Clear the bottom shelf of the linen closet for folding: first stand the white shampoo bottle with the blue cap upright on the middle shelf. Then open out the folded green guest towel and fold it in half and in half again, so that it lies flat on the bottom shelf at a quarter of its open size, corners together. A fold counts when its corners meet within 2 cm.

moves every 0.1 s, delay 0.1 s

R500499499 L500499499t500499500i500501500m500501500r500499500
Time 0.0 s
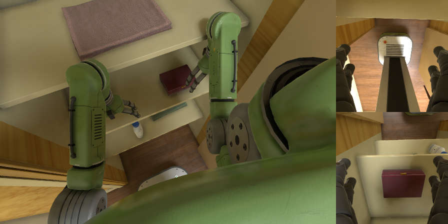C565 R540643354500600500409500459126t518426647i518574647m482574647r482426647e540608282 L453643309500600500591500542126t518574647i518426647m482426647r482574647e451608237 E476565

R499499497501500501500t500506500i500494500m500494500r500506500 L500499498501500500500t500494500i500506500m500506500r500494500
R497498495503500501500t500512500i500489500m500489500r500511500 L499498496503500501500t500489500i500511500m500511500r500489500
R494496492506500502500t500511500i500489500m500489500r500511500 L498496493506500503500t500492502i500512503m500512503r500488503
R490493488509500504500t500509499i500489499m500489499r500511499 L497494491509500504500t500501500i500500499m500500499r500500499
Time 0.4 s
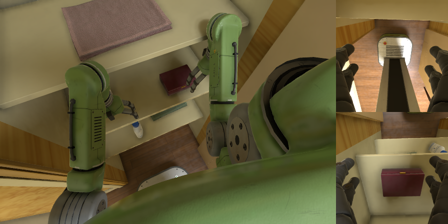C565 R539643352499600503409500458115t518435647i518565647m482565647r482435647e540609280 L452643309499600503591500542115t518566647i518434647m482434647r482566647e451609236 E476565

R486489484512500506500t500506500i500489500m500489500r500511500 L496490489512500506500t500500499i500501499m500501499r500499499
R481485481514500507500t500505500i500489500m500489500r500511500 L494485489514500507500t500500499
R500499498500500500500t500506500i500488500m500488500r500512500 L500499498500500500500t500497499
R509506507t500507500i500489500m500489500r500511500 L502507503t500491502i500514502m500514502r500486502
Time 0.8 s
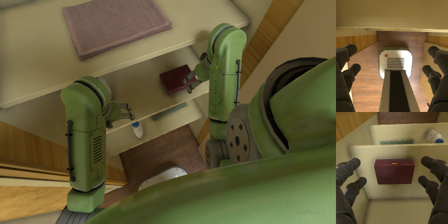C565 R533639348491598519409500458094t518443647i518553647m482553647r482448647e540618271 L451638306491598519591500541112t518565647i518437647m482437647r482563647e451615228 E476565

Rt500508500i500489500m500489500r500511500 Lt500478502i500532502m500532502r500468502
R500501503t500508500i500488500m500488500r500512500 Lt500468500i500546497m500546497r500454497
Rt500508500i500488500m500488500r500512500 Lt500473499i500537496m500537496r500463496
Rt500509500i500488500m500488500r500512500 Lt500516498i500478498m500478498r500522498
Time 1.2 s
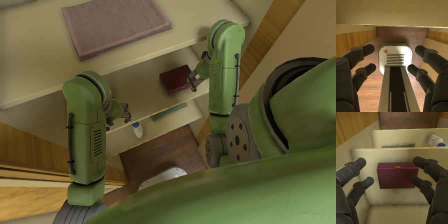C565 R535641349494599513409500459070t518453647i518539647m482539647r482461647e540615273 L451641307494599513591500542051t518539648i518472647m482472647r482528647e451613229 E476565

Rt500509500i500495500m500495500r500505500 Lt500519499i500469501m500469501r500531501
Rt500510500i500495500m500495500r500505500 Lt500523498i500465500m500465500r500535500
Rt500512500i500497500m500497500r500503500 Lt500512498i500480498m500480498r500520498
Rt500503500i500493499m500493499r500507499 Lt500509500
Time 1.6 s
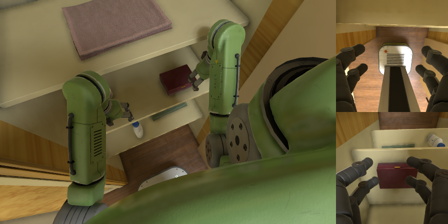C565 R535641350494599513409500459050t518464647i518531647m482531647r482469647e540615274 L451641307494599513591500542094t518556647i518446647m482446647r482554647e451613231 E476565

Rt500510498i500481495m500481495r500519495 Lt500505500
Rt500503500i500499500m500499500r500501500
Rt500508499i500494499m500494499r500506499
Rt500499501i500509502m500509502r500491502
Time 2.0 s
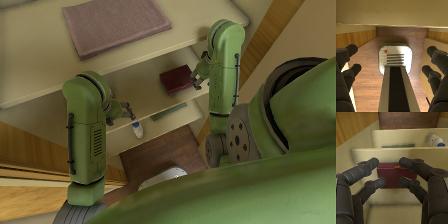C565 R535641350494599513409500459032t518473646i518521645m482521645r482479645e540615273 L451641307494599513591500542109t518563647i518438646m482438646r482562646e451613230 E476565

hold
R496502497501500500500 L500499498501500500500
R492506496502500501500t500499500 L499500498502500501500
R484511492503500501500e499512488 L497500497504500502500e500502498
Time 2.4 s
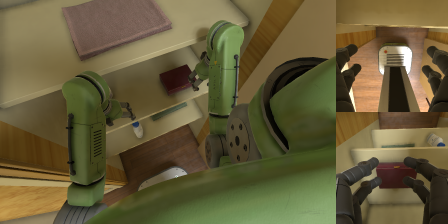C565 R534642349494599514409500459039t518472647i518527646m482527646r482473646e540616273 L451641307494599514591500542109t518563647i518438646m482438646r482562646e451614230 E476565

R477516489504500502500 L495499496505500502500
R470519484505500503500 L493499494507500503500
R466518482507500503500 L491500493509500504500
R464512481509500504500 L490500493510500505500
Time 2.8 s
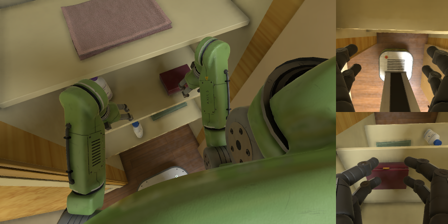C565 R524648345491598520409500459040t518472647i518527646m482527646r482473646e540623267 L449640306490597522591500542109t518563647i518437646m482437646r482563646e450616226 E476565

R464503480511500506500 L489500493511500505500
R465491479513500507500 L488499493512500505500
R467482479514500507500 L488498493513500506500
R471473481514500507500e518501484 L488491493513500506500e498507484
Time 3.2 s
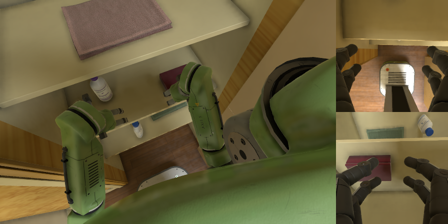C565 R508647337484591537409501459040t518472647i518527646m482527646r482473646e544632256 L444640304483591538591499541109t518563647i518437646m482437646r482563646e450623217 E476565

R477467484513500507500 L489483493513500506500
R483461488512500506500 L490473494512500506500
R489457491511499506500 L492465496511500505500
R493454493510499505500 L492459497510500505500
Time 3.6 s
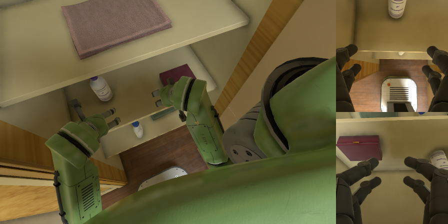C565 R499632332476581554409501459040t518472647i518527646m482527646r482473646e551631253 L439630302476581554591500541109t518563647i518437646m482437646r482563646e449627208 E476565

R494453495510500505500 L492457497510500505500
R495457496509500505500 L493459497509500504500
R496463496508500504500 L494465497507499504500
R498471496506500502500 L495474498505499503500
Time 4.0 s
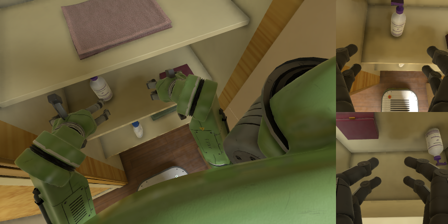C565 R496613329471571564409500459040t518472647i518527646m482527646r482473646e550629256 L435612301471571565591499541109t518563647i518437646m482437646r482563646e449624207 E476565

R498481497504500502500 L497482499504500502500
R499490499 L498491499
L499497500
hold
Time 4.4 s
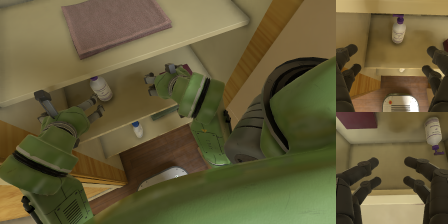C565 R495605329469567568409500459040t518472647i518527646m482527646r482473646e549627259 L434606300470567568591500541109t518563647i518437646m482437646r482563646e449622209 E476565

hold
E501499
E511486
E530460
E552432
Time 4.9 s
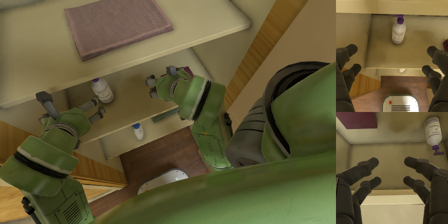C563 R498606328471567568408500461040t518472647i518527646m482527646r482473646e550627257 L436606301471567568592500539109t518563647i518437646m482437646r482563646e448623209 E477563

E563417
E558425
E538450
hold
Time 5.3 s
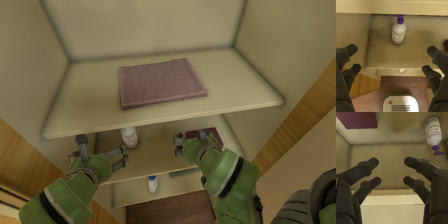C545 R520612321488567574401500484040t518472647i518527646m482527646r482473646e554633240 L454612310488567573599500516109t518563647i518437646m482437646r482563646e444629218 E491545

hold
hold
hold
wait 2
Re501499499 Le499499498
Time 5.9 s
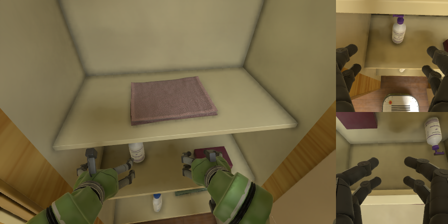C542 R524613320491567574401500488040t518472647i518527646m482527646r482473646e554634237 L457613312491567574599500512109t518563647i518437646m482437646r482563646e444630220 E493542

R500502500 L500502499
R500506500e501505499 L500505499e499505499
R500510500e500510500 L501509500e500511501
R500513500e500514501 L500514500e500515501
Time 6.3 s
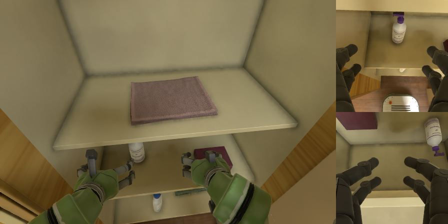C542 R524614320491567574401500488040t518472647i518527646m482527646r482473646e555634237 L457614312491567574599500512109t518563647i518437646m482437646r482563646e443630219 E493542

R500517500e500518501 L500517500e500518500
R500521500e500521500 L500521500e500521500
R500524499e500524500 L500524500e499524499
R500527499e501526499 L500527500e499526498
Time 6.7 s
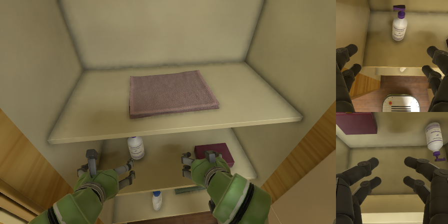C542 R524614320491567574401500488040t518472647i518527646m482527646r482473646e555633237 L457614312491567574599500512109t518563647i518437646m482437646r482563646e443629219 E493542

R500528500e502526498 L500528499e498526497
R500526500e501524499 L500526500e499525498
R501522500e500523500 L500522500e500523500
R501521500e500522501 L500520500e500522501
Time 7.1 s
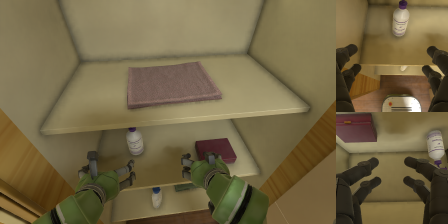C542 R524616320491567574401500488040t518472647i518527646m482527646r482473646e555634236 L457616312491567574599500512109t518563647i518437646m482437646r482563646e443630218 E493542

R500521500e500522501 L500521500e500522500
R500522499e500522500 L500522500e499523499
R500522499e500522500 L500523499e499523499
R500523500e500522500 L500523499e499524500
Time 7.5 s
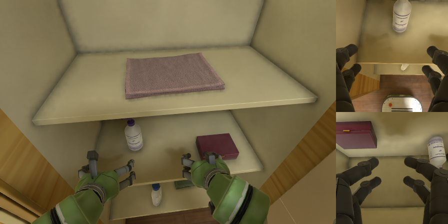C542 R524616320491567574401500488040t518472647i518527646m482527646r482473646e555635236 L457616312491567574599500512109t518563647i518437646m482437646r482563646e443630218 E493542

R500523500e500523500 L500523500e500524500
R500523500e500523500 L500523500e500523500
R500521500e500522501 L500521500e500522500
R500522500e500522500 L500521500e500522500
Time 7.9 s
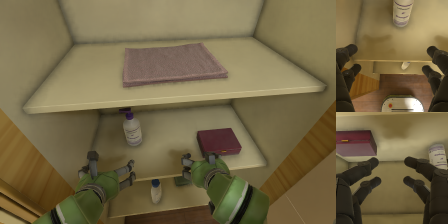C542 R524616320491567574401500488040t518472647i518527646m482527646r482473646e555635236 L457616312491567574599500512109t518563647i518437646m482437646r482563646e443630218 E493542

R500523500e500522500 L500522500e500523500
R500521499e500522501 L500522499e500523500
R500521499e500521501 L500521500e500522500
R500522500e500522500 L500522500e500522500
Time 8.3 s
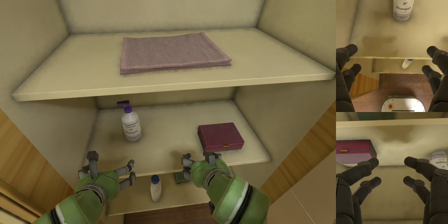C542 R524615320491567574401500488040t518472647i518527646m482527646r482473646e555635236 L457616311491567574599500512109t518563647i518437646m482437646r482563646e443630218 E493542

R500522500e500522500 L500522500e500522500
R500521500e500521500 L500521500e500522500
R500520500e500521500 L500520500e500521500
R500520500e500520500 L500520499e499521500
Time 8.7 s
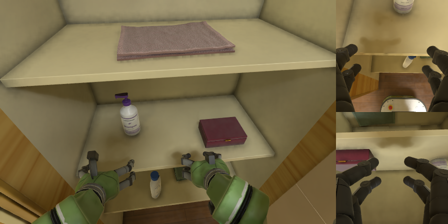C542 R524616320491567574401500488040t518472647i518527646m482527646r482473646e555635236 L457616312491567574599500512109t518563647i518437646m482437646r482563646e443630218 E493542

R500521500e500521500 L500521499e499521499
R500521499e500521500 L500521500e500521500
R500520499e500521501 L500520500e500521500
R500521500e500521500 L500520500e500521500
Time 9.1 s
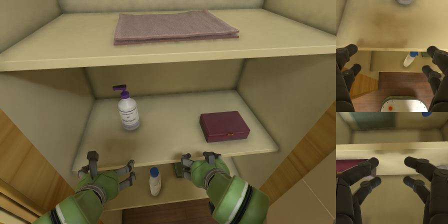C542 R524616320491567574401500488040t518472647i518527646m482527646r482473646e555635236 L457616312491567574599500512109t518563647i518437646m482437646r482563646e443630218 E493542

R500521500e500521500 L500521500e500521500
R501520500e500520500 L500520500e500521500
R500517500e499518501 L500517500e500519501
R500514500e499515502 L500514500e501517502
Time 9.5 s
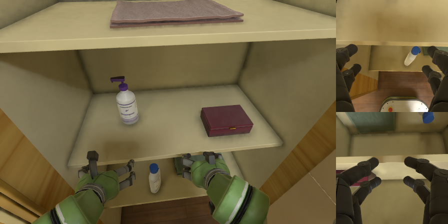C542 R524616320491567574401500488040t518472647i518527646m482527646r482473646e555635236 L457616312491567574599500512109t518563647i518437646m482437646r482563646e443630218 E493542

R500510500e498512503 L500510500e501513503
R500506500e499508502 L500506499e500508501
Le499503499
hold
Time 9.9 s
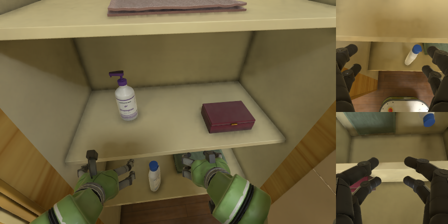C542 R524615320491567574401500488040t518472647i518527646m482527646r482473646e554636237 L457615311491567574599500512109t518563647i518437646m482437646r482563646e443631219 E493542

hold
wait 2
R500502499 L500502500
R500505499e501504499 L500505500e500505500
R500508500e500509500 L500508500e500509501
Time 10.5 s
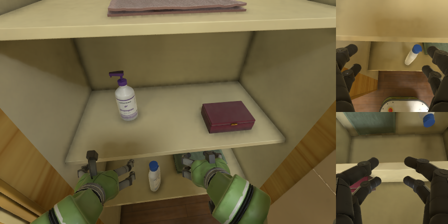C542 R524615320491567574401500488040t518472647i518527646m482527646r482473646e555636237 L457615311491567574599500512109t518563647i518437646m482437646r482563646e443632219 E493542

R500512500e499513501 L500512500e500513501
R500516500e500517500 L500516500e500517500
R500520500e501520499 L500520500e499520499
R500524500e501522498 L501523500e499522498
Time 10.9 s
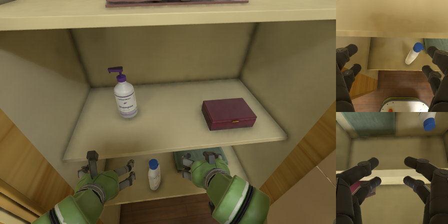C542 R524615320491567574401500488040t518472647i518527646m482527646r482473646e555636237 L457616312491567574599500512109t518563647i518437646m482437646r482563646e443632219 E493542

R501527500e502525498 L501527500e498525497
R501525500e501525499 L500526500e499525498
R500523500e500523500 L499523500e500524499
R500521500e500522501 L500521500e500522500
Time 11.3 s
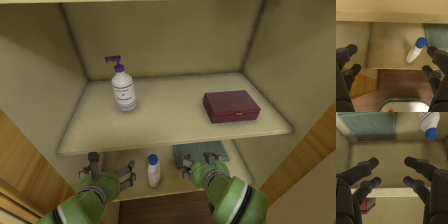C542 R524617320491567574401500488040t518472647i518527646m482527646r482473646e555637236 L457617312491567574599500512109t518563647i518437646m482437646r482563646e443632218 E493542

R500521499e500521501 L500521500e500522500
R500521499e500521500 L500521500e500522500
R500522500e500522500 L500521499e500522500
R500522500e500522500 L500522499e499523500
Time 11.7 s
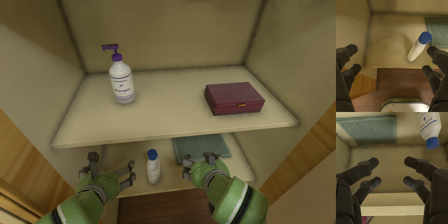C542 R524616320491567574401500488040t518472647i518527646m482527646r482473646e555637236 L457617312491567574599500512109t518563647i518437646m482437646r482563646e443632218 E493542

R500523500e500523500 L500523500e500523500
R500523500e500523500 L500523500e500523500
R500523500e500523500 L500523500e500523500
R500523500e500523500 L500523500e500523500
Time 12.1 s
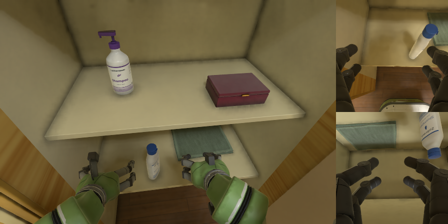C542 R524617320491567574401500488040t518472647i518527646m482527646r482473646e555637236 L457617312491567574599500512109t518563647i518437646m482437646r482563646e443632218 E493542

R500523500e500523500 L500523500e500523500
R500521500e500522501 L500521500e500522500
R500521500e500521500 L500521500e500522500
R500522500e500522500 L500522500e499522499
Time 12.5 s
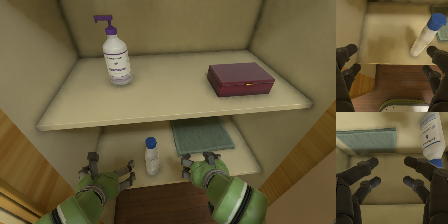C542 R524617320491567574401500488040t518472647i518527646m482527646r482473646e555637236 L457617312491567574599500512109t518563647i518437646m482437646r482563646e443632218 E493542

R500522499e500522500 L500522500e499523500
R500521499e500522500 L500521500e500522500
R500521500e500521500 L500521500e500522500
R500520500e500521501 L500520500e500521500
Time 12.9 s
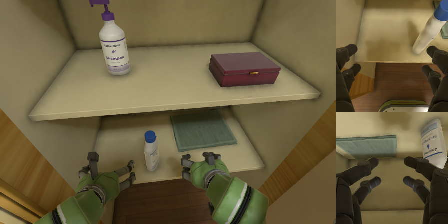C542 R524617320491567574401500488040t518472647i518527646m482527646r482473646e555637236 L457617312491567574599500512109t518563647i518437646m482437646r482563646e443632218 E493542

R500521500e500521500 L500521500e499521500
R500521500e500521500 L500521499e499522500
R500521500e500521500 L500520499e500522500
R500520500e500520501 L500520500e500521500
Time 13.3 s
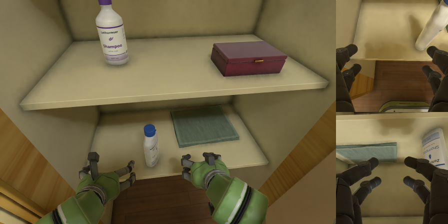C542 R524617320491567574401500488040t518472647i518527646m482527646r482473646e555637236 L457617312491567574599500512109t518563647i518437646m482437646r482563646e443632218 E493542

R500520500e500520500 L500520500e500520500
R500519500e500520500 L500520500e500520500
R500518500e499519501 L500517500e500519501
R500514500e498517503 L500514500e501517503
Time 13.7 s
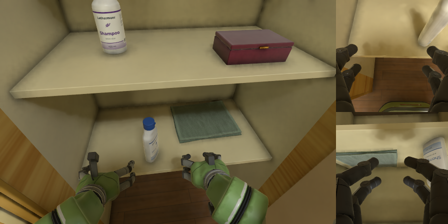C542 R524617320491567574401500488040t518472647i518527646m482527646r482473646e555637236 L457617312491567574599500512109t518563647i518437646m482437646r482563646e443632218 E493542

R500510499e498512503 L500510500e501513503
R500506499e499507501 L500506500e500508501
Re501502499 Le499502499
Re500500499 Le499501499
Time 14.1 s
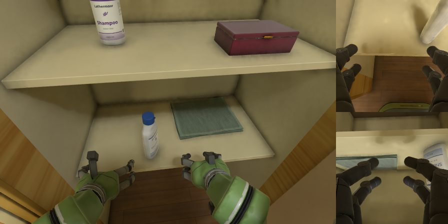C542 R524616320491567574401500488040t518472647i518527646m482527646r482473646e554637237 L457616312491567574599500512109t518563647i518437646m482437646r482563646e444632219 E493542

hold
hold
hold
R500500507 L503500501501501500500t500494500i500505500m500505500r500495500
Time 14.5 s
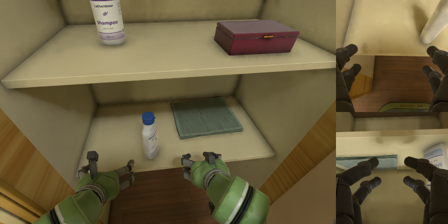C542 R524616320491567574401500488040t518472647i518527646m482527646r482473646e555637237 L457616312491567574599500512109t518563647i518437646m482437646r482563646e444632219 E493542

R499501515499500499500 L506500502503503500500t500488500i500511500m500511500r500489500
R497502525497499499500 L510500504505505500500t500487500i500513500m500513500r500487500
R496502534496498500500 L513499505506507500500i500506500m500506500r500494500
R498501544496498500500 L516499507508508500500t500500501
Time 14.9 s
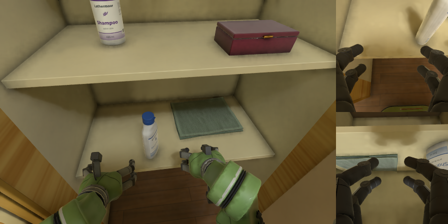C542 R523616328491569572401500487040t518472647i518527646m482527646r482473646e550636242 L460616313495563578600499507087t518551647i518448646m482448646r482552646e443634219 E493542

R500501549496498499500 L518499508509510500500t500499500i500512500m500512500r500488500e495510493
R506500550497498499500 L520499510509510500500t500505500i500502500m500502500r500498500e494506490
R514500548497499500500 L519499510509510500500t500498499e494503489
R524499543498500500500 L517500511509509499500e496503489
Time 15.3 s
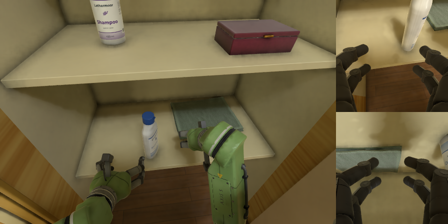C542 R525617348490573567401500484040t518472647i518527646m482527646r482473646e544633260 L469615317506553585600500493082t518552647i518454647m482454647r482546647e441637217 E493542

R532499538499501499500 L515501511508509499500i500498500m500498500r500502500e499503492
R538499530499503500500e510493522 L513500511506508499500e501502495
R544499523500506500500e512494515 L511500510505506499500e501500496
R549498516501508500500e513498510 L509500510505505499500e502501497
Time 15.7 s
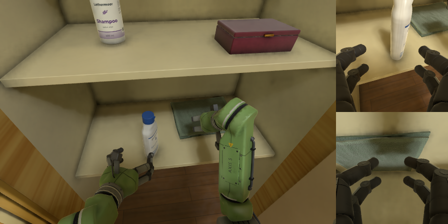C542 R539617363491576565401500487040t518472647i518527646m482527646r482473646e546629273 L475615322517544588598500481082t518549646i518451646m482451646r482549646e441638214 E493542

R550499511501510499500e514500507 L507500509504504499500e503503500
R546500508501510499500e512500505 L506500508503503499500
R539500506501508500500e510499502 L504500506503502499500
R528499504501506500500e508499502 L503500504502502499500
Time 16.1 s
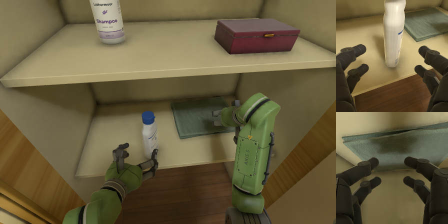C542 R559616368500575566400500500040t518472647i518527646m482527646r482473646e552628277 L478614326522539589597500476082t518549646i518451646m482451646r482549646e442638215 E493542

R518498502501505499500e505499501 L502499503502502500500
R509500501e502500500
Re501501500 L500500500500500500500
R500499499
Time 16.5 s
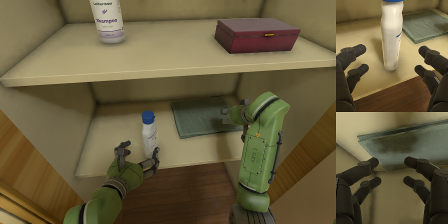C542 R566616369504574567400501505040t518472647i518527646m482527646r482473646e554627278 L479614327524537590597500474082t518549646i518451646m482451646r482549646e442639215 E493542

hold
L500499499
hold
L500499499
R499499499 L500499498
hold
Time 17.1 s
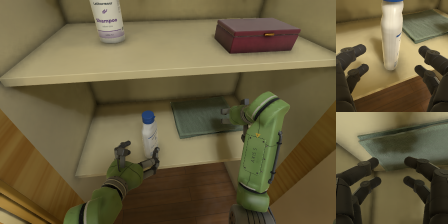C542 R566616369504574567400501506040t518472647i518527646m482527646r482473646e554627278 L479614327524537590597500474082t518549646i518451646m482451646r482549646e443639215 E493542

hold
hold
L501500506t500494500i500505500m500505500r500495500
L503500512
L505501519i500505500m500505500r500495500
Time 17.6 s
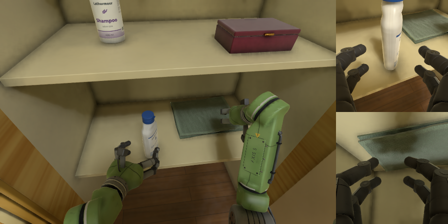C542 R566616369504574567400501506040t518472647i518527646m482527646r482473646e554627278 L479614328524538590597500474081t518548646i518452646m482452646r482548647e443639216 E493542

L507502525i500504500m500504500r500496500
L507502528t500498500i500503500m500503500r500497500
L507501527t500496500i500507500m500507500r500493500
R500499499 L506500521t500498500i500501500m500501500r500499500
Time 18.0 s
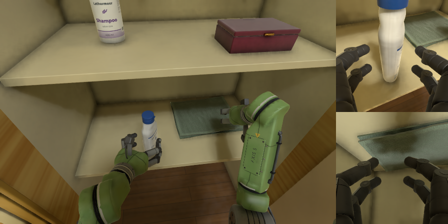C542 R566616369504574567400501506040t518472647i518527646m482527646r482473646e554627278 L482615338524538589597500474070t518543646i518457646m482457646r482543646e447641226 E493542

L504500514
L502500507
Li500499500m500499500
hold
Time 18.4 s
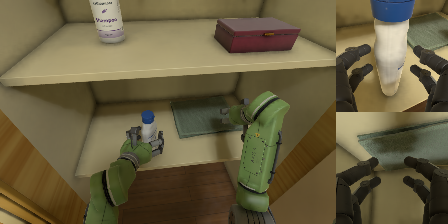C542 R566616369504574567400501506040t518472647i518527646m482527646r482473646e554627278 L484615345524538590597500474066t518541646i518459646m482459646r482541646e449641233 E493542

hold
Lt500495500i500505500m500505500r500495500
hold
Lt500495500i500505500m500505500r500495500
Lt500495500i500505500m500505500r500495500
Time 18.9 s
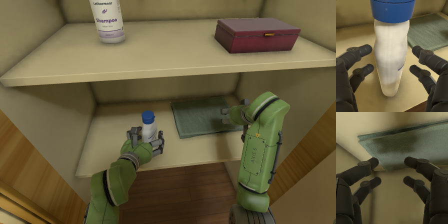C542 R566616369504574567400501506040t518472647i518527646m482527646r482473646e554627278 L484615345524537590597500474060t518538646i518462646m482462646r482539646e449641233 E493542

Lt500495500i500505500m500505500r500495500
Lt500495500i500505500m500505500r500495500
Lt500495500i500505500m500505500r500495500
Lt500496500i500505500m500505500r500495500
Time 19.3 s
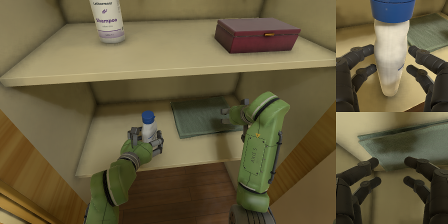C542 R566616369504574567400501506040t518472647i518527646m482527646r482473646e554627278 L484615345524537590597500474049t518532646i518467647m482467647r482533647e449641233 E493542

Lt500496500i500505500m500505500r500495500
Lt500496500i500505500m500505500r500495500
Lt500501500i500501500m500499500r500495500
Lt500501500m500499500r500499500
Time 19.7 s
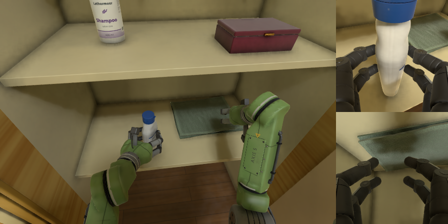C542 R566616369504574567400501506040t518472647i518527646m482527646r482473646e554627278 L484615345524537590597500474041t518528647i518471647m482471647r482528647e449641233 E493542

Lt500493499i500510498m500510498r500491498
Lt500486496i500520494m500521494r500482494
Lt500481494i500527491m500527491r500474491
Lr500475491
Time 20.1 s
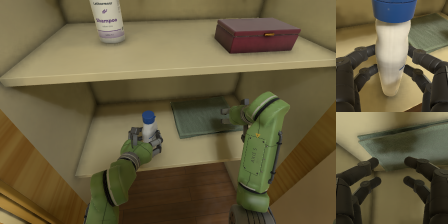C542 R566616369504574567400501506040t518472647i518527646m482527646r482473646e554627278 L484615345524538590597500474038t518527646i518473646m482473646r482526646e449641233 E493542

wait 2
L502497498
L505493496500501500500
L511487493
L516481489501502500500
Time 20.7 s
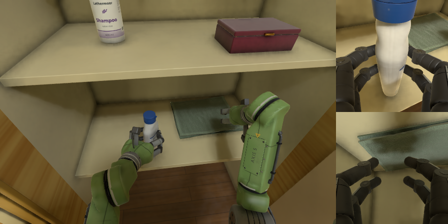C542 R566616369504574567400501506040t518472647i518527646m482527646r482473646e554627278 L485614344525538589596500474037t518527646i518473646m482473646r482526646e450641233 E493542

L521474486501504500500
L525469484500505500500
L529465482500507500500
L529463479501509499500
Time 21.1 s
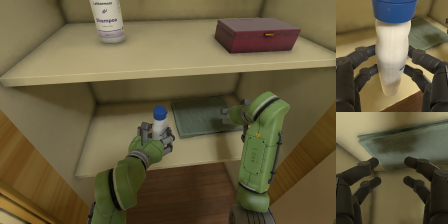C542 R566616369504574567400501506040t518472647i518527646m482527646r482473646e554627278 L495603338529538588595500468037t518527646i518473646m482473646r482526646e452638238 E493542

L527463476501509499500
L526462473501510500500
L525463470501510500500
L523463468501510499500
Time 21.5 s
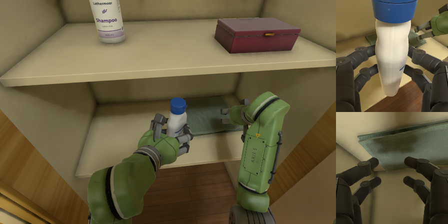C542 R566616369504574567400501506040t518472647i518527646m482527646r482473646e554627278 L507587328541537583590500455037t518527646i518473646m482473646r482526646e457632244 E493542

L520462470501509499500
L516460475501508499500
L512456481501506499500
L508452487501504499500e525466520
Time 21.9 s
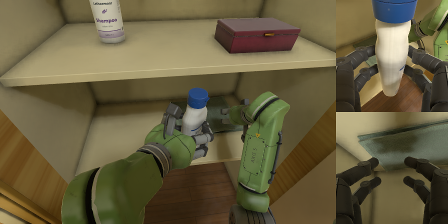C542 R566616369504574567400501506040t518472647i518527646m482527646r482473646e554627278 L516571316551535578583500445037t518527646i518473646m482473646r482526646e463622247 E493542

L504448493
Re500500499 L501446497501501499500e528458526
L499446499
L499445499
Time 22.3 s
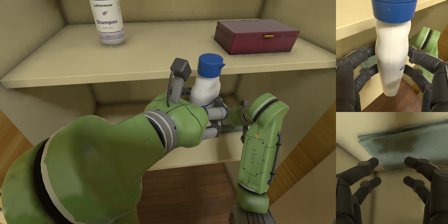C542 R566617369504574567400501506040t518472647i518527646m482527646r482473646e554628277 L517550314554535577582500443037t518527646i518473646m482473646r482526646e474607256 E493542

L499445498502500499500
L499445499
L498447502502499499500
L496449507501498499500
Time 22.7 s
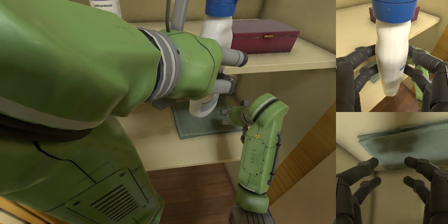C542 R566617369504574567400501506040t518472647i518527646m482527646r482473646e554628277 L517528314554534577582500443037t518527646i518473646m482473646r482526646e483586265 E493542

L491454514500496499500
L487460521500494499500
L483470529500492500500
L480480536500491500500
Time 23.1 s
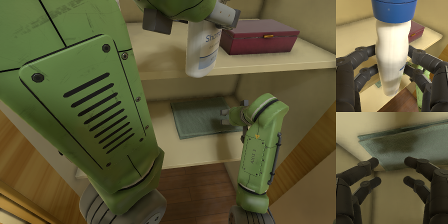C542 R566617369504574567400501506040t518472647i518527646m482527646r482473646e554628277 L514510322548535580586500449037t518527646i518473646m482473646r482526646e484566271 E493542

L477491541500490500500
Re500501500 L476498542500490500500e486498520
L477505538500490500500e485504514
L480509532500491500500e489509513
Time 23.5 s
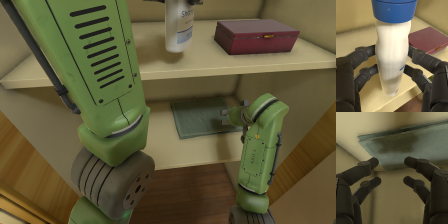C542 R566617369504574567400501506040t518472647i518527646m482527646r482473646e554628277 L504507340536537586592500462037t518527646i518473646m482473646r482526646e480560280 E493542

L485512525500493500500e492512511
L489511518501496500500e493512506
L493508510501498500500
L495506504
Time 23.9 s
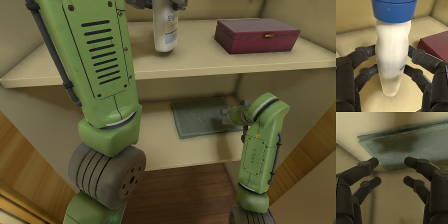C542 R566616369504574567400501506040t518472647i518527646m482527646r482473646e554628278 L498512350528537588595500469037t518527646i518473646m482473646r482526646e476563284 E493542

L498502500501499500500
L499500499
hold
hold
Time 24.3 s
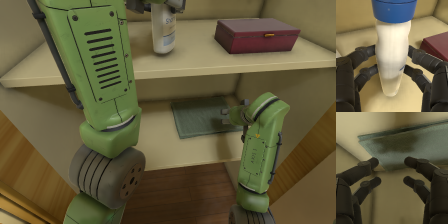C542 R566616369504574567400501506040t518472647i518527646m482527646r482473646e554628278 L498513351527537589596500470037t518527646i518473646m482473646r482526646e475566285 E493542

hold
hold
L499499498
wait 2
L499498498
hold
L499499498
L499501498
L499504497
L499505497
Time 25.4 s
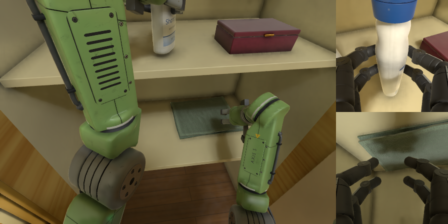C542 R566616369504574567400501506040t518472647i518527646m482527646r482473646e554628278 L498513351527537589596500470037t518527646i518473646m482473646r482526646e475566285 E493542

L499505497
L499503498
hold
hold
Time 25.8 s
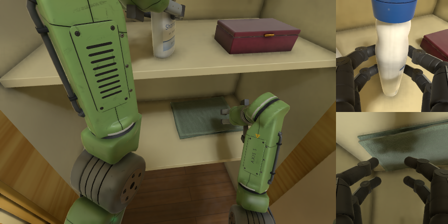C542 R566616369504574567400501506040t518472647i518527646m482527646r482473646e554628278 L497516350527537589596500470037t518527646i518473646m482473646r482526646e475568284 E493542

Lt500491498i500513497m500513497r500487497
Lt499500500i500501500m500501500r500499500
Lt500501500i500499500m500499500r500501500
Lt500501500i500499500m500499500r500501500
Lt500502500i500498500m500498500r500502500
Lt500503500i500498500m500498500r500502500
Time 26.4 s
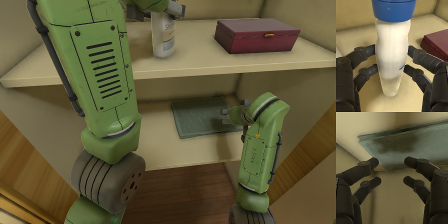C542 R566616369504574567400501506040t518472647i518527646m482527646r482473646e554628278 L497516351527537589596500470042t518529647i518471647m482470647r482528647e475568284 E493542

Lt500508500i500491500m500491500r500510500
Li500493500m500493500r500509500
Lr500507500
hold
L499499497t500504500i500495500m500496500r500505500
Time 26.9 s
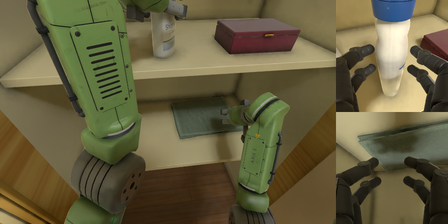C542 R566616369504574567400501506040t518472647i518527646m482527646r482473646e554628278 L497516351527537589596500470057t518536647i518464647m482463647r482536647e475568284 E493542

L497499492t500505500i500494500m500495500r500505500
L496499486499500500500t500505500
L494498479m500497500
L497499472500501500500t500493500i500507500m500507500r500493500e501501488
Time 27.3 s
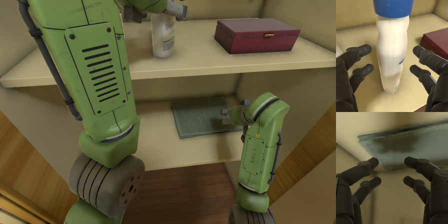C542 R566616369504574567400501506040t518472647i518527646m482527646r482473646e554628278 L497516348527537589596500470066t518541647i518459647m482459647r482541647e475568283 E493542

Re500500502 L502500467501503500500t500488500i500512500m500512500r500488500e505504488
L512502464501506499500t500488500i500512500m500512500r500488500
L522503462501508499500t500498499i500504499m500504499r500496499
L529507463502509499500t500492498i500512497m500512497r500488497
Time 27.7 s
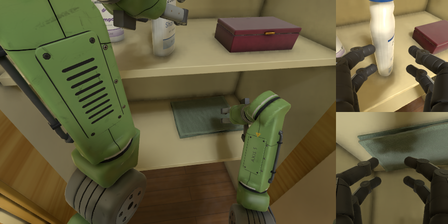C542 R566615369504574567400501506040t518472647i518527646m482527646r482473646e554627278 L498515335532536588594500466048t518532647i518467647m482468647r482532647e477569276 E493542

L533510465502510499500t500499500i500502500m500502500r500498500
L531517470502510499500t500492499i500511498m500510498r500490498
L524524475501508499500t500501501i500498501m500497501r500503501
L516534483500506500500
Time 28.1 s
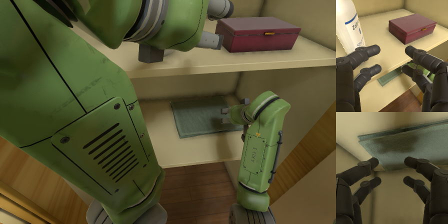C542 R566615369504574567400501506040t518472647i518527646m482527646r482473646e554627278 L512520320544532584588500453037t518527646i518474646m482474646r482525646e485576268 E493542

L509543491500503500500
L503550496m500498501r500502501
R498499500 L499553499
R494500501t500498500i500503500m500503500r500497500e499499500 L494551500498499501500e477547485
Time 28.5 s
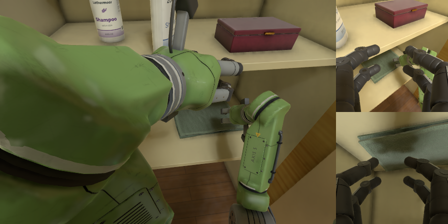C542 R566615369504574567400501506040t518472647i518527646m482527646r482473646e554627278 L517537315549531582586500449039t518528646i518473646m482472646r482528646e486595264 E493542

R488500503499499500500 L488549502496497501500
R481500506498499500500i500502500m500502500r500498500 L481545504494494502500e469531482
R474501509497498500500 L474543507493492503500e468523483
R469501511497498501500 L468540508491491503500e471518487
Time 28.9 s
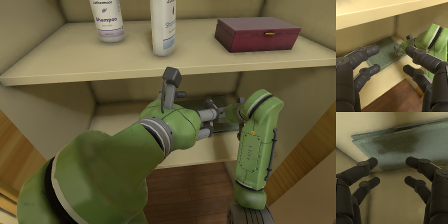C542 R561616371503576565400501505044t518470647i518530646m482530646r482470646e552626279 L512559317545535582588499453039t518528646i518472646m482472647r482528647e476613258 E493542

R466501512496498501500 L465539509490490504500e475516491
R465501513496497500500 L465538510490490504500
R465502512497497500500 L465538510491489504500e477511486
R466503511497498500500 L466539511490489504500
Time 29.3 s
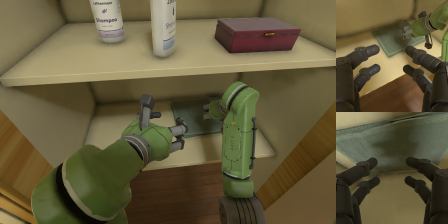C542 R547617376501579561400500501044t518470647i518530646m482530646r482470646e547623285 L498577321532548582594498465039t518528646i518472646m482472647r482528647e465620253 E493542

R467502509496497500500 L468537513490490504500
R469504506496497500500 L472535520490491504500
R473506501497496500500 L478533527490491503500
R477507495497496499500 L485530534490492502500
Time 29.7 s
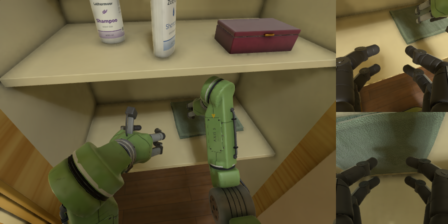C542 R533619380499583556400501497044t518470647i518530646m482530646r482470646e542620289 L484594327517561577598499479039t518528646i518472646m482472647r482528647e458625249 E493542

R480508490496495498500 L490527541491493502500
R481510487496495498500 L493525545491494501500
R482510486497495498500 L494525547491494501500
R483510486497495498500 L495523544491495501500
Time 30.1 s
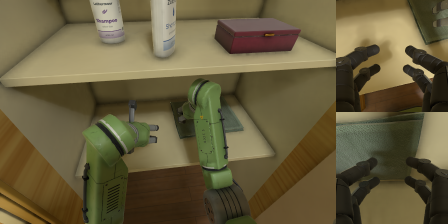C542 R524623376498586552400503491044t518470647i518530646m482530646r482470646e538620288 L478607344508572569599499490039t518528646i518472646m482472647r482528647e459624259 E493542

R485508488497496498500 L497519539493495501500
R489506490498497499500 L498514531495496501500
R492504493498498499500 L499510521497498500500
R496502496 L500505511498499500500
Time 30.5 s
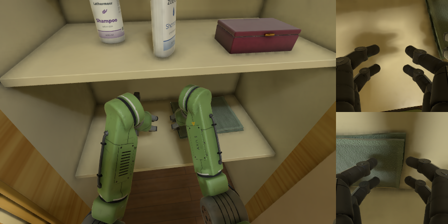C542 R518627371497588548401505485044t518470647i518530646m482530646r482470646e536621284 L476616360502580559600500497039t518528646i518472646m482472647r482528647e461621271 E493542

L500501504
hold
hold
hold
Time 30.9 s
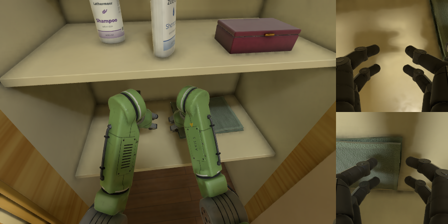C542 R517628370497588547401505484044t518470647i518530646m482530646r482470646e536621284 L476618363501582558600500498039t518528646i518472646m482472647r482528647e461620274 E493542

hold
L501499500
L501499501
hold
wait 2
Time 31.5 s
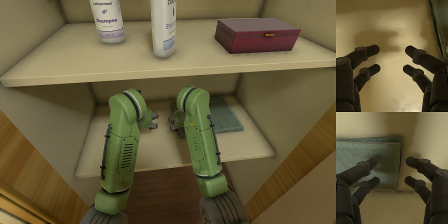C542 R517628370497588547401505484044t518470647i518530646m482530646r482470646e536621284 L476618364501582558600500498039t518528646i518472646m482472647r482528647e461620274 E493542

R500503500500499500500
R500508502
R500513505
R500514506501499500500t500503500i500498500m500498500r500502500
R500511505t500505500i500495500m500495500r500505500
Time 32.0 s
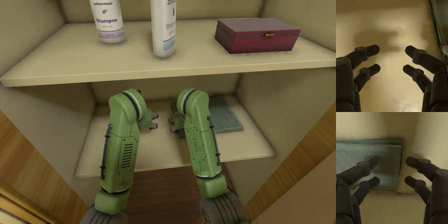C542 R516631372497588547402505483044t518470647i518530646m482530646r482470646e536623284 L476618364501582558600500498039t518528646i518472646m482472647r482528647e461620274 E493542

R501506502t500505500
R502501501t500505500i500495500m500495500r500505500
R503499500t500505500i500495500m500495500r500505500
R503499500t500505500
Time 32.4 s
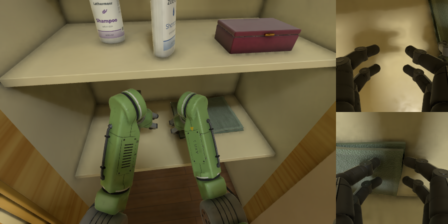C542 R517635373496588547402505482034t518475647i518525646m482525646r482475646e537625284 L476618364501582558600500498039t518528646i518472646m482472647r482528647e461620274 E493542

R503499500500500501500t500505500i500495500m500495500r500505500
R504498500500500502500t500505500i500495500m500496500r500504500
R504498500499500503500t500505500m500496500r500504500
R504498500499500503500t500505500i500495500m500495500r500505500
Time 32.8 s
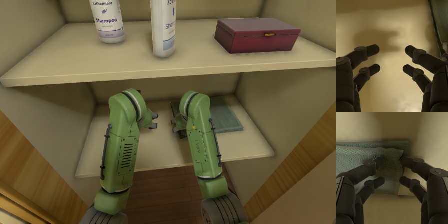C542 R518634373495588547402504482022t518482647i518520646m482520646r482480646e538625284 L476618364501582558600500498039t518528646i518472646m482472647r482528647e461620274 E493542

R504498500500500502500t500505500i500495500
R503499500500500502500t500505500i500495500m500495500r500505500
R503500500t500505500i500495500m500495500r500505500
R503499500t500505500i500495500m500495500r500505500
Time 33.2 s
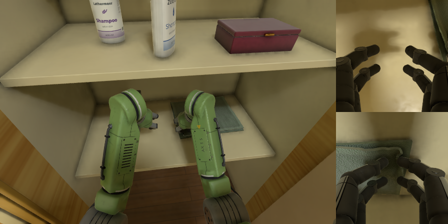C542 R520634374492588546402500482011t518488647i518515647m482515646r482485646e539625285 L476618364501582558600500498039t518528646i518472646m482472647r482528647e461620274 E493542

R503499500t500505500i500495500m500495500r500505500
R503499500t500505500i500495500m500495500r500505500
R503500500t500505500i500495500m500495500r500505500
R502500499t500505500i500494500m500495500r500505500
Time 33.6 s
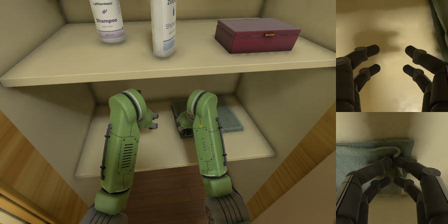C542 R521634374491588546402500482000t518494647i518510647m482509647r482491647e539625285 L476618364501582558600500498039t518528646i518472646m482472647r482528647e461620274 E493542

R502499499t500505500i500494500m500495500r500505500
Ri500493499m500494500r500506500
Ri500492498m500493499r500507499
Rt500509496i500486494m500489495r500511495
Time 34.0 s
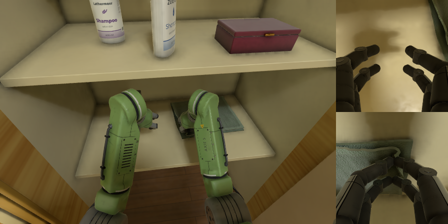C542 R522634374491588546402500482000t518497648i518508649m482507648r482493648e540625285 L476618364501582558600500498039t518528646i518472646m482472647r482528647e461620274 E493542

Rt500519489i500472484m500474485r500526485
Rt500528482i500460472m500462473r500538473
Rt500530480i500457469m500460470r500540470
Rt500529480
R497497499500500498500
R495494498501500496500t500528481i500458469m500462471r500538471
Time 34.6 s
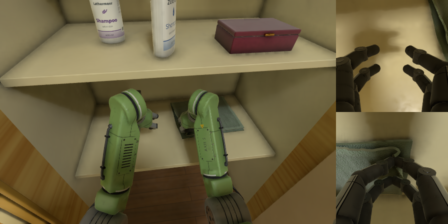C542 R522634374492588546402500482000t518499647i518508648m482505647r482495647e540625285 L476618364501582558600500498039t518528646i518472646m482472647r482528647e461620274 E493542

R494492497501500496500t500515489i500470480m500474482r500526482
R494492496501501496500t500491498i500499495m500502496r500498496
R493493496t500477499i500520498m500523499r500477499
R493494496t500480500i500524500m500525500r500475500
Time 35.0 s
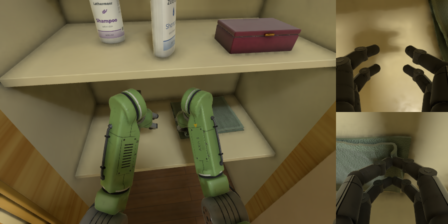C542 R519631373497588547402506483000t518493646i518506646m482506645r482494645e537623285 L476618364501582558600500498039t518528646i518472646m482472647r482528647e461620274 E493542

R493495496t500480501
R495495497
R497497498
hold
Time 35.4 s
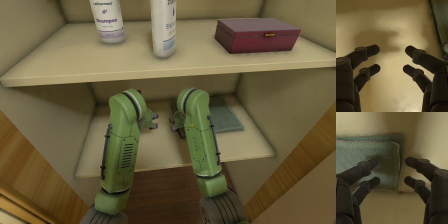C542 R517629372497588547402506483042t518471646i518529647m482529646r482471646e536622285 L476618364501582558600500498039t518528646i518472646m482472647r482528647e461620274 E493542

hold
hold
R500503500
R500507501
R499512503499499500500
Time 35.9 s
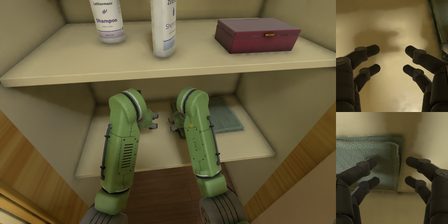C542 R517630372497588547402506483044t518470646i518530647m482530646r482470646e536622285 L476618364501582558600500498039t518528646i518472646m482472647r482528647e461620274 E493542

R499513503t500502500i500497500m500498500r500502500
R501509502500500500500t500505500i500495500m500496500r500504500
R502504501i500495500
R502501500t500505500i500495500m500496500r500504500
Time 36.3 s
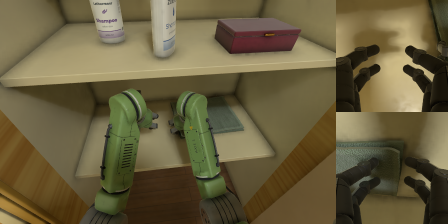C542 R517635373497588547402506482038t518473646i518527647m482528646r482472646e536625284 L476618364501582558600500498039t518528646i518472646m482472647r482528647e461620274 E493542

R503499500t500504500i500495500m500496500r500504500
R503499500500500501500t500504500i500495500m500496500r500504500
R503499500500500502500t500504500i500495500m500496500r500504500
R503498500500500502500t500504500i500495500m500496500r500504500
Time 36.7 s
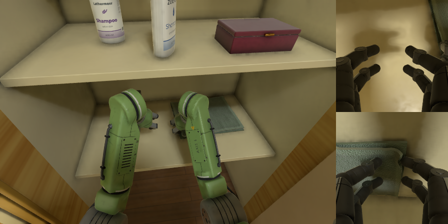C542 R518635373496588547402505482027t518478646i518521647m482524646r482476646e537625284 L476618364501582558600500498039t518528646i518472646m482472647r482528647e461620274 E493542

R504498500500500503500t500504500i500495500m500496500r500504500
R504498500499500503500t500504500i500495500m500496500r500504500
R504499500499500502500t500504500i500495500m500496500r500504500
R503499500t500504500i500495500m500496500r500504500
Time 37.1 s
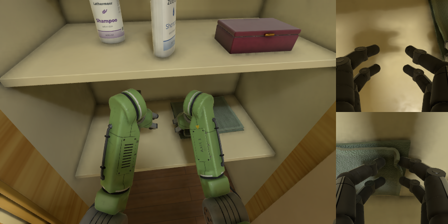C542 R519634374493589546402501483017t518483646i518516647m482519646r482481646e538625285 L476618364501582558600500498039t518528646i518472646m482472647r482528647e461620274 E493542

R503499500500500501500t500504500i500495500m500496500r500504500
R503499499t500504501i500495500m500496501r500504501
R503499499t500504500i500494499m500496500r500504500
R503499500t500505500i500494500m500496500r500504500
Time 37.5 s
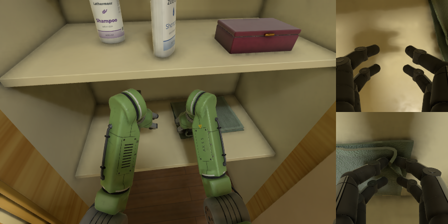C542 R521634374492589546402500482007t518488647i518511647m482515647r482485647e539625285 L476618364501582558600500498039t518528646i518472646m482472647r482528647e461620274 E493542

R503499500t500506500i500495500m500495500r500505500
R502500500i500495500m500495500r500505500
R501500500t500507499i500493499m500495500r500505500
Rt500508499i500496499m500495500r500505500
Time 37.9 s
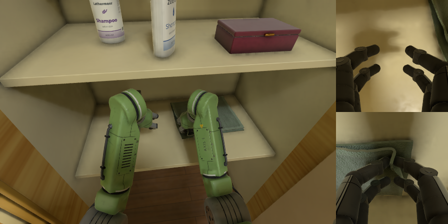C542 R522634374492589546402500482002t518491648i518509648m482509647r482490647e540625285 L476618364501582558600500498039t518528646i518472646m482472647r482528647e461620274 E493542

Rt500504498m500495500r500505500
R500499499i500496498m500495500r500505500
Rm500494500r500506500
Rt500509496i500488495m500492496r500508496
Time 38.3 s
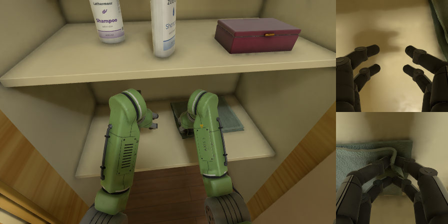C542 R522634374492589546402500483002t518491648i518509648m482506648r482493648e540625285 L476618364501582558600500498039t518528646i518472646m482472647r482528647e461620274 E493542

Rt500519491i500474486m500477487r500523487
Rt500528484i500462475m500465475r500535475
R500496500t500531480i500458469m500462471r500538471
R501492500t500530481i500458470
R503487501501499500500m500463472r500537472
R505482504502499500500
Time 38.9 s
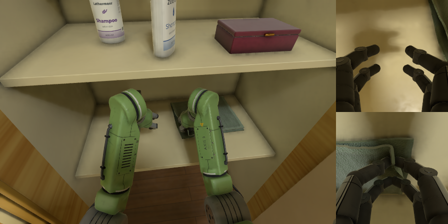C542 R522632374492589546402500482000t518493647i518509648m482505647r482495646e540624286 L476618364501582558600500498039t518528646i518472646m482472647r482528647e461620274 E493542

R511479508503498501500
R518478513505496501500
R524479517507494502500 L501500499
R528481521509493502500 L504500500
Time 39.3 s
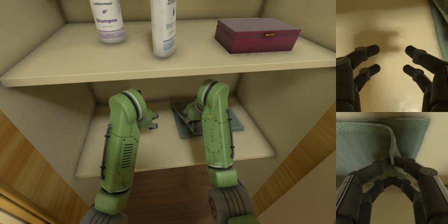C542 R528624379488586550403500478000t518493647i518509648m482505647r482495646e542621289 L476618364501581558600500498039t518528646i518472646m482472647r482528647e461620274 E493542

R529484521509494502500 L511501501500499500500
R527488519508495502500 L519503502499498500500
R524491517506496501500 L529505504498496500500
R521493514505496501500 L538506506497495500500
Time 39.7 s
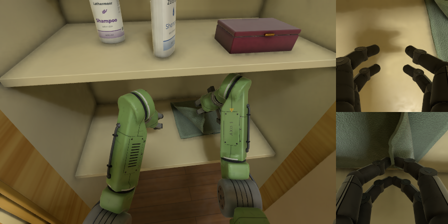C542 R539618388481579558405500469000t518493647i518509648m482505647r482495646e549620294 L482619365500582557600500501039t518528646i518472646m482472647r482528647e463620275 E493542

R518495513503497501500 L545507507496495499500
R517497511502498501500 L548508507496494499500
R517497511503498500500 L549509507497494499500
R516498511503498500500 L548509507497495499500
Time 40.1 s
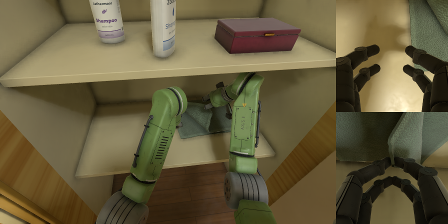C542 R547616393477576560406500465000t518493647i518509648m482505647r482495646e554618297 L501623368495586551600500509039t518528646i518472646m482472647r482528647e473615280 E493542

R514497510502499501500 L543507506497495500500
R512497508502499501500 L536505505498496499500
R508497505 L526504504499497499500
R505498503501499500500 L516503502499498499500
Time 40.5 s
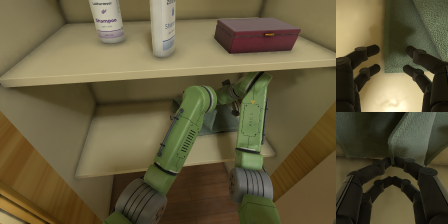C542 R553615398475574562407500463000t518493647i518509648m482505647r482495646e557617300 L519626370492588547599501516039t518528646i518472646m482472647r482528647e484609285 E493542

L507500501
L502499500
hold
hold
hold
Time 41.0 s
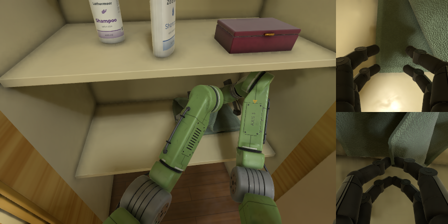C542 R554615398475574562407500462000t518493647i518509648m482505646r482495646e558617300 L522627371492588547598500518039t518528646i518472646m482472647r482528647e487607286 E493542

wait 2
L498499499
hold
L499499500
hold
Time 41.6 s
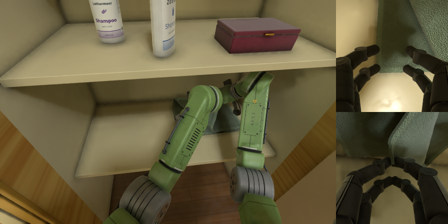C542 R554615398475574562407500462000t518493647i518509648m482505646r482495646e558617300 L521627371492588547598500518039t518528646i518472646m482472647r482528647e487607286 E493542

hold
L499502499
L499505499
L499510499
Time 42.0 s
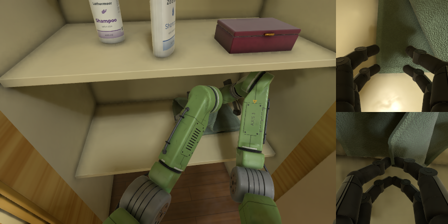C542 R554615398475574562407500462000t518493647i518509648m482505646r482495646e558617300 L521628371492588547598500518039t518528646i518472646m482472647r482528647e487607286 E493542

L499513499
L499514499
L499513499
L499511499
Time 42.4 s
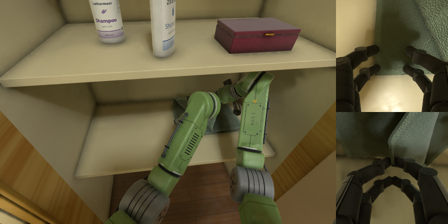C542 R554615398475574562407500462000t518493647i518509648m482505647r482495646e558617300 L521633371492588547598500518039t518528646i518472646m482472647r482528647e486611285 E493542

L499507499
L499502500
hold
hold
R500499500 Lt500498500i500502500m500503500r500497500
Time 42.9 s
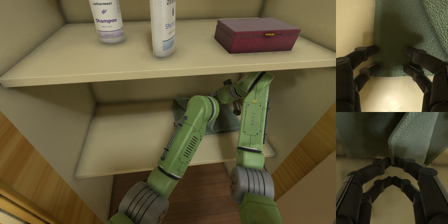C542 R554615398475574562407500462000t518493647i518509648m482505647r482495646e558617300 L521636371492588547598500518039t518528646i518472646m482472647r482528647e485612284 E493542

Lt500495500i500504500m500505500r500495500
Li500504500m500505500r500495500
Lt500495500i500504500m500505500r500495500
Lt500495500i500504500m500505500r500495500
Li500504500m500505500r500495500
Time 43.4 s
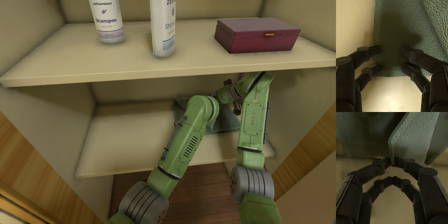C542 R554615399475574562407500462000t518493647i518509648m482505646r482495646e558617300 L521636371492588547598500518031t518523646i518476646m482477647r482524647e485612284 E493542

Lt500496500i500504500m500505500r500494500
Lt500496500i500504500m500505500r500494500
Lt500496500i500504500m500505500r500494500
Lt500496500i500504500m500505500r500494499
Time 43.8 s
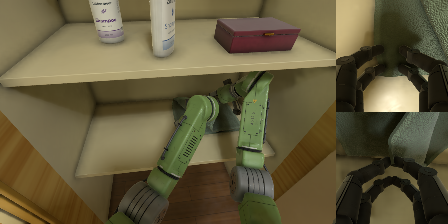C542 R554615399475574562407500462000t518493647i518509648m482505646r482495646e558617300 L521636371492588547598500518021t518518646i518481646m482482647r482519647e485612284 E493542

L499500499t500496500i500504500m500505500r500494499
Lt500496500i500504500m500505499r500494499
Lt500496500i500504500m500506500r500495500
Lt500496500i500504500m500505500r500495500
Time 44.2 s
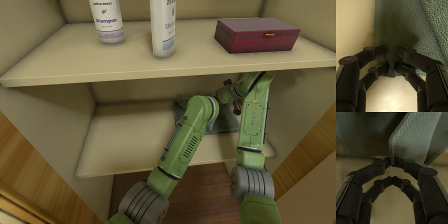C542 R554615399475574562407500462000t518493647i518509648m482505647r482495646e558617300 L521636371492588547598500518011t518513646i518485646m482487647r482513647e485613284 E493542

Lt500496500i500504500m500505500r500494500
Lt500496500i500504500m500507499r500493499
Lt500496500i500504500m500508499r500492499
Lt500496500i500504500m500503498r500497498
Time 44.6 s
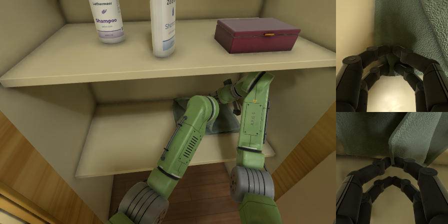C542 R554615399475574562407500462000t518493647i518509648m482505646r482495646e558617300 L521636371492588547598500518002t518508646i518490646m482489648r482512648e485612284 E493542

Lt500496500i500504500m500503498
Lt500495500i500505500
Lt500495500i500506500r500497499
Li500507499m500502499r500498499
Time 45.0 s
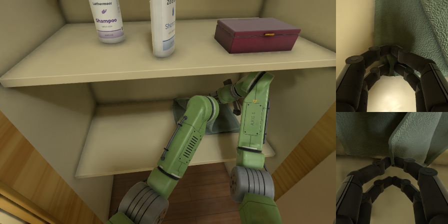C542 R554615399475574562407500462000t518493647i518509648m482505647r482495646e558617300 L521636371492588547598500518000t518505647i518492647m482490647r482512647e485612284 E493542

Lt500497498
Lt500489495i500515493m500513495r500486495
Lt500480488i500528483m500527486r500473486
Lt500471482i500539472m500538476r500462476
Lt500470480i500541470m500539473r500462474
hold
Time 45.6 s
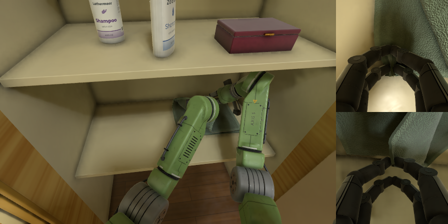C542 R554615399475574562407500462000t518493647i518509648m482505646r482495646e558617300 L521636371492588547598500518000t518503647i518493648m482492646r482510646e485613284 E493542

R499498497501501500500 L496496500501502501500
R500496496 L492491500502503502500r500462474
R500494493502502500500 L485484501504505503500
R500492491502504501500 L479479501506508504500
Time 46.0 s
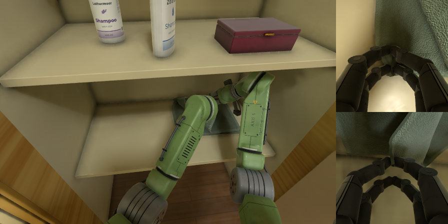C542 R554614398475573563407500463000t518493647i518509648m482505646r482495646e558617300 L519634371491587548599502514000t518502647i518493648m482492646r482510646e485613284 E493542

R500490487503505501500 L473473499508510506500
R501487483504505501500 L470470496509511507500
R503486477504505501500 L468469490509510508500m500537474
R505486472504505501500 L468471483509508508500
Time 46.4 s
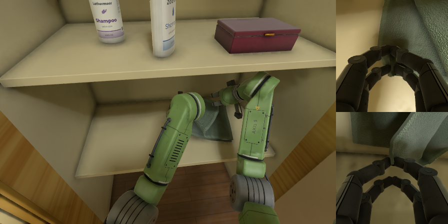C542 R555610392479570569405500470000t518493647i518509648m482505646r482495646e557620295 L507622371493580560600509500000t518502647i518493648m482492646r482510646e479615280 E493542

R506485468504505501500 L469472477508507508500
R506484465504505501500 L469474472507507508500
R507484463504505501500 L469474469507506508500
R508484462504505501500 L469474469508505508500e485509477
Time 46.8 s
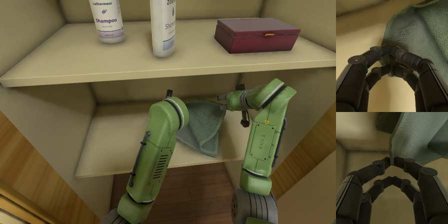C542 R558604378483564575402500478000t518493647i518509648m482505646r482495646e557624287 L494610361491571570597521490000t518502647i518493648m482492646r482509646e472619271 E493542

R508484462504505500500e499505476 L470475469508505508500e486509478
R507484463505506500500 L470475469507506509500
R507480464506506501500 L470473469507506509500
R507477466506506501500 L471472470508505509500
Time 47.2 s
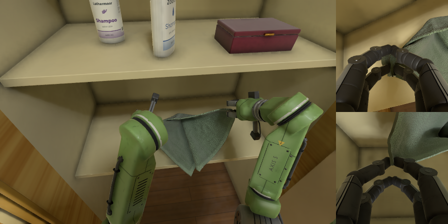C542 R561597362489558580401501486000t518493647i518509648m482505646r482495646e557626277 L481599348490561579593534485000t518502647i518493648m482492646r482509646e465623261 E493542

R506473468507507500500 L473470471509505510500
R505470469508508500500 L474469471509504510500
R505467471510508500500 L475468471509504510500
R504466472510508500500 L476468472508504511500e488496481
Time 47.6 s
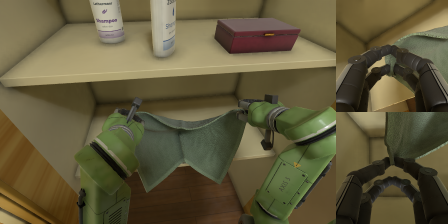C542 R564584349498549587400501497000t518493647i518508648m482505646r482495646e557627271 L470586336489548587586548484000t518502647i518493648m482492646r482509646e460624252 E493542

R504469475509507500500 L478470475508504510500e489495482
R503474478508506500500 L481474478507503508500e491497486
R502481484506505500500e500498499 L487481484505502506500e494498491
R502487490504504500500 L491487490503501505500
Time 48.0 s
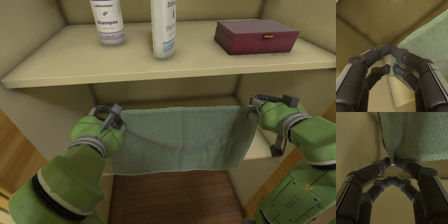C542 R566573340506537593400501507000t518493647i518508648m482505646r482495646e557626269 L461574326489537592578561485000t518502647i518493648m482492646r482509646e455623245 E493542

R501493495 L495494495
L498498498
hold
hold
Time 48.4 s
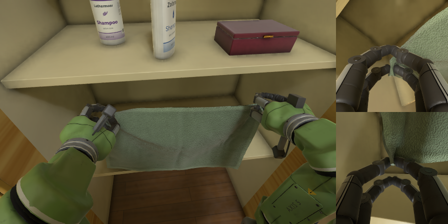C542 R566571338509535593400500509000t518493647i518508648m482505646r482495646e557625269 L459572324488535593576564486000t518502647i518493648m482492646r482509646e454622243 E493542

hold
hold
L501500499501501500500
hold
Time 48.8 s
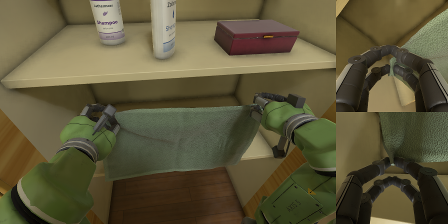C542 R566571338509535593400501509000t518493647i518508648m482505646r482495646e557625269 L459572324488535593576564486000t518502647i518493648m482492646r482509646e454622243 E493542

L500500499500500500500
hold
hold
hold
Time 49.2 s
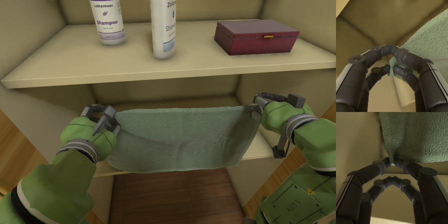C542 R566571338509535593400501509000t518493647i518508648m482505646r482495646e557625269 L459572324489535593576564486000t518502647i518493648m482492646r482509646e454623243 E493542

hold
hold
hold
hold
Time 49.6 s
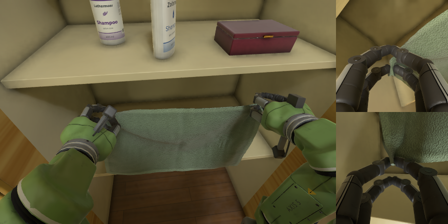C542 R566571338509535593400501509000t518493647i518508648m482505646r482495646e557625269 L459572324489535593576564486000t518502647i518493648m482492646r482509646e454623243 E493542

hold
hold
hold
hold
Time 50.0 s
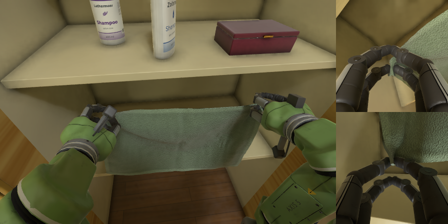C542 R566571338509535593400501509000t518493647i518508648m482505646r482495646e557625269 L459572324489535593576564486000t518502647i518493648m482492646r482509646e454623243 E493542

hold
hold
R499503504 L499503503499500500500
R499508510498500501500 L499508508498500500500
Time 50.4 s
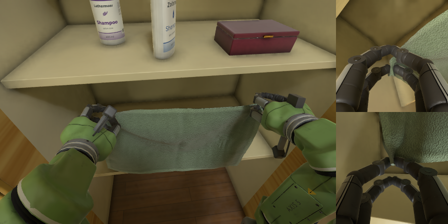C542 R566571338509535593400501509000t518493647i518508648m482505646r482495646e557625269 L459572324489535593576563486000t518502647i518493648m482492646r482509646e454623243 E493542

R498515518497499501500 L498515515497500500500
R497521526495498500500 L497520521496501501500e498505504
R496527533494498500500 L497527527494501501500e496504503
R495531537494499501500 L496531530493501500500e497504505
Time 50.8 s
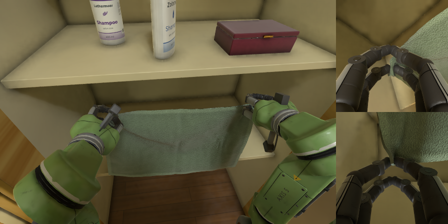C542 R565578347507540591400500507000t518493647i518508648m482505646r482495646e555627271 L459580332489540591575563482000t518502647i518493648m482492646r482509646e454624245 E493542

R495532539493499501500 L496532532493501500500
R495532539493498500500 L496532532493501501500
R495532539493498500500 L496532533492501501500
R495532539492498501500 L496533534492501501500
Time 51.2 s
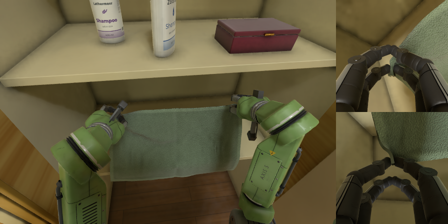C542 R563592364504550587400500505000t518493647i518508648m482505646r482495646e554629276 L457593346489550586575561474000t518502647i518493648m482492646r482509646e453625248 E493542

R496532540491498501500 L496532535491502501500
R496532540490498500500 L496532536490502501500
R495532540490499500500 L495532537490502501500
R495532539490499500500 L495532538489503501500
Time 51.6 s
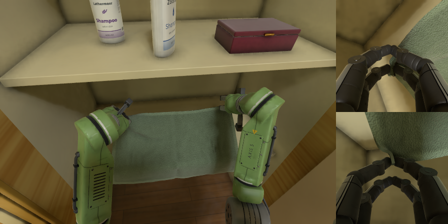C542 R561606381502562579400500502000t518493647i518508648m482505646r482495646e553629284 L455608361490562578573557464000t518502647i518493648m482492646r482509646e453624258 E493542

R495530539489498500500 L496530538489503501500
R496528538489498500500 L496528537489502501500
R497525536489499500500 L496525535489501501500
R496522533489499500500 L496521533489501500500
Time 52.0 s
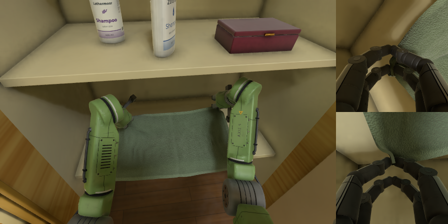C542 R559620398500574567400500500000t518493647i518508648m482505646r482495646e553624295 L453621377492574567572551452000t518502647i518493648m482492646r482509646e453620271 E493542

R496517532489498500500 L496517531489501499500
R497515530490498500500 L496515530490501499500
R498512526491499500500 L497513526491501499500
R498510522492499500500 L498510522492500499500
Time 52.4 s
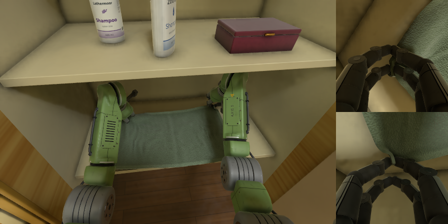C542 R557628411498584554400500497000t518493647i518508648m482505646r482495646e553614308 L452630390493584554572542444000t518502647i518493648m482493646r482509646e453612286 E493542

R498506516494500500500 L499506515494500499500
R499504510496500500500i500459471m500464473r500536473 L499503509497500499500t501472481i500540471m500536475r500463475
Rt500519488i500470481m500475483r500525483 L499501504499501500500t500483488i500528481m500526484r500473484
R500499500t500499496i500495494m500500495r500500495 Lt500505497i500503494m500502496r500496496
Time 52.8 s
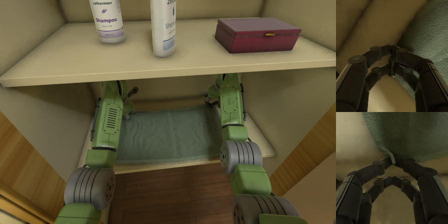C542 R557632417498588547400499497000t518493647i518508648m482505646r482495646e553605316 L451633396494588547572536441000t518502647i518493648m482493646r482509646e452606294 E493542

Rt500484499i500514499m500518500r500482500 L500499499500500500500t500515499i500484498m500485500r500514500
Rt500482500i500518499m500520501r500480501 Lt500520501i500481500m500482501r500517501
Rt500482501i500520501 Lt500517502i500483502m500481502r500518502
Rt500493501i500510501 Lm500491501r500509501
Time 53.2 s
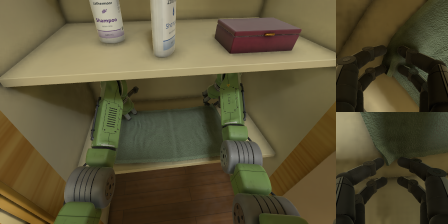C542 R557632417498588547400499497026t518478646i518520646m482520646r482480646e553605316 L451633396494588546572536441022t518519646i518480646m482479646r482521646e452605295 E493542

Rt500499500i500503500 Lm500498500r500502500
Rt500502500i500499500
hold
Lr500499500
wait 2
R499497500500499499500 L500497500500498499500
R499494500500497498500 L499495501500496498500
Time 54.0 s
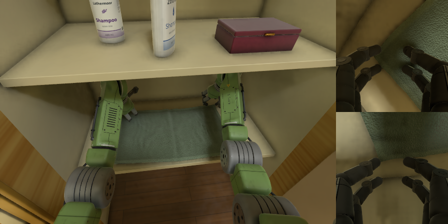C542 R557632417498588547400499497035t518475646i518525646m482525646r482475646e553605316 L451633396494588547572536441033t518525647i518476646m482474646r482525646e452605295 E493542

R499489501500495497500 L499491501501493496500
R499486501500494496500 L499487501501489494500
R499483501500492496500 L499483501501486493500
R499483500500490495500 L499483501501485492500
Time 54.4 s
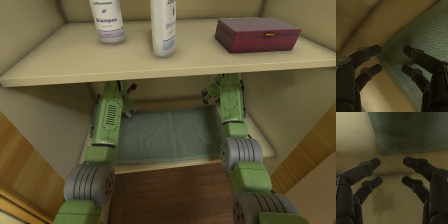C542 R557628417499588547401504490035t518475646i518525646m482525646r482475646e553602317 L451629397494588547580532449033t518525647i518476646m482474646r482525646e452603296 E493542

R499485498500490495500 L500485499501484491500
R499488495500490495500 L499489496501484492500
R501492491500489494500 L499492493501484492500
R502496488500488494500 L500496491500483492500
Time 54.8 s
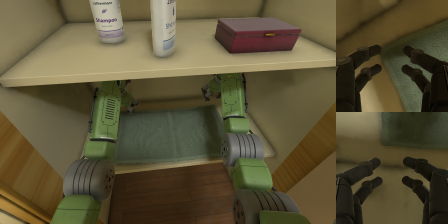C542 R556622417498589546404510476035t518475646i518525646m482525646r482475646e553599318 L451624396494588546593522470033t518525647i518476646m482474646r482525646e452601297 E493542

R502498486499488495500 L500498489500483492500
R502499486499489495500 L500499488500484492500
R502499486499489495500 L499499488500484492500
R502500485499488495500 L499500488500483492500
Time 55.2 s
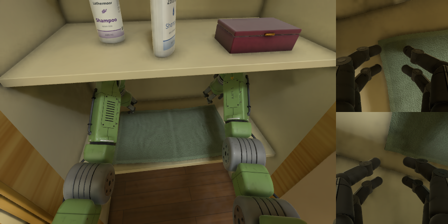C542 R557621412497589546410518460035t518475646i518525646m482525646r482475646e553601315 L451622392493589545599511493033t518525647i518476646m482474646r482525646e452603295 E493542

R502500485499488495500 L500500488500483492500
R502499485499488495500 L500499488499484492500
R502499485499488495500 L499498488499484493500
R502500485499489495500 L499500488500483493500
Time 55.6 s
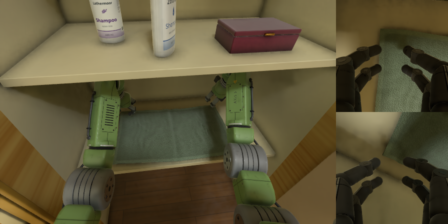C542 R558621405496590544421524444035t518475646i518525646m482525646r482475646e554604311 L451622387493590543598499518033t518525647i518476646m482474646r482525646e452605293 E493542

R502500485499489495500 L500500488500483492500
R502499485499488495500 L500499488500484492500
R502499485499488495500e501499490 L499499488500484492500e500503498
R502500485499489495500 L499500488499483492500
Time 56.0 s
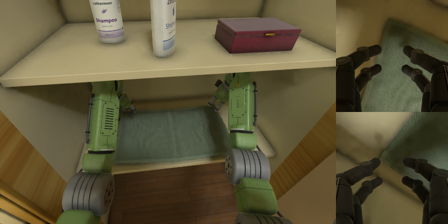C542 R559622399495590542434529431035t518475646i518525646m482525646r482475646e555605308 L450622382493591542590488542033t518525647i518476646m482474646r482525646e452607291 E493542

R502500485499489495500 L499499488500483492500
R502500486499488495500 L500500488500484492500
R502499486499488495500 L500500488500484493500
R502500485499488495500 L499499488499483493500
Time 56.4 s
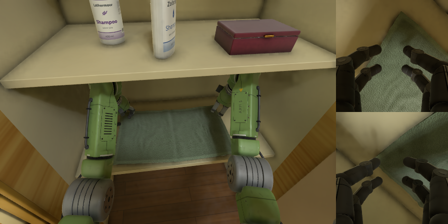C542 R560623393495591540449532421035t518475646i518525646m482525646r482475646e555607303 L450624377494591540575478562033t518525647i518476646m482474646r482525646e452610289 E493542

R502500485499488494500 L499499488499483492500
R502499485499489495500 L499499488500484492500
R502499487499490495500 L500500489500486493500
R501500489499491496500 L500499491500488494500
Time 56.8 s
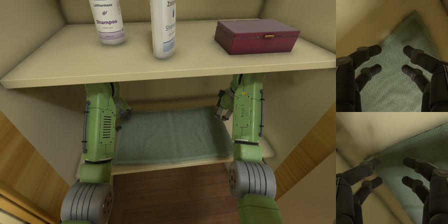C542 R561623387495592539466535413035t518475646i518525646m482525646r482475646e555607299 L450624372494592538554471579033t518525647i518476646m482474646r482525646e451611286 E493542

R500500492499494497500 L500500494500491496500
R500499494500496498500 L500499496500494497500
R500499497 L500499497
hold
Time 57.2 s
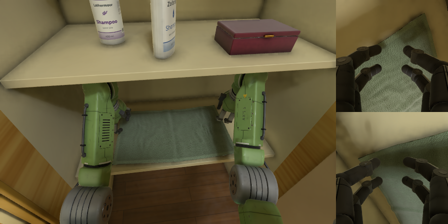C542 R561623383496593538477536410035t518475646i518525646m482525646r482475646e555608296 L450624370495593538541467585033t518525647i518475646m482474646r482525646e451612285 E493542

hold
hold
R499501499498499500500 L500501499498498499500
R499503498496497499500 L501503499497495499500
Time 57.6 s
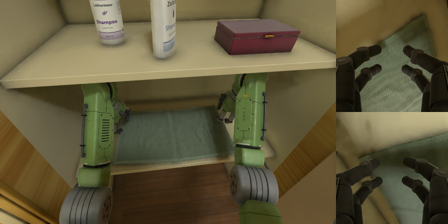C542 R561623383496593537477535409035t518475646i518525646m482525646r482475646e555608296 L450624370496593537540467586033t518525647i518475646m482474646r482525646e451612285 E493542

R498505497494494498500 L502506499495491498500
R497507496493492497500 L503508498492488496500
R496509495491490497500 L503509497491485495500
R497510494490490497500 L502510497491484496500
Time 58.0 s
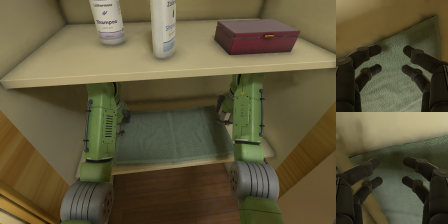C542 R560626382496596528487527405035t518475646i518525646m482525646r482475646e555605298 L451627369495596527525475593033t518525647i518475646m482474646r482525646e452610287 E493542

R497510495491490497500 L503510497491485496500
R496510495491490496500 L503510497491485495500
R497510495491491496500 L502511498491486495500
R497511496491492497500 L502512498491487496500
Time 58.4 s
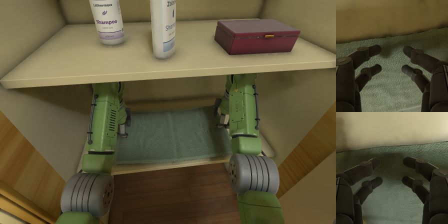C542 R559631379497599513503513401035t518475646i518525646m482525646r482475646e554600300 L452632367497599513502487599033t518525647i518475646m482474646r482525646e452606290 E493542

R497513497492494498500 L502513498492490497500
R498513498493496498500 L501513499493494498500
R499511499495498499500 L500511499495497499500
R500507499497499500500 L500507499
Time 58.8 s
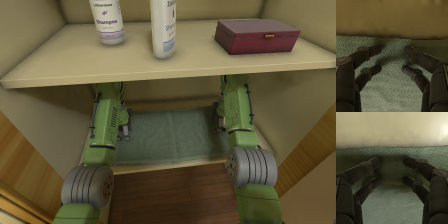C542 R558637378500600501511501401035t518475646i518525646m482525646r482475646e553596303 L453638367500600501489499599033t518525647i518475646m482474646r482525646e452603294 E493542

R500503499499500500500 L500503499
L500501499500501500500
hold
Rt500502500i500498500m500498500r500502500 Lt500497500i500502500m500502500r500497500
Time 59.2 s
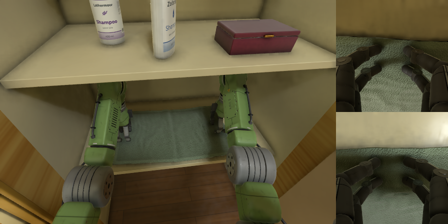C542 R558638378500600500511500401035t518475646i518525646m482525646r482475646e553596304 L453639367500600500489500599033t518525647i518475646m482475646r482525646e452604295 E493542

Rt500505500i500496500m500495500r500505500 Lt500494500i500504500m500504500r500495500
Ri500496500
Rt500505500i500496500m500495500r500505500 Lt500494500i500504500m500504500r500495500
Rt500505500i500496500m500495500r500505500 Lt500494500i500504500m500504500r500495500
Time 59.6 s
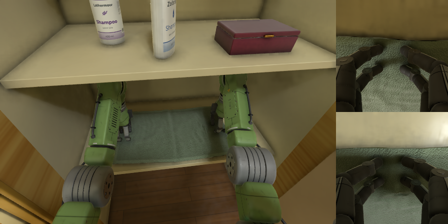C542 R558639378500600500511500401027t518479646i518522646m482521646r482479646e552596304 L453639367500600500489500599025t518519647i518478646m482477646r482521646e452604295 E493542

Rt500505500i500496500m500495500r500505500 Lt500494500i500504500m500504500r500495500
Rt500505500i500496500m500495500r500505500 Lt500494500i500504500m500504500r500495500
Rt500505500i500496500m500495500r500505500 Lt500494500i500504500m500505500r500495500
Rt500505500i500496500m500495500r500505500 Lt500494500i500504500r500495500
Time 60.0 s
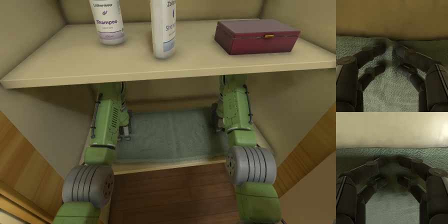C542 R558639378500600500511500401017t518485646i518518646m482516647r482484647e552596304 L453639367500600500489500599014t518512647i518483646m482481646r482516647e452604295 E493542

Rt500505500i500496500m500495500r500505500 Lt500494499i500504500m500505500r500495500
Rt500505500i500496500m500495500r500505500 Lt500494499i500504500m500505500r500495500
Rt500505500i500495500m500495500r500505500 Lt500495500i500505500m500505500r500495500
Rt500505500i500495500m500495500r500505500 Lt500495500i500505500m500505500r500495500
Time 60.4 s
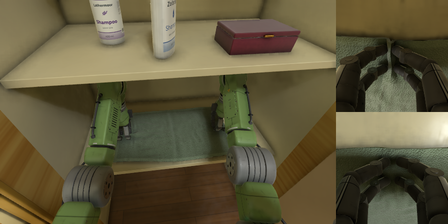C542 R558639378500600500511500401007t518491647i518514646m482510647r482490647e553596304 L453639367500600500489500599005t518506647i518486647m482486647r482511647e452604295 E493542

Rt500505500i500495500m500495500r500505500 Lt500494500i500506500m500505500r500495500
Rt500505500i500495500m500495500r500505500 Lt500496499i500507499m500506500r500494500
Rt500505500i500495500m500494500r500506500 Lt500498499i500503499m500507500r500494500
Ri500494500m500493500r500507500 Lm500508499r500493499
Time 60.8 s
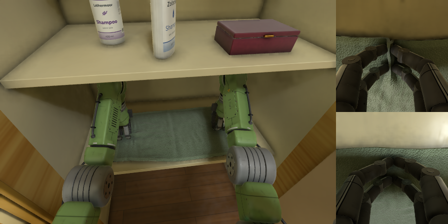C542 R558638378500600500511500401000t518496647i518509647m482506647r482494647e552596304 L453639367500600500489500599003t518505648i518486648m482488648r482508648e452604295 E493542

Ri500493499m500494499r500506499 Lt500492497i500511496m500510496r500490496
Ri500492499 Lt500481490i500526487m500525486r500476486e499481495
Rt500507496i500490495m500488494r500512494 Lt500473483i500538477m500538475r500463474e499481495
Rt500518490i500475486m500473484r500527484 Lt500470480i500542472m500541471r500460470
Rt500527483i500463474m500461472r500539472
Rt500529481i500459470m500457468r500543468
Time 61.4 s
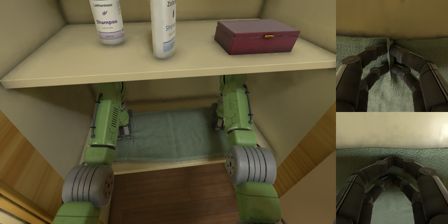C542 R558638378500600500511500401000t518498647i518508648m482505648r482495648e553596304 L453639367500600500489500599001t518503647i518486647m482489648r482506647e452604295 E493542

Rm500458468
Rr500542468
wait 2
Rt500524484i500463474m500463473r500537473
Rt500506493i500483488m500483488r500517488
Rt500486499i500508497m500510497r500490497
Rt501480500i500517499m500520499r500480499
Rt500480501
Rt500487501
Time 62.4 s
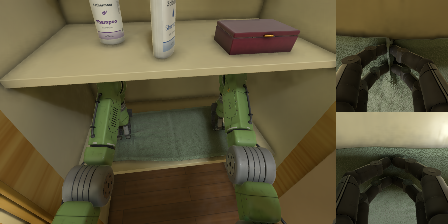C542 R558639378500600500511500401008t518488645i518512645m482511645r482489645e552596304 L453639367500600500489500599001t518503647i518486647m482489648r482506647e452604295 E493542

hold
hold
R500500499
R500501499
R500501500t500505500i500496500m500495500r500505500
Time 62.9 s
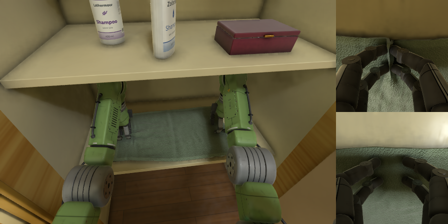C542 R558639378500600500511500401033t518475646i518524646m482524647r482476647e553597304 L453639367500600500489500599001t518503647i518486647m482489648r482506647e452604295 E493542

hold
Ri500496500m500495500r500505500
Rt500505500i500496500m500494500r500505500
Rt500505500i500496500m500494500r500505500
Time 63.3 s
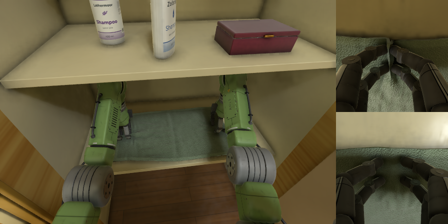C542 R558639379500600500511500401025t518479646i518521646m482521647r482480647e553597304 L453639367500600500489500599001t518503647i518486647m482489648r482506647e452604295 E493542

Rt500505500i500496500m500494500r500505500
Rt500505500i500496500m500494500r500505500
Rt500505500i500496500m500494500r500505500
Rt500505500i500496500m500494500r500505500
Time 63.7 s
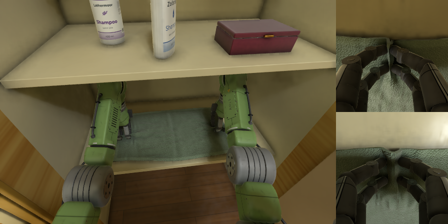C542 R558639378500600500511500401016t518485647i518517646m482515647r482485647e553597305 L453639367500600500489500599001t518503647i518486647m482489648r482506647e452604295 E493542

Rt500505500i500496500m500494499r500506500
Rt500505500i500496500m500493499r500506499
R500501499t500506499i500495500m500494499r500506499
Rt500506499i500495500m500494499r500507499
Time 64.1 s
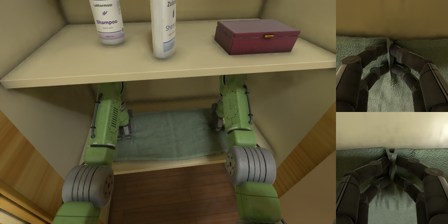C542 R558639379500600500511500401007t518490647i518513647m482510647r482489647e553597305 L453639367500600500489500599001t518503647i518486647m482489648r482506647e452604295 E493542

Rt500506499i500495500m500494499
Rt500502499i500494499m500498499r500502498
Rt500503499i500496499m500496499r500505498
Rt500514493i500482491m500481490r500520490
Rt500524487i500469482m500468481r500534481
Rt500530481i500461473m500460471r500542471
Rm500460472
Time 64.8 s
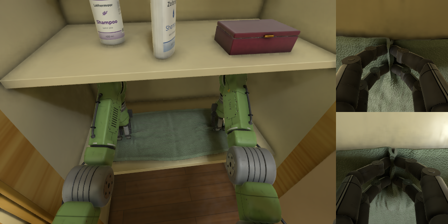C542 R558639378500600500511500401001t518493647i518510646m482508647r482491647e553597304 L453639367500600500489500599001t518503647i518486647m482489648r482506647e452604295 E493542

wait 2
R500498498502499500500 L499499498502500500500
R500495496505499500500 L499496496504500500500
R501491494509500500500 L499491493508499501500e500508485
R502486491511500501500 L499487491512499501500e501510477
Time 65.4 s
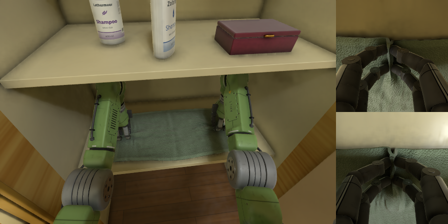C542 R558638377500600505512505401001t518493647i518510646m482508647r482491647e553598302 L453638366500600504489496599001t518503647i518487647m482489648r482506647e451605293 E493542

R502482488514499502500 L500483488515500501500i500542473
R502480486516498502500i500462474 L500481485516500502500
R503480483517497503500 L500480482517500502500e502517467
R503479481517496503500 L501480480517500502500
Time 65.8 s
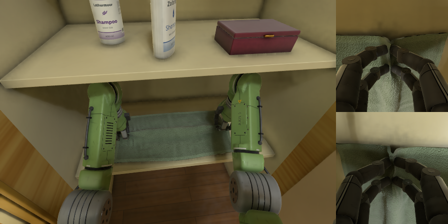C542 R559630373497596526513526405001t518493647i518510646m482507647r482491647e553605291 L453630361497596526488474596000t518503647i518487647m482490647r482506647e452611282 E493542

R503478479516495503500i500462475 L502479478517500502500
R504478478516494504500 L503478476516500502500
R504479477516494504500 L503479476516500502500
R503479476516494504500m500461473 L502479476516500502500
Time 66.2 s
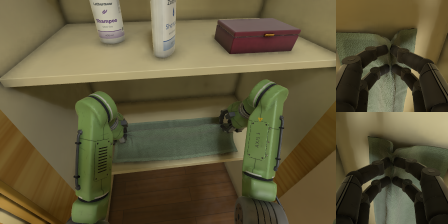C542 R561620365489587549518550415001t518493647i518510646m482507647r482490647e554614278 L454621353495587550489450586000t518504647i518487647m482490647r482507648e453618268 E493542

R503478476516495504500 L502479475516500502500
R503477476516495504500 L503477475516500502500
R504476475515496503500 L503476474515500502500
R504475475513497503500 L503475473513499502500
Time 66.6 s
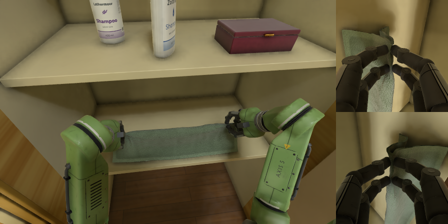C542 R562610355480572567521570431001t518493647i518509646m482507646r482490648e555621266 L455611343492572569491431571000t518504648i518488646m482490647r482507648e453626255 E493542

R503477476511498504500 L503476474512499501500
R503479479509499503500 L502479478510500501500m500539473
R503484485506499502500 L502485484506500501500
R502490490504500502500 L501490489504500501500
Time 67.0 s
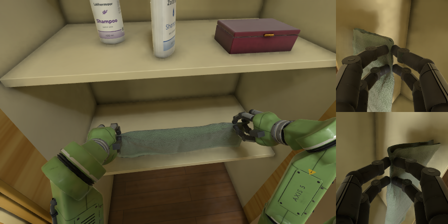C542 R563600346476559577519580444001t518493647i518509646m482506646r482490648e557628263 L456601333491560580492420559000t518504648i518488646m482491647r482507648e453630246 E493542

R501495495502500501500 L500495494
hold
hold
R500499500
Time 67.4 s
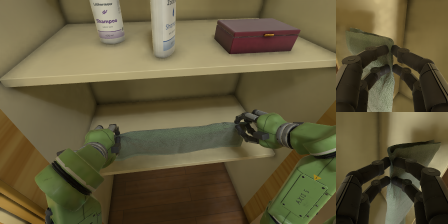C542 R563599344475557578518582446001t518493647i518509646m482506646r482490648e560631266 L457599331490558581493418557000t518504648i518488646m482491647r482507648e453630244 E493542

hold
L500499499
hold
hold
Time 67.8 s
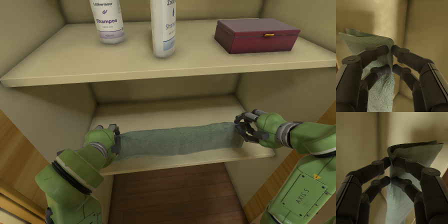C542 R563599344475557578518582446001t518493647i518509646m482506646r482490648e560631266 L457599331490558581493418557000t518504648i518488646m482491647r482507648e453630244 E493542

hold
hold
hold
hold
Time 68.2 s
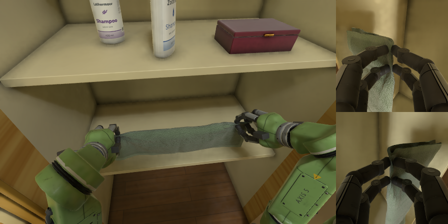C542 R563599344475557578518582446001t518493647i518509646m482506646r482490648e560631266 L457599331490558581493418557000t518504648i518488646m482491647r482507648e453630244 E493542

hold
hold
hold
hold
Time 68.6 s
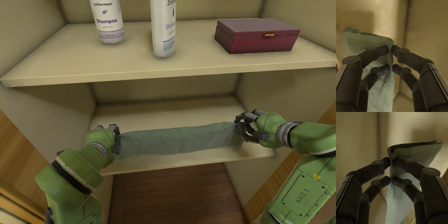C542 R563599344475557578518582446001t518493647i518509646m482506646r482490648e560631266 L457599331490558581493418557000t518504648i518488646m482491647r482507648e453630244 E493542

R500500500 L500500500
R500502502499500500500e502502505 L499502502499500500500e500500500
R499506505498500499500 L499506505498500500500e500499503
R498511510495500499500 L498512511496500500500e501499507
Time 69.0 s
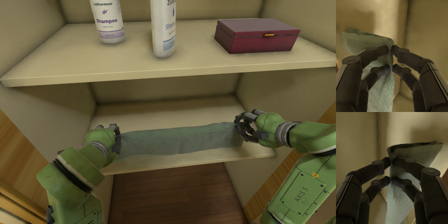C542 R563599345476558578518581445001t518493647i518509646m482506646r482490648e561631267 L456600332490559580493419558000t518504648i518488646m482491647r482507648e453630245 E493542

R497516516493500498500 L498516516493500499500e501499513
R496521523490501497500 L497521523491500499500
R496525529488502497500 L496525529489500499500
R495526533487503496500 L495526533487500498500
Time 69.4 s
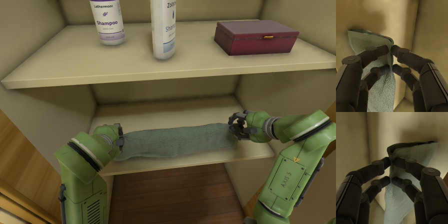C542 R562609353478568570520573435001t518493647i518509646m482506646r482490648e559631270 L456609340491568573492426567000t518504648i518488646m482490647r482507648e453630250 E493542

R495525535487503496500 L495525535486501498500
R495524536486504496500 L495525536485500498500
R495524536485505496500 L495524537484500498500
R495523536485506496500 L495523536484500498500
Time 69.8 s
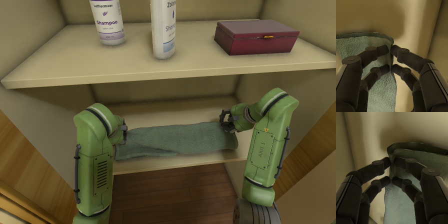C542 R560621368485583554520556420001t518493647i518510646m482507647r482490648e557625281 L454621355493583556490443582000t518504648i518488646m482490647r482507648e453625264 E493542

R495521535484506496500 L496522534484500498500
R495519532484506496500 L496520532484500498500
R496517529485506496500 L496517529485500498500
R497514524487505497500 L497514524487500498500
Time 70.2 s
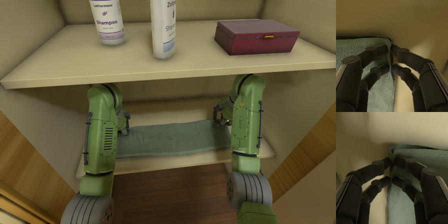C542 R558631382494594533516534407001t518493647i518510646m482507647r482491648e555616296 L452631369496594534488466593000t518504647i518487647m482490647r482507647e452615281 E493542

R498510518489503498500m500461472 L497511518489500498500
R498506512492502498500 L498507512492501499500
R499504508495502499500t500528483i500462475m500462473r500540472 L499504508495501499500t500471481i500540474r500461472
Rt500518488i500472483m500472482r500530481 L499501503498500500500t500482488i500530483m500529482r500472482
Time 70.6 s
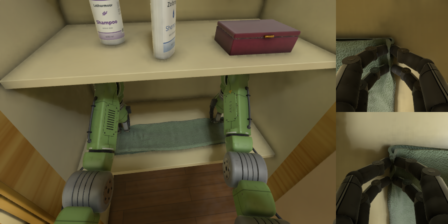C542 R557635389498598518513518403001t518493647i518510646m482507647r482491647e553607307 L451636375498598519489481598000t518503647i518487647m482490647r482506647e451607293 E493542

Rt500499497i500494496m500496495r500506495 Lt500503496i500509495m500507494r500496494
Rt500486500i500511500m500514499r500489499 L500499499500500500500t500518499i500492499m500490499r500514499
Rt500485501i500515501m500516500r500485500 Lt500519500i500488501m500487500r500518500
Rt500485501i500517502m500518501r500484501 Lt500517501i500484502m500485501r500518501
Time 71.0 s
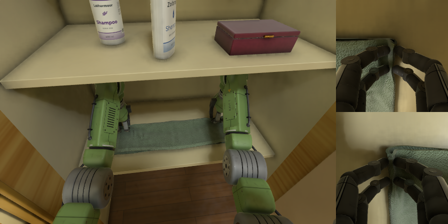C542 R558636389498598517512518402012t518485646i518513645m482512645r482487646e553606309 L451636376498598517488483598011t518514646i518487645m482487645r482512645e451605295 E493542

Rt500494500i500508501m500508501r500491500 Lt500506500i500492501m500492501r500509501
Rt500499500i500502500r500498500 Li500498500m500498500r500502500
Rt500502500i500499500m500499500r500501500 Lt500498500
hold
Rm500499500 Lr500499500
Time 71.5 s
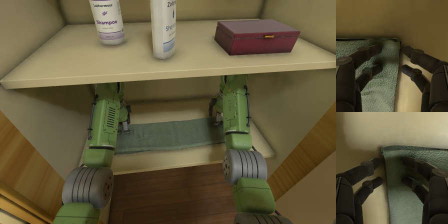C542 R558636389498598517512518402031t518477647i518524647m482524646r482477647e553606308 L451636376498598517488483598031t518523646i518476647m482477646r482524646e451605295 E493542

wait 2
R499496499501502500500t500498500i500502500m500502500r500498500 L500496499501502500500
R499491500502504501500 L500492499503504501500
R499486499504507502500 L499487499505507503500
R500483499505510503500 L499483497506510504500
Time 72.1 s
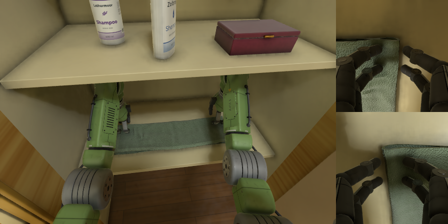C542 R557634389497598520508520402034t518475647i518525647m482525646r482475647e553606308 L451634376498598520492480598031t518523647i518476647m482477646r482523646e451605294 E493542

R501483497505513504500 L498482493506513505500
R503484496505514505500 L497484488507514506500
R505489494504514505500 L497488483507515507500
R505493492503515505500 L496491479507515508500
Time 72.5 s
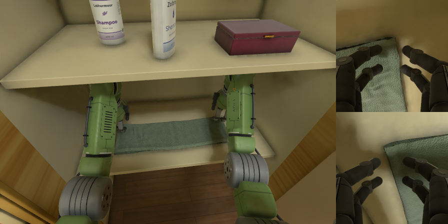C542 R558627389496596528488527405034t518475647i518525647m482525646r482475647e554607307 L450627373495595531513470595031t518523647i518477647m482477646r482523646e451607289 E493542

R506497491502515505500 L495493477507515508500
R507497492501514505500 L495495476507515509500
R507498492501514505500 L495496476506515509500
R507498491501514505500 L495496476506515509500
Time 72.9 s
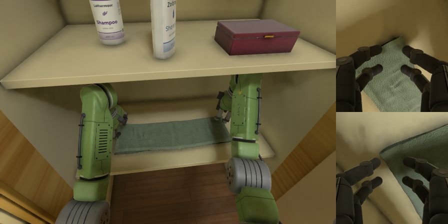C542 R561626386495595531465528410034t518475647i518525647m482525646r482475647e555610304 L448625364491590543538463585031t518523647i518477647m482477646r482523646e451613277 E493542

R507498491501514505500e503503491 L495495476506515508500e499509484
R507497491502514505500e503502491 L495495475506515509500e498514471
R507498491502514505500e503504492 L494496475507515509500e498512467
R507499491501514505500e502503492 L495496475507515509500e498511467
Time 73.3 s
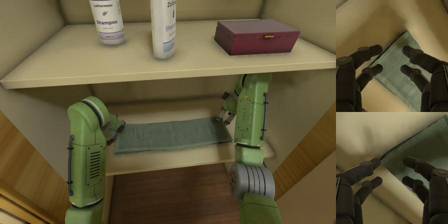C542 R564625382495594535445526421034t518475647i518525647m482525646r482475647e557612300 L446622354491584553561463570031t518523647i518477647m482477646r482523646e451619264 E493542

R506498493501515506500e502501492 L496495475506514509500
R506498494501516506500 L498494475505513511500
R505499495500516506500 L500494474505512512500
R504500496500516507500 L501493474505512513500
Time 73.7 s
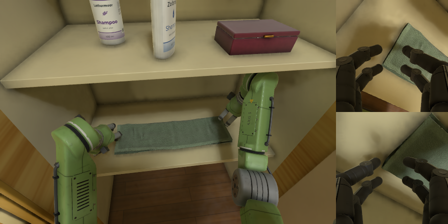C542 R567624380495593537427522436034t518475647i518525647m482525646r482475647e558613297 L445620344490577563579468552031t518523647i518477647m482477646r482523646e450624250 E493542

R504499497500517507500 L501493473504511514500
R505499497500517507500 L502493473504510514500
R505499497500517507500e502501496 L502493473505510514500
R504500497500517507500e501500495 L502492473505511514500
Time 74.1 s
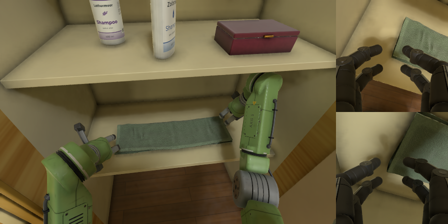C542 R569624379495592539411513456034t518475647i518525647m482525646r482475647e559615296 L445616332486570570591482536031t518523647i518477647m482477646r482523646e450627236 E493542

R503499497500515506500 L501493475504510513500
R502499498500512506500e501500500 L501494480503508510500e496507480
R502499498501509504500 L501496486502505507500
R502500498501506502500 L500498490501503505500
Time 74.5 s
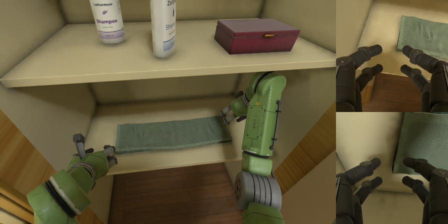C542 R570624378494592540403505476034t518475647i518525647m482525646r482475647e560614295 L446612323485563576597497523031t518523647i518477647m482477646r482523646e448628224 E493542

R501499499500503501500
L500499498
Le501505504
hold
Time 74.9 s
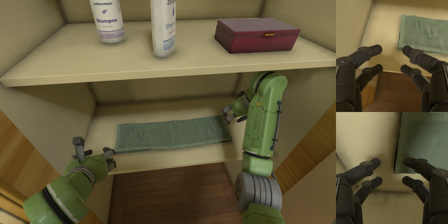C542 R571624378495591540402503480034t518475647i518525647m482525646r482475647e560615295 L446612321484562577598500521031t518523647i518477647m482477646r482523646e448629221 E493542

L500500499501500500500
L500500499
L500500500500500500500
hold
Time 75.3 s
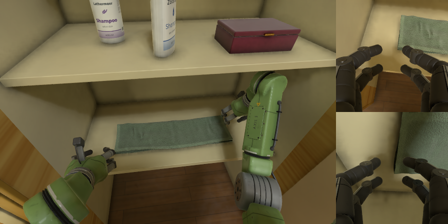C542 R571624378495591540402503480034t518475647i518525647m482525646r482475647e560615295 L446612321484562577598500521031t518523647i518477647m482477646r482523646e448630221 E493542

hold
R498501499498501500500
R496503499495502500500
R494506499491502499500
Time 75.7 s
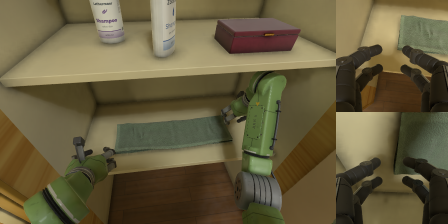C542 R570624377495592538402503481034t518475647i518525647m482525646r482475647e559615295 L446612321484562577598500521031t518523647i518477647m482477646r482523646e448630221 E493542

R492509498487503499500e494479507 Le500501500
R491510498485504499500
R490511498485504499500
R492514498486503501500
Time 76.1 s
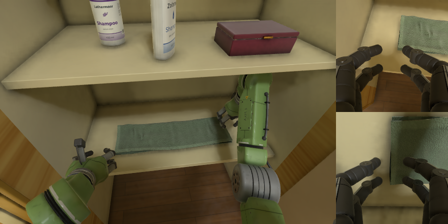C542 R567630376498598520401501485034t518475647i518525647m482525646r482475647e557608298 L446614321484562577598500521031t518523647i518477647m482477646r482523646e448631221 E493542

R495514499488502502500
R498514499491500503500
R499514500493500504500
R500511500495500504500
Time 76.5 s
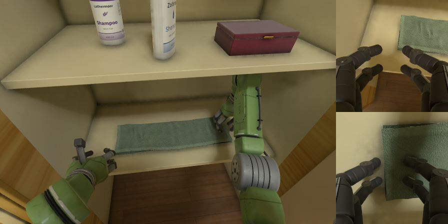C542 R565636376495600503401495487034t518475647i518525647m482525646r482475647e557603303 L446614321484562577598500521031t518523647i518477647m482477646r482523646e448631221 E493542

R500507500497500503500
hold
hold
R500500499
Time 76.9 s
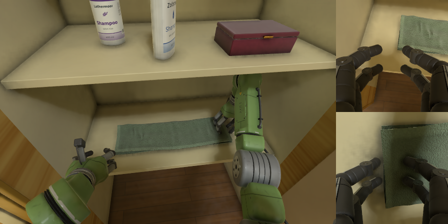C542 R565639376491600499401491488034t518475647i518525647m482525646r482475647e558602305 L446613321484562577598500521031t518523647i518477647m482477646r482523646e448631221 E493542

Rt500505500i500495500m500495500r500505500
hold
Rt500505500i500495500r500505500
Rt500505500i500495500m500495500r500505500
Rt500505500i500495500m500495500r500505500
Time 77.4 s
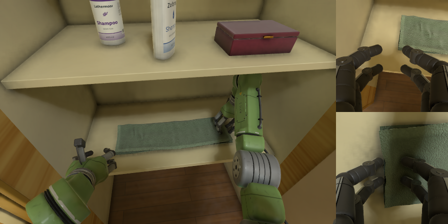C542 R565639376491600499401491488026t518480647i518522647m482522647r482479647e558602305 L446614321484562577598500521031t518523647i518477647m482477646r482523646e448631221 E493542

Rt500505500i500494500m500495500r500505500
Rt500505500i500494500m500495500r500506500
Rt500505500i500494500m500495500r500505500
Rt500506500i500494500m500495500r500506500
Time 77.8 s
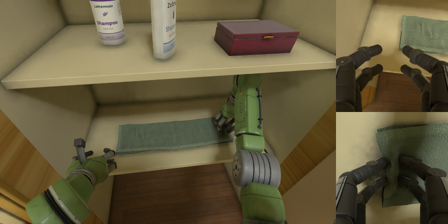C542 R565639376491600499401491488016t518485647i518517647m482517647r482484647e558602305 L446614321484562577598500521031t518523647i518477647m482477646r482523646e448631221 E493542

Rt500506500i500493500m500494500r500506500
Rt500506500i500493500m500494500r500506500
Rt500506499i500492499m500494499r500506499
Rt500507499i500496498m500493499r500507499
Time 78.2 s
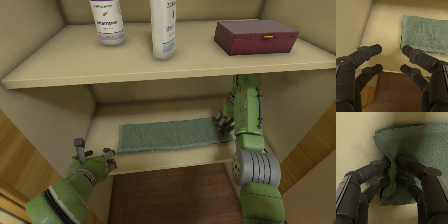C542 R565639376491600499401491488007t518491647i518513648m482513647r482489648e558602305 L446614321484562577598500521031t518523647i518477647m482477646r482523646e448631221 E493542

Rt500503499m500492499r500508499
Rm500497499
Rt500504498i500495498m500495498r500505498
Rt500514494i500480492m500480491r500519490
Rt500523487i500466481m500466480r500532479
Rt500529481i500458472m500457471r500540470
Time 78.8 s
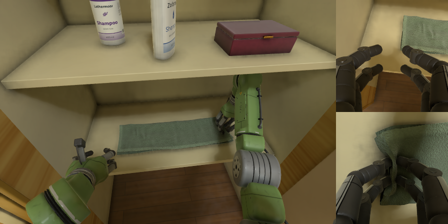C542 R565639376491600499401491488003t518495647i518514648m482512648r482493647e558602305 L446614321484562577598500521031t518523647i518477647m482477646r482523646e448631221 E493542

Rm500459472r500539472
Rt500527482
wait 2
R499499499501500498500
R497495499503500496500
R495490498505500493500e490499491 Le500501500
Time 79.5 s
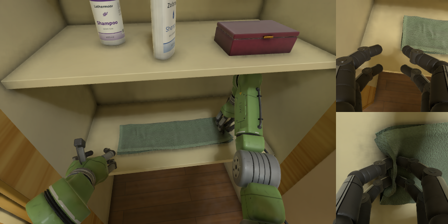C542 R565639376492600500401492488002t518496646i518513647m482512647r482494647e558602305 L446613321484562577598500521031t518523647i518477647m482477646r482523646e448631221 E493542

R492485497507499490500e486497487 Le500501500
R489481497509499487500
R487479497510499485500
R484479496510499484500i500459473
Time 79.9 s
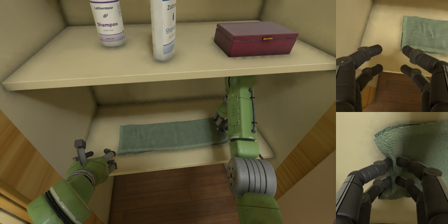C542 R562634375506599510401507487001t518496646i518513647m482511647r482494647e552603299 L446614321484562577598500521031t518523647i518477647m482477646r482523646e448632221 E493542

R481479496510498484500
R477480495511497485500
R476480495511497485500
R474482495510497486500
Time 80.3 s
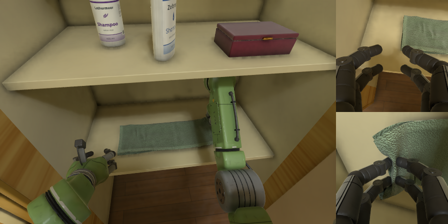C542 R555625374528593526406532487001t518495646i518513647m482511647r482494647e544607293 L446614321484562577598500521031t518523647i518477647m482477646r482523646e448632221 E493542

R472483495509497487500
R468486494507497488500
R464488494505498490500 L500499499
R458490494503499492500
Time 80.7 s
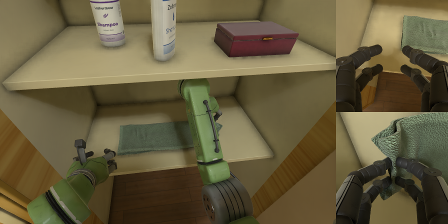C542 R543618373544581539415551489001t518495646i518512647m482511647r482493647e535610287 L446614321484562577598500521031t518523647i518477647m482477646r482523646e448632221 E493542

R454492493502500494500
R452495493501500496500
R452497493
R453500493499500500500
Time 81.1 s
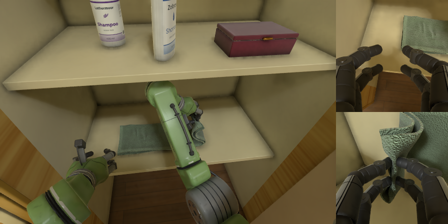C542 R524614370551575542420560490001t518495646i518512647m482511647r482493647e525607286 L446614321484562577598500521031t518523647i518477647m482477646r482523646e448632221 E493542

R455503494499500502500
R456507494498500504500
R456509494498501506500
R457509494497501507500
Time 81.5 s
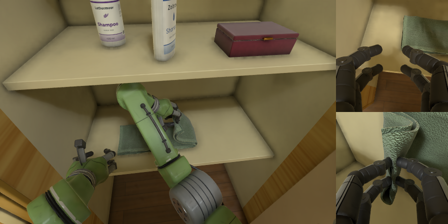C542 R504616368550577540419558490001t518495646i518512647m482511647r482493647e516602288 L446614321484562577598500521031t518523647i518477647m482477646r482523646e448632221 E493542

R458510494497501507500
R458510494497501507500
R459510494498500507500
R462511494498500507500
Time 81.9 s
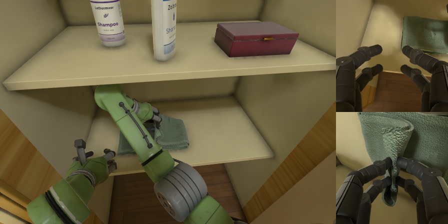C542 R486620365544583536414550489001t518495646i518512647m482511647r482493647e507598291 L446614321484562577598500521031t518523647i518477647m482477646r482523646e448632221 E493542

R467511495498500508500
R471512496497501508500
R475512496497501508500
R477513496497500509500
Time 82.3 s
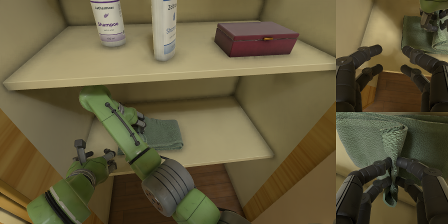C542 R470626363535588532409541489001t518495646i518513647m482511647r482494647e500598293 L446614321484562577598500521031t518523647i518477647m482477646r482523646e448632221 E493542

R478512497497500509500
R481511498498500508500
R484509498498500507500
R489507498499500505500
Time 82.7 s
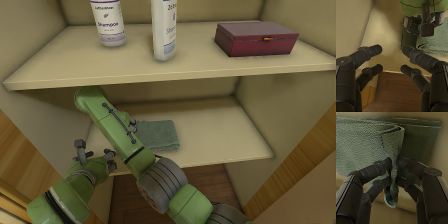C542 R460631362526592528405530488001t518495646i518513647m482511647r482494647e497600295 L446614321484562577598499521031t518523647i518477647m482477646r482523646e448632221 E493542

R493504498499500503500
R497501499500500502500
R500499499500500502500
R501500499
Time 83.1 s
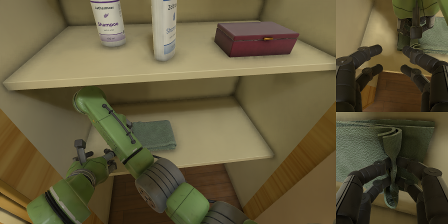C542 R457634361521594527404525488001t518495646i518513647m482511647r482494647e496601295 L446614321484562577598499521031t518523647i518477647m482477646r482523646e448632221 E493542

hold
Rt500527483i500460474m500460474r500538473
Rt500515490i500471484m500472484r500525483
Rt500493498i500496496m500498496r500499496
Rt500477501i500516500m500517500r500478500
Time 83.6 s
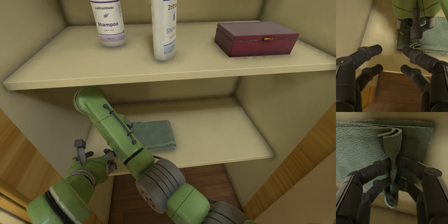C542 R457634361520594527404524488002t518494646i518512647m482511647r482493647e496602295 L446614321484562577598499521031t518523647i518477647m482477646r482523646e448632221 E493542

Rt500475500i500521500m500522500r500475500
Rt500478501i500522502m500522501r500476501
Rt500492500i500510500m500510500r500489500
Rt500499500i500502500m500502500r500498500
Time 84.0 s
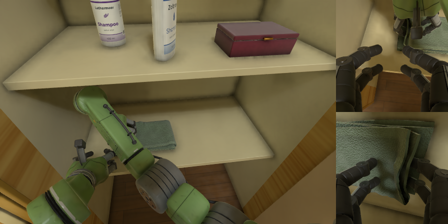C542 R457634361520594527404524488047t518468646i518531647m482531646r482469646e496602295 L446614321484562577598499521031t518523647i518477647m482477646r482523646e448632221 E493542

Rt500498500i500503500m500503500r500497500
R502499500499500502500t500496500i500504500
R502500500499500504500
R503501500498500508500t500498500m500502500
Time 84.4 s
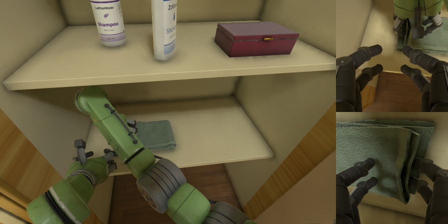C542 R457634361519595526403522488053t518465646i518534646m482534646r482466646e497602295 L446614321484562577598499521031t518523647i518477647m482477646r482523646e448632221 E493542

R503501500496500511500
R500501500496500512500
R494501499497500510500
R486501498498500506500
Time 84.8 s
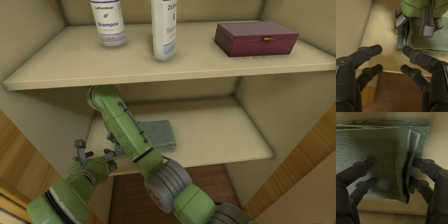C542 R456635361504598521401507487055t518464646i518535646m482535646r482465646e501606296 L446614321484562577598499521031t518523647i518477647m482477646r482523646e448632221 E493542

R479500497499500503500
R474499496
R472499497501500499500
R472496497502500498500
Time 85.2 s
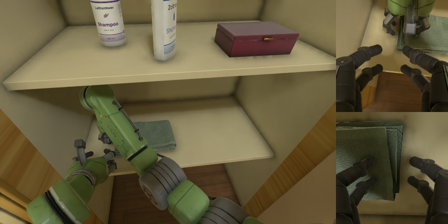C542 R447635360501598520401503487055t518464646i518536646m482535646r482465646e498604297 L446614321484562577598500521031t518523647i518477647m482477646r482523646e448632221 E493542

R476493498503500499500t500503500i500497500m500498500r500502500
R484488502504500501500t500505500i500495500m500495500r500505500
R495484507504500502500
R510482514504500503500t500505500i500495500m500495500r500505500
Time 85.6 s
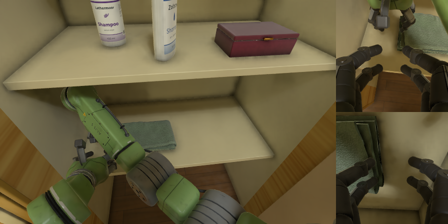C542 R438632361502597524401505487049t518468647i518533646m482533646r482468646e491597297 L446614321484562577598499521031t518523647i518477647m482477646r482523646e448632221 E493542

R523484520502500503500t500502500
R530492522498500503500t500510498i500486497m500487497r500513497
R531500522494500502500t500502500i500497500m500497500r500503500
R525510517491500500500t500509498i500489497m500489497r500511497
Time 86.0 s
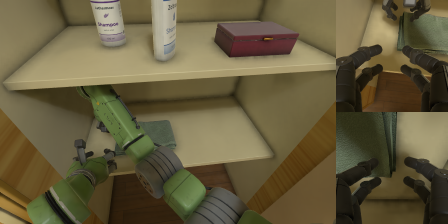C542 R447627369498597524401501487034t518475646i518524645m482524645r482476645e495597301 L446614321484562577598499521031t518523647i518477647m482477646r482523646e448632221 E493542

R516516512490500500500t500497501i500505502m500505502r500495502
R508518506491500500500i500505501
R503517502492500499500r500493502
R501514500494500499500
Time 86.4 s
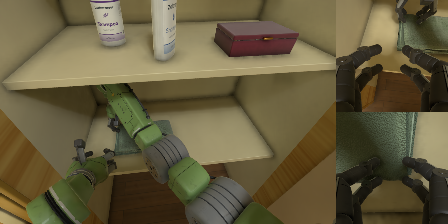C542 R453634373499599510401500487036t518474646i518526646m482526647r482474647e499593308 L446614321484562577598499521031t518523647i518477647m482477646r482523646e448632221 E493542

R501509500497500500500t500499500m500501500
R501504500499500500500
R501501499
Rm500501500
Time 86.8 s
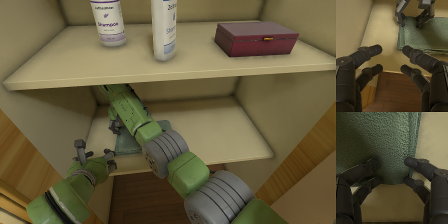C542 R453637374499600505401500487038t518473646i518527646m482527647r482473647e499590310 L446614321484562577598499521031t518523647i518477647m482477646r482523646e448632221 E493542

Rt501499500
Le501506506
R501497498502500500500t500498501i500501501r500498500
R502492497504500501500m500502500
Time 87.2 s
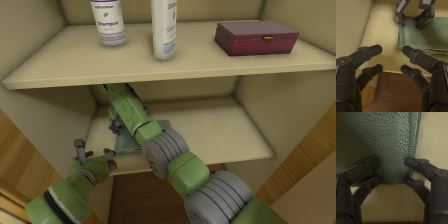C542 R453636374499600506401500487039t519473646i518527646m482527647r482473646e499590310 L446613321484562577598499521031t518523647i518477647m482477646r482523646e448632222 E493542

R504485496508500501500i500501501
R507481494512499502500t500497500i500503500m500503500r500497500 Lt500503500i500497500m500497500r500503500
R515479491513499502500t500493499i500508499m500508500r500492500 Lt500509500i500491500m500491500r500509500
R524480489513499502500t500491499i500509499m500509500r500491500 Lt500514500i500486500m500486500r500514500
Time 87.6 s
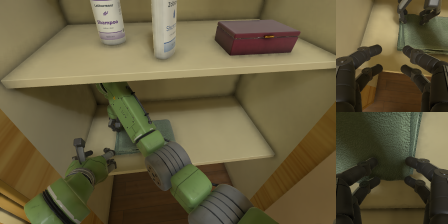C542 R455630372497598519401499486044t518470647i518530647m482530647r482470647e501597306 L446613321484562577598499521033t518525647i518475647m482475646r482524646e448632223 E493542

R535484488511498502500 Lm500488500r500512500
R543489487509497501500t500497500i500504500
R549493487508497501500
R552495486508497501500
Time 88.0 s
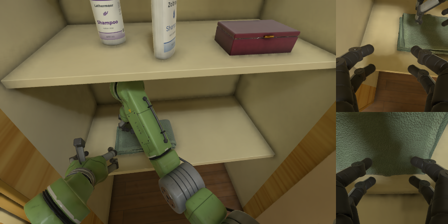C542 R470624367493594535401499483059t518462646i518537646m482538647r482463646e510610297 L446613321484562577598499521058t518537647i518463647m482463647r482537647e448632223 E493542

R553496486507497501500
R553496486507497501500
R553496487507496501500
R553496487507496501500
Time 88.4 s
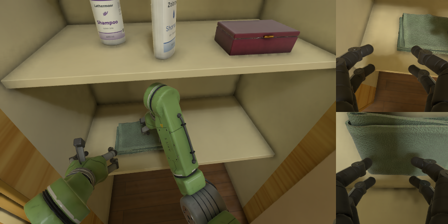C542 R492622362488589545403498478060t518462646i518538646m482538647r482462646e524621288 L446613321484562577598499521059t518538647i518463647m482462646r482538646e448632223 E493542

R553496487506497501500
R553496486506497501500
R553497486507496501500
R552497487507497500500
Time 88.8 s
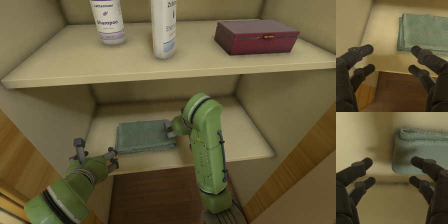C542 R514620356483583553404498472060t518462646i518538646m482538647r482462646e537628279 L446613321484562577598499521059t518538647i518463647m482462646r482538646e448632223 E493542

R546497488506497500500
R539497490505497501500
R529498493504498501500
R519499495503499500500
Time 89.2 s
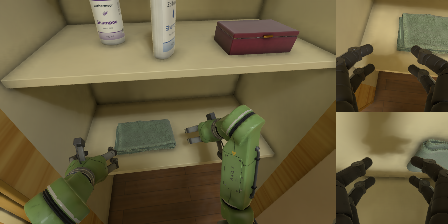C542 R532618352479578559405499467060t518462646i518538646m482538647r482462646e546633272 L446613321484562577598500521059t518538647i518463647m482462646r482538646e448632223 E493542

R509500497
R503499499
hold
hold
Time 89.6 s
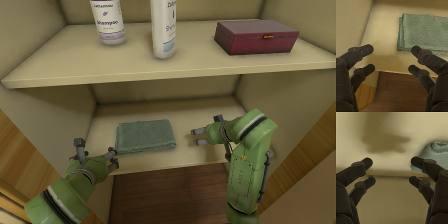C542 R536618351479577561406500467060t518462646i518538646m482538647r482462646e548635270 L446613321484562577598500521059t518538647i518463647m482462646r482538646e448632223 E493542

L501501505498501500500t500497500i500503500m500503500r500497500
L503503512496501499500t500492500i500508500m500508500r500492500
L505504522494501498500t500497500i500505500m500504500r500496500
L506506530492502497500t500488497i500518496m500518496r500482496
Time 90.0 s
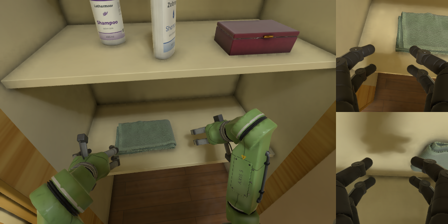C542 R536618351479577561406500467060t518462646i518538646m482538647r482462646e548634271 L447614325485565574598499520050t518533647i518467647m482466647r482534647e449631227 E493542

L508508538489503496500t500497500i500503500m500503500r500497500
L509510542487503496500t500496501i500503501m500503501r500497501
L509513541487503496500t500494500i500509499m500509499r500491499
L508516537488503496500t500499501i500499501m500500501r500500501
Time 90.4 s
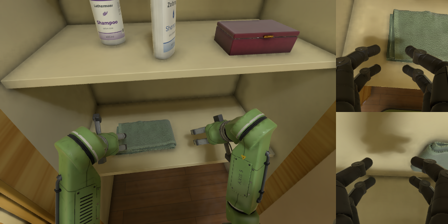C542 R536618351479577561406500467060t518462646i518538646m482538647r482462646e548634270 L450619341491578562599498517038t518528647i518473646m482473646r482527646e451625245 E493542

L506517529489503496500t500501500i500498500
L505516522491502497500
L504513515494501498500r500503500
L502509509496501498500
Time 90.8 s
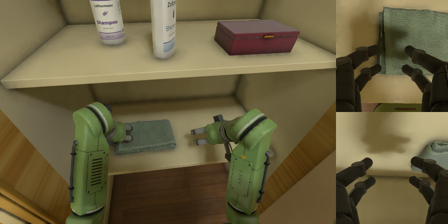C542 R536618351479577561406500467060t518462646i518538646m482538647r482462646e548634270 L453626353497587549599495514037t518527647i518474646m482474647r482526647e452620260 E493542

L500504504
hold
hold
hold
L500504498
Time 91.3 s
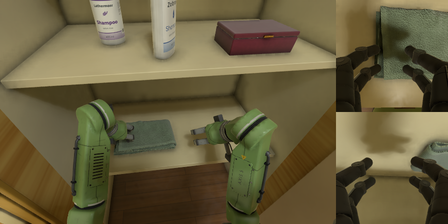C542 R536618351479577561406500467060t518462646i518538646m482538647r482462646e548634270 L454628354499588547599494514038t518527647i518473646m482474647r482527646e451619263 E493542

L501508497
L501510497
L501509497t500497500i500502500m500503500r500498500
L501506498t500495500i500505500m500506500r500495500
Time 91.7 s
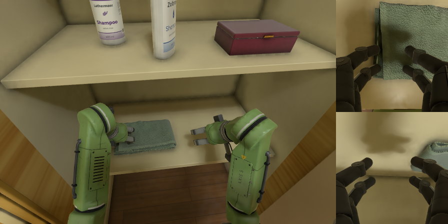C542 R536618351479577561406500467060t518462646i518538646m482538647r482462646e548634270 L454631354499588547599494514038t518527647i518473646m482474647r482527646e451621262 E493542

L502502499t500495500
L502500500t500495500i500505500m500506500r500495500
L503499500500500501500t500495500i500505500m500506500r500495500
L503498500499500502500t500495500i500505500m500506500r500495500
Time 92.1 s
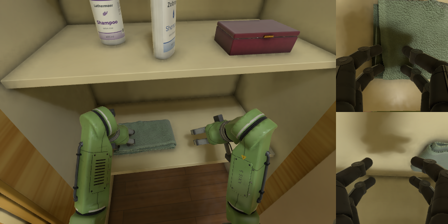C542 R536618351479577561406500467060t518462646i518538646m482538647r482462646e548634270 L454633353499588547599494514028t518522647i518478646m482479647r482522646e452622261 E493542

L503498500499500503500t500495500i500505500m500506500r500495500
L503498500500500503500t500495500i500505500m500506500r500495500
L504499500500500503500t500495500i500505500m500506499r500495500
L504499499500500502500t500495500i500505500m500506499r500495500
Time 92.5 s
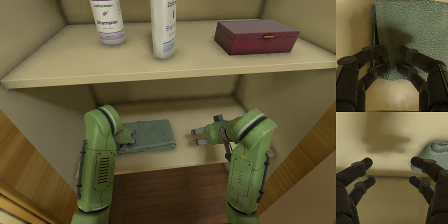C542 R536618351479577561406500467060t518462646i518538646m482538647r482462646e548634270 L456632354495588547599498514016t518516647i518483646m482486647r482517646e453621262 E493542

L503499499500500501500t500495500i500505500m500506500r500495500
L502499500t500495500i500505500m500505500r500495500
L503499500t500495500i500505500m500505500r500495500
L503499500t500495500i500505500m500506500r500494500
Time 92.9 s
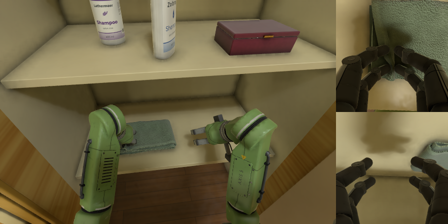C542 R536618351479577561406500467060t518462646i518538646m482538647r482462646e548634270 L457632354493588546599500514004t518509647i518489647m482492647r482512647e453621262 E493542

L503499500t500495500i500505500m500507499r500493499
Lt500495500i500505500m500508499r500492499
L501500499t500494499i500506499m500504498r500496498
Lt500495499i500507499
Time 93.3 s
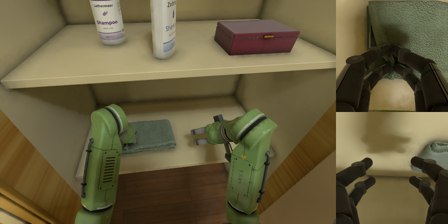C542 R536618351479577561406500467060t518462646i518538646m482538647r482462646e548634270 L458632354493588546599500514000t518505647i518492648m482492649r482511649e454620262 E493542

Lt500495498i500507497m500510496r500490496
Lt500487493i500520490m500523489r500477490
Lt500478486i500532479m500535479r500465480
Lt500472480i500540470m500543468r500457470
Lt500473481r500457470
Lt500473482
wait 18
L500497500
L498494499
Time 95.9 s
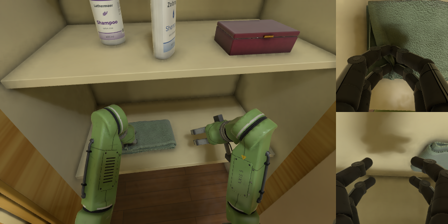C542 R536618351479577561406500467060t518462646i518538646m482538647r482462646e548634270 L458632354494588546599500514000t518502646i518493647m482494648r482510648e454621262 E493542

L495493498
L493494498
L491496498
L490499498
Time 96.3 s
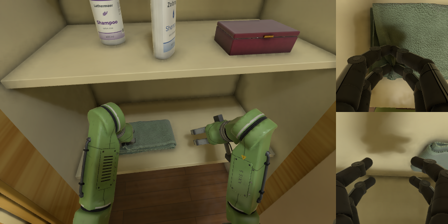C542 R536618351479577561406500467060t518462646i518538646m482538647r482462646e548634270 L457630354494588547599500514000t518502646i518493647m482494648r482510648e453619262 E493542

L491500498
L493499498
hold
hold
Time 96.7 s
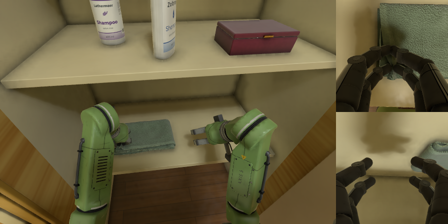C542 R536618351479577561406500467060t518462646i518538646m482538647r482462646e548634270 L453630353494588546599500514000t518502646i518493647m482494648r482510648e452619262 E493542

hold
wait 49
L498501499
L495502499
L493503498
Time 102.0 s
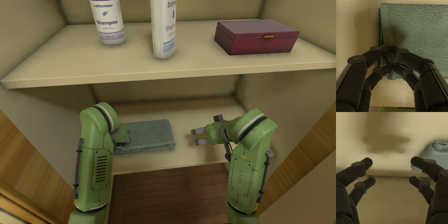C542 R536618351479577561406500467060t518462646i518538646m482538647r482462646e548634270 L453630353494588547599500514000t518502646i518493647m482494648r482510648e452620262 E493542

L493504497t500474483i500539472m500542470r500458471
L494503498t500485489i500528482m500530480r500469481
L495502499t500506498i500503495m500504494r500494494
L496501499t500519500i500484499m500484498r500512498
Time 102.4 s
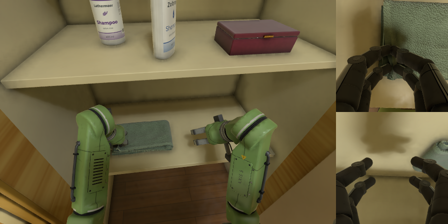C542 R536618351479577561406500467060t518462646i518538646m482538647r482462646e548634270 L450631352494588546599500514000t518503646i518493647m482494648r482510648e451621260 E493542

L497500499t500519501i500481500m500481499r500516499
L497499499t500516501i500482502m500479500r500518500
L497499499t500507501m500490501r500509501
L497499499m500497500r500502500
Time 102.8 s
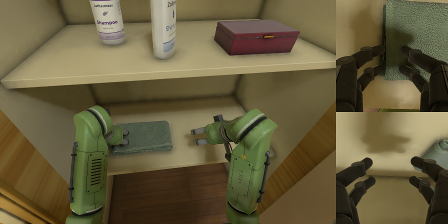C542 R536618351479577561406500467060t518462646i518538646m482538647r482462646e548634270 L448632352494588546599500514028t518522646i518478646m482477646r482523646e451621260 E493542

L497499499m500501500
L497499499m500502500
L497499499r500499500
L497499499
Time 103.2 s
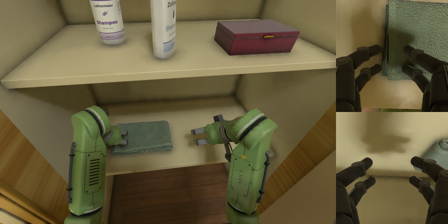C542 R536618351479577561406500467060t518462646i518538646m482538647r482462646e548634270 L447632352494588546599500514034t518525647i518475647m482474646r482526646e450621260 E493542

L497497499
L497493499
L498488499
L500481497503500501500
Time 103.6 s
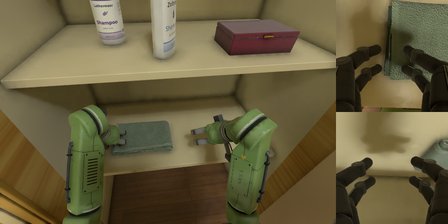C542 R536618351479577561406500467060t518462646i518538646m482538647r482462646e548634270 L446630352494588547599500514034t518525647i518475647m482475646r482525646e450620260 E493542

L502475496506500501500
L504477496506500501500
L503482497504500501500
L502490498502500500500
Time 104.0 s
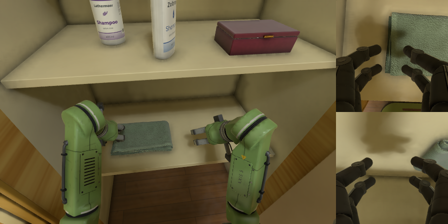C542 R536618351479577561406500467060t518462646i518538646m482538647r482462646e548634270 L446622351493585552599500514034t518525647i518475647m482475646r482525646e450618260 E493542

L501496499501500500500
hold
hold
L501499495502500500500t500505499i500495500m500495500r500505500
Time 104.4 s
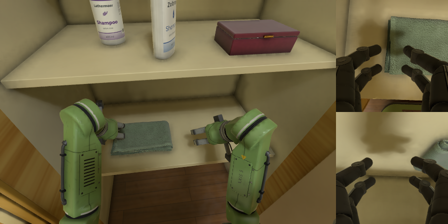C542 R536618351479577561406500467060t518462646i518538646m482538647r482462646e548634270 L447619350492584554599501514034t518525647i518475647m482475646r482525646e450618259 E493542

L503497489504500500500t500511499i500489500m500489500r500511500
L505495480506500500500t500512500i500488500m500487500r500512500
L506493473508500501500i500491500m500491500
L508492467511501502500
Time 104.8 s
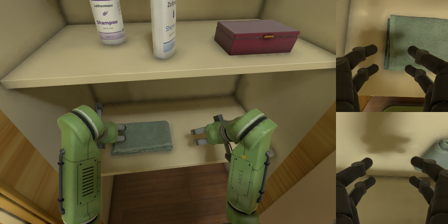C542 R536618351479577561406500467060t518462646i518538646m482538647r482462646e548634270 L448618346492581558599500514051t518534646i518467647m482467646r482533646e451620254 E493542

L509491463512501502500
L508491464511500501500
L507492470510500501500
L506495478507500501500
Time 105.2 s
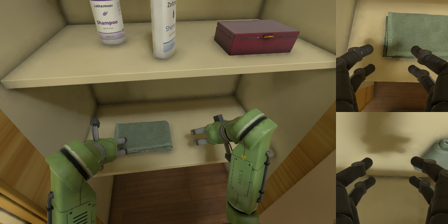C542 R536618351479577561406500467060t518462646i518538646m482538647r482462646e548634271 L452614332491570571599500513059t518537647i518462647m482463646r482537646e450628237 E493542

L504497486504500501500
L502498493
hold
hold
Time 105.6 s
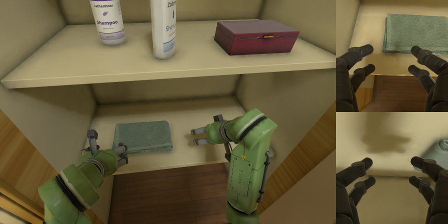C542 R536618351479577561406500467060t518462646i518538646m482538647r482462646e548634271 L453612326490564576599500513059t518537647i518462647m482463646r482537646e449630229 E493542

hold
hold
hold
hold
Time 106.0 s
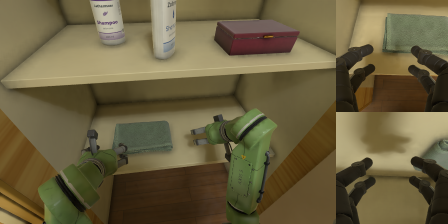C542 R536618351479577561406500467060t518462646i518538646m482538647r482462646e548634271 L453612326490565576599500513059t518537647i518462647m482463646r482537646e449630229 E493542

hold
hold
hold
hold
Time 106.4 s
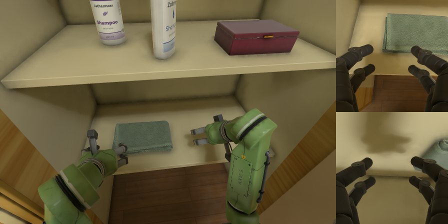C542 R536618351479577561406500467060t518462646i518538646m482538647r482462646e548634271 L453612326490565576599500513059t518537647i518462647m482463646r482537646e449630229 E493542

done
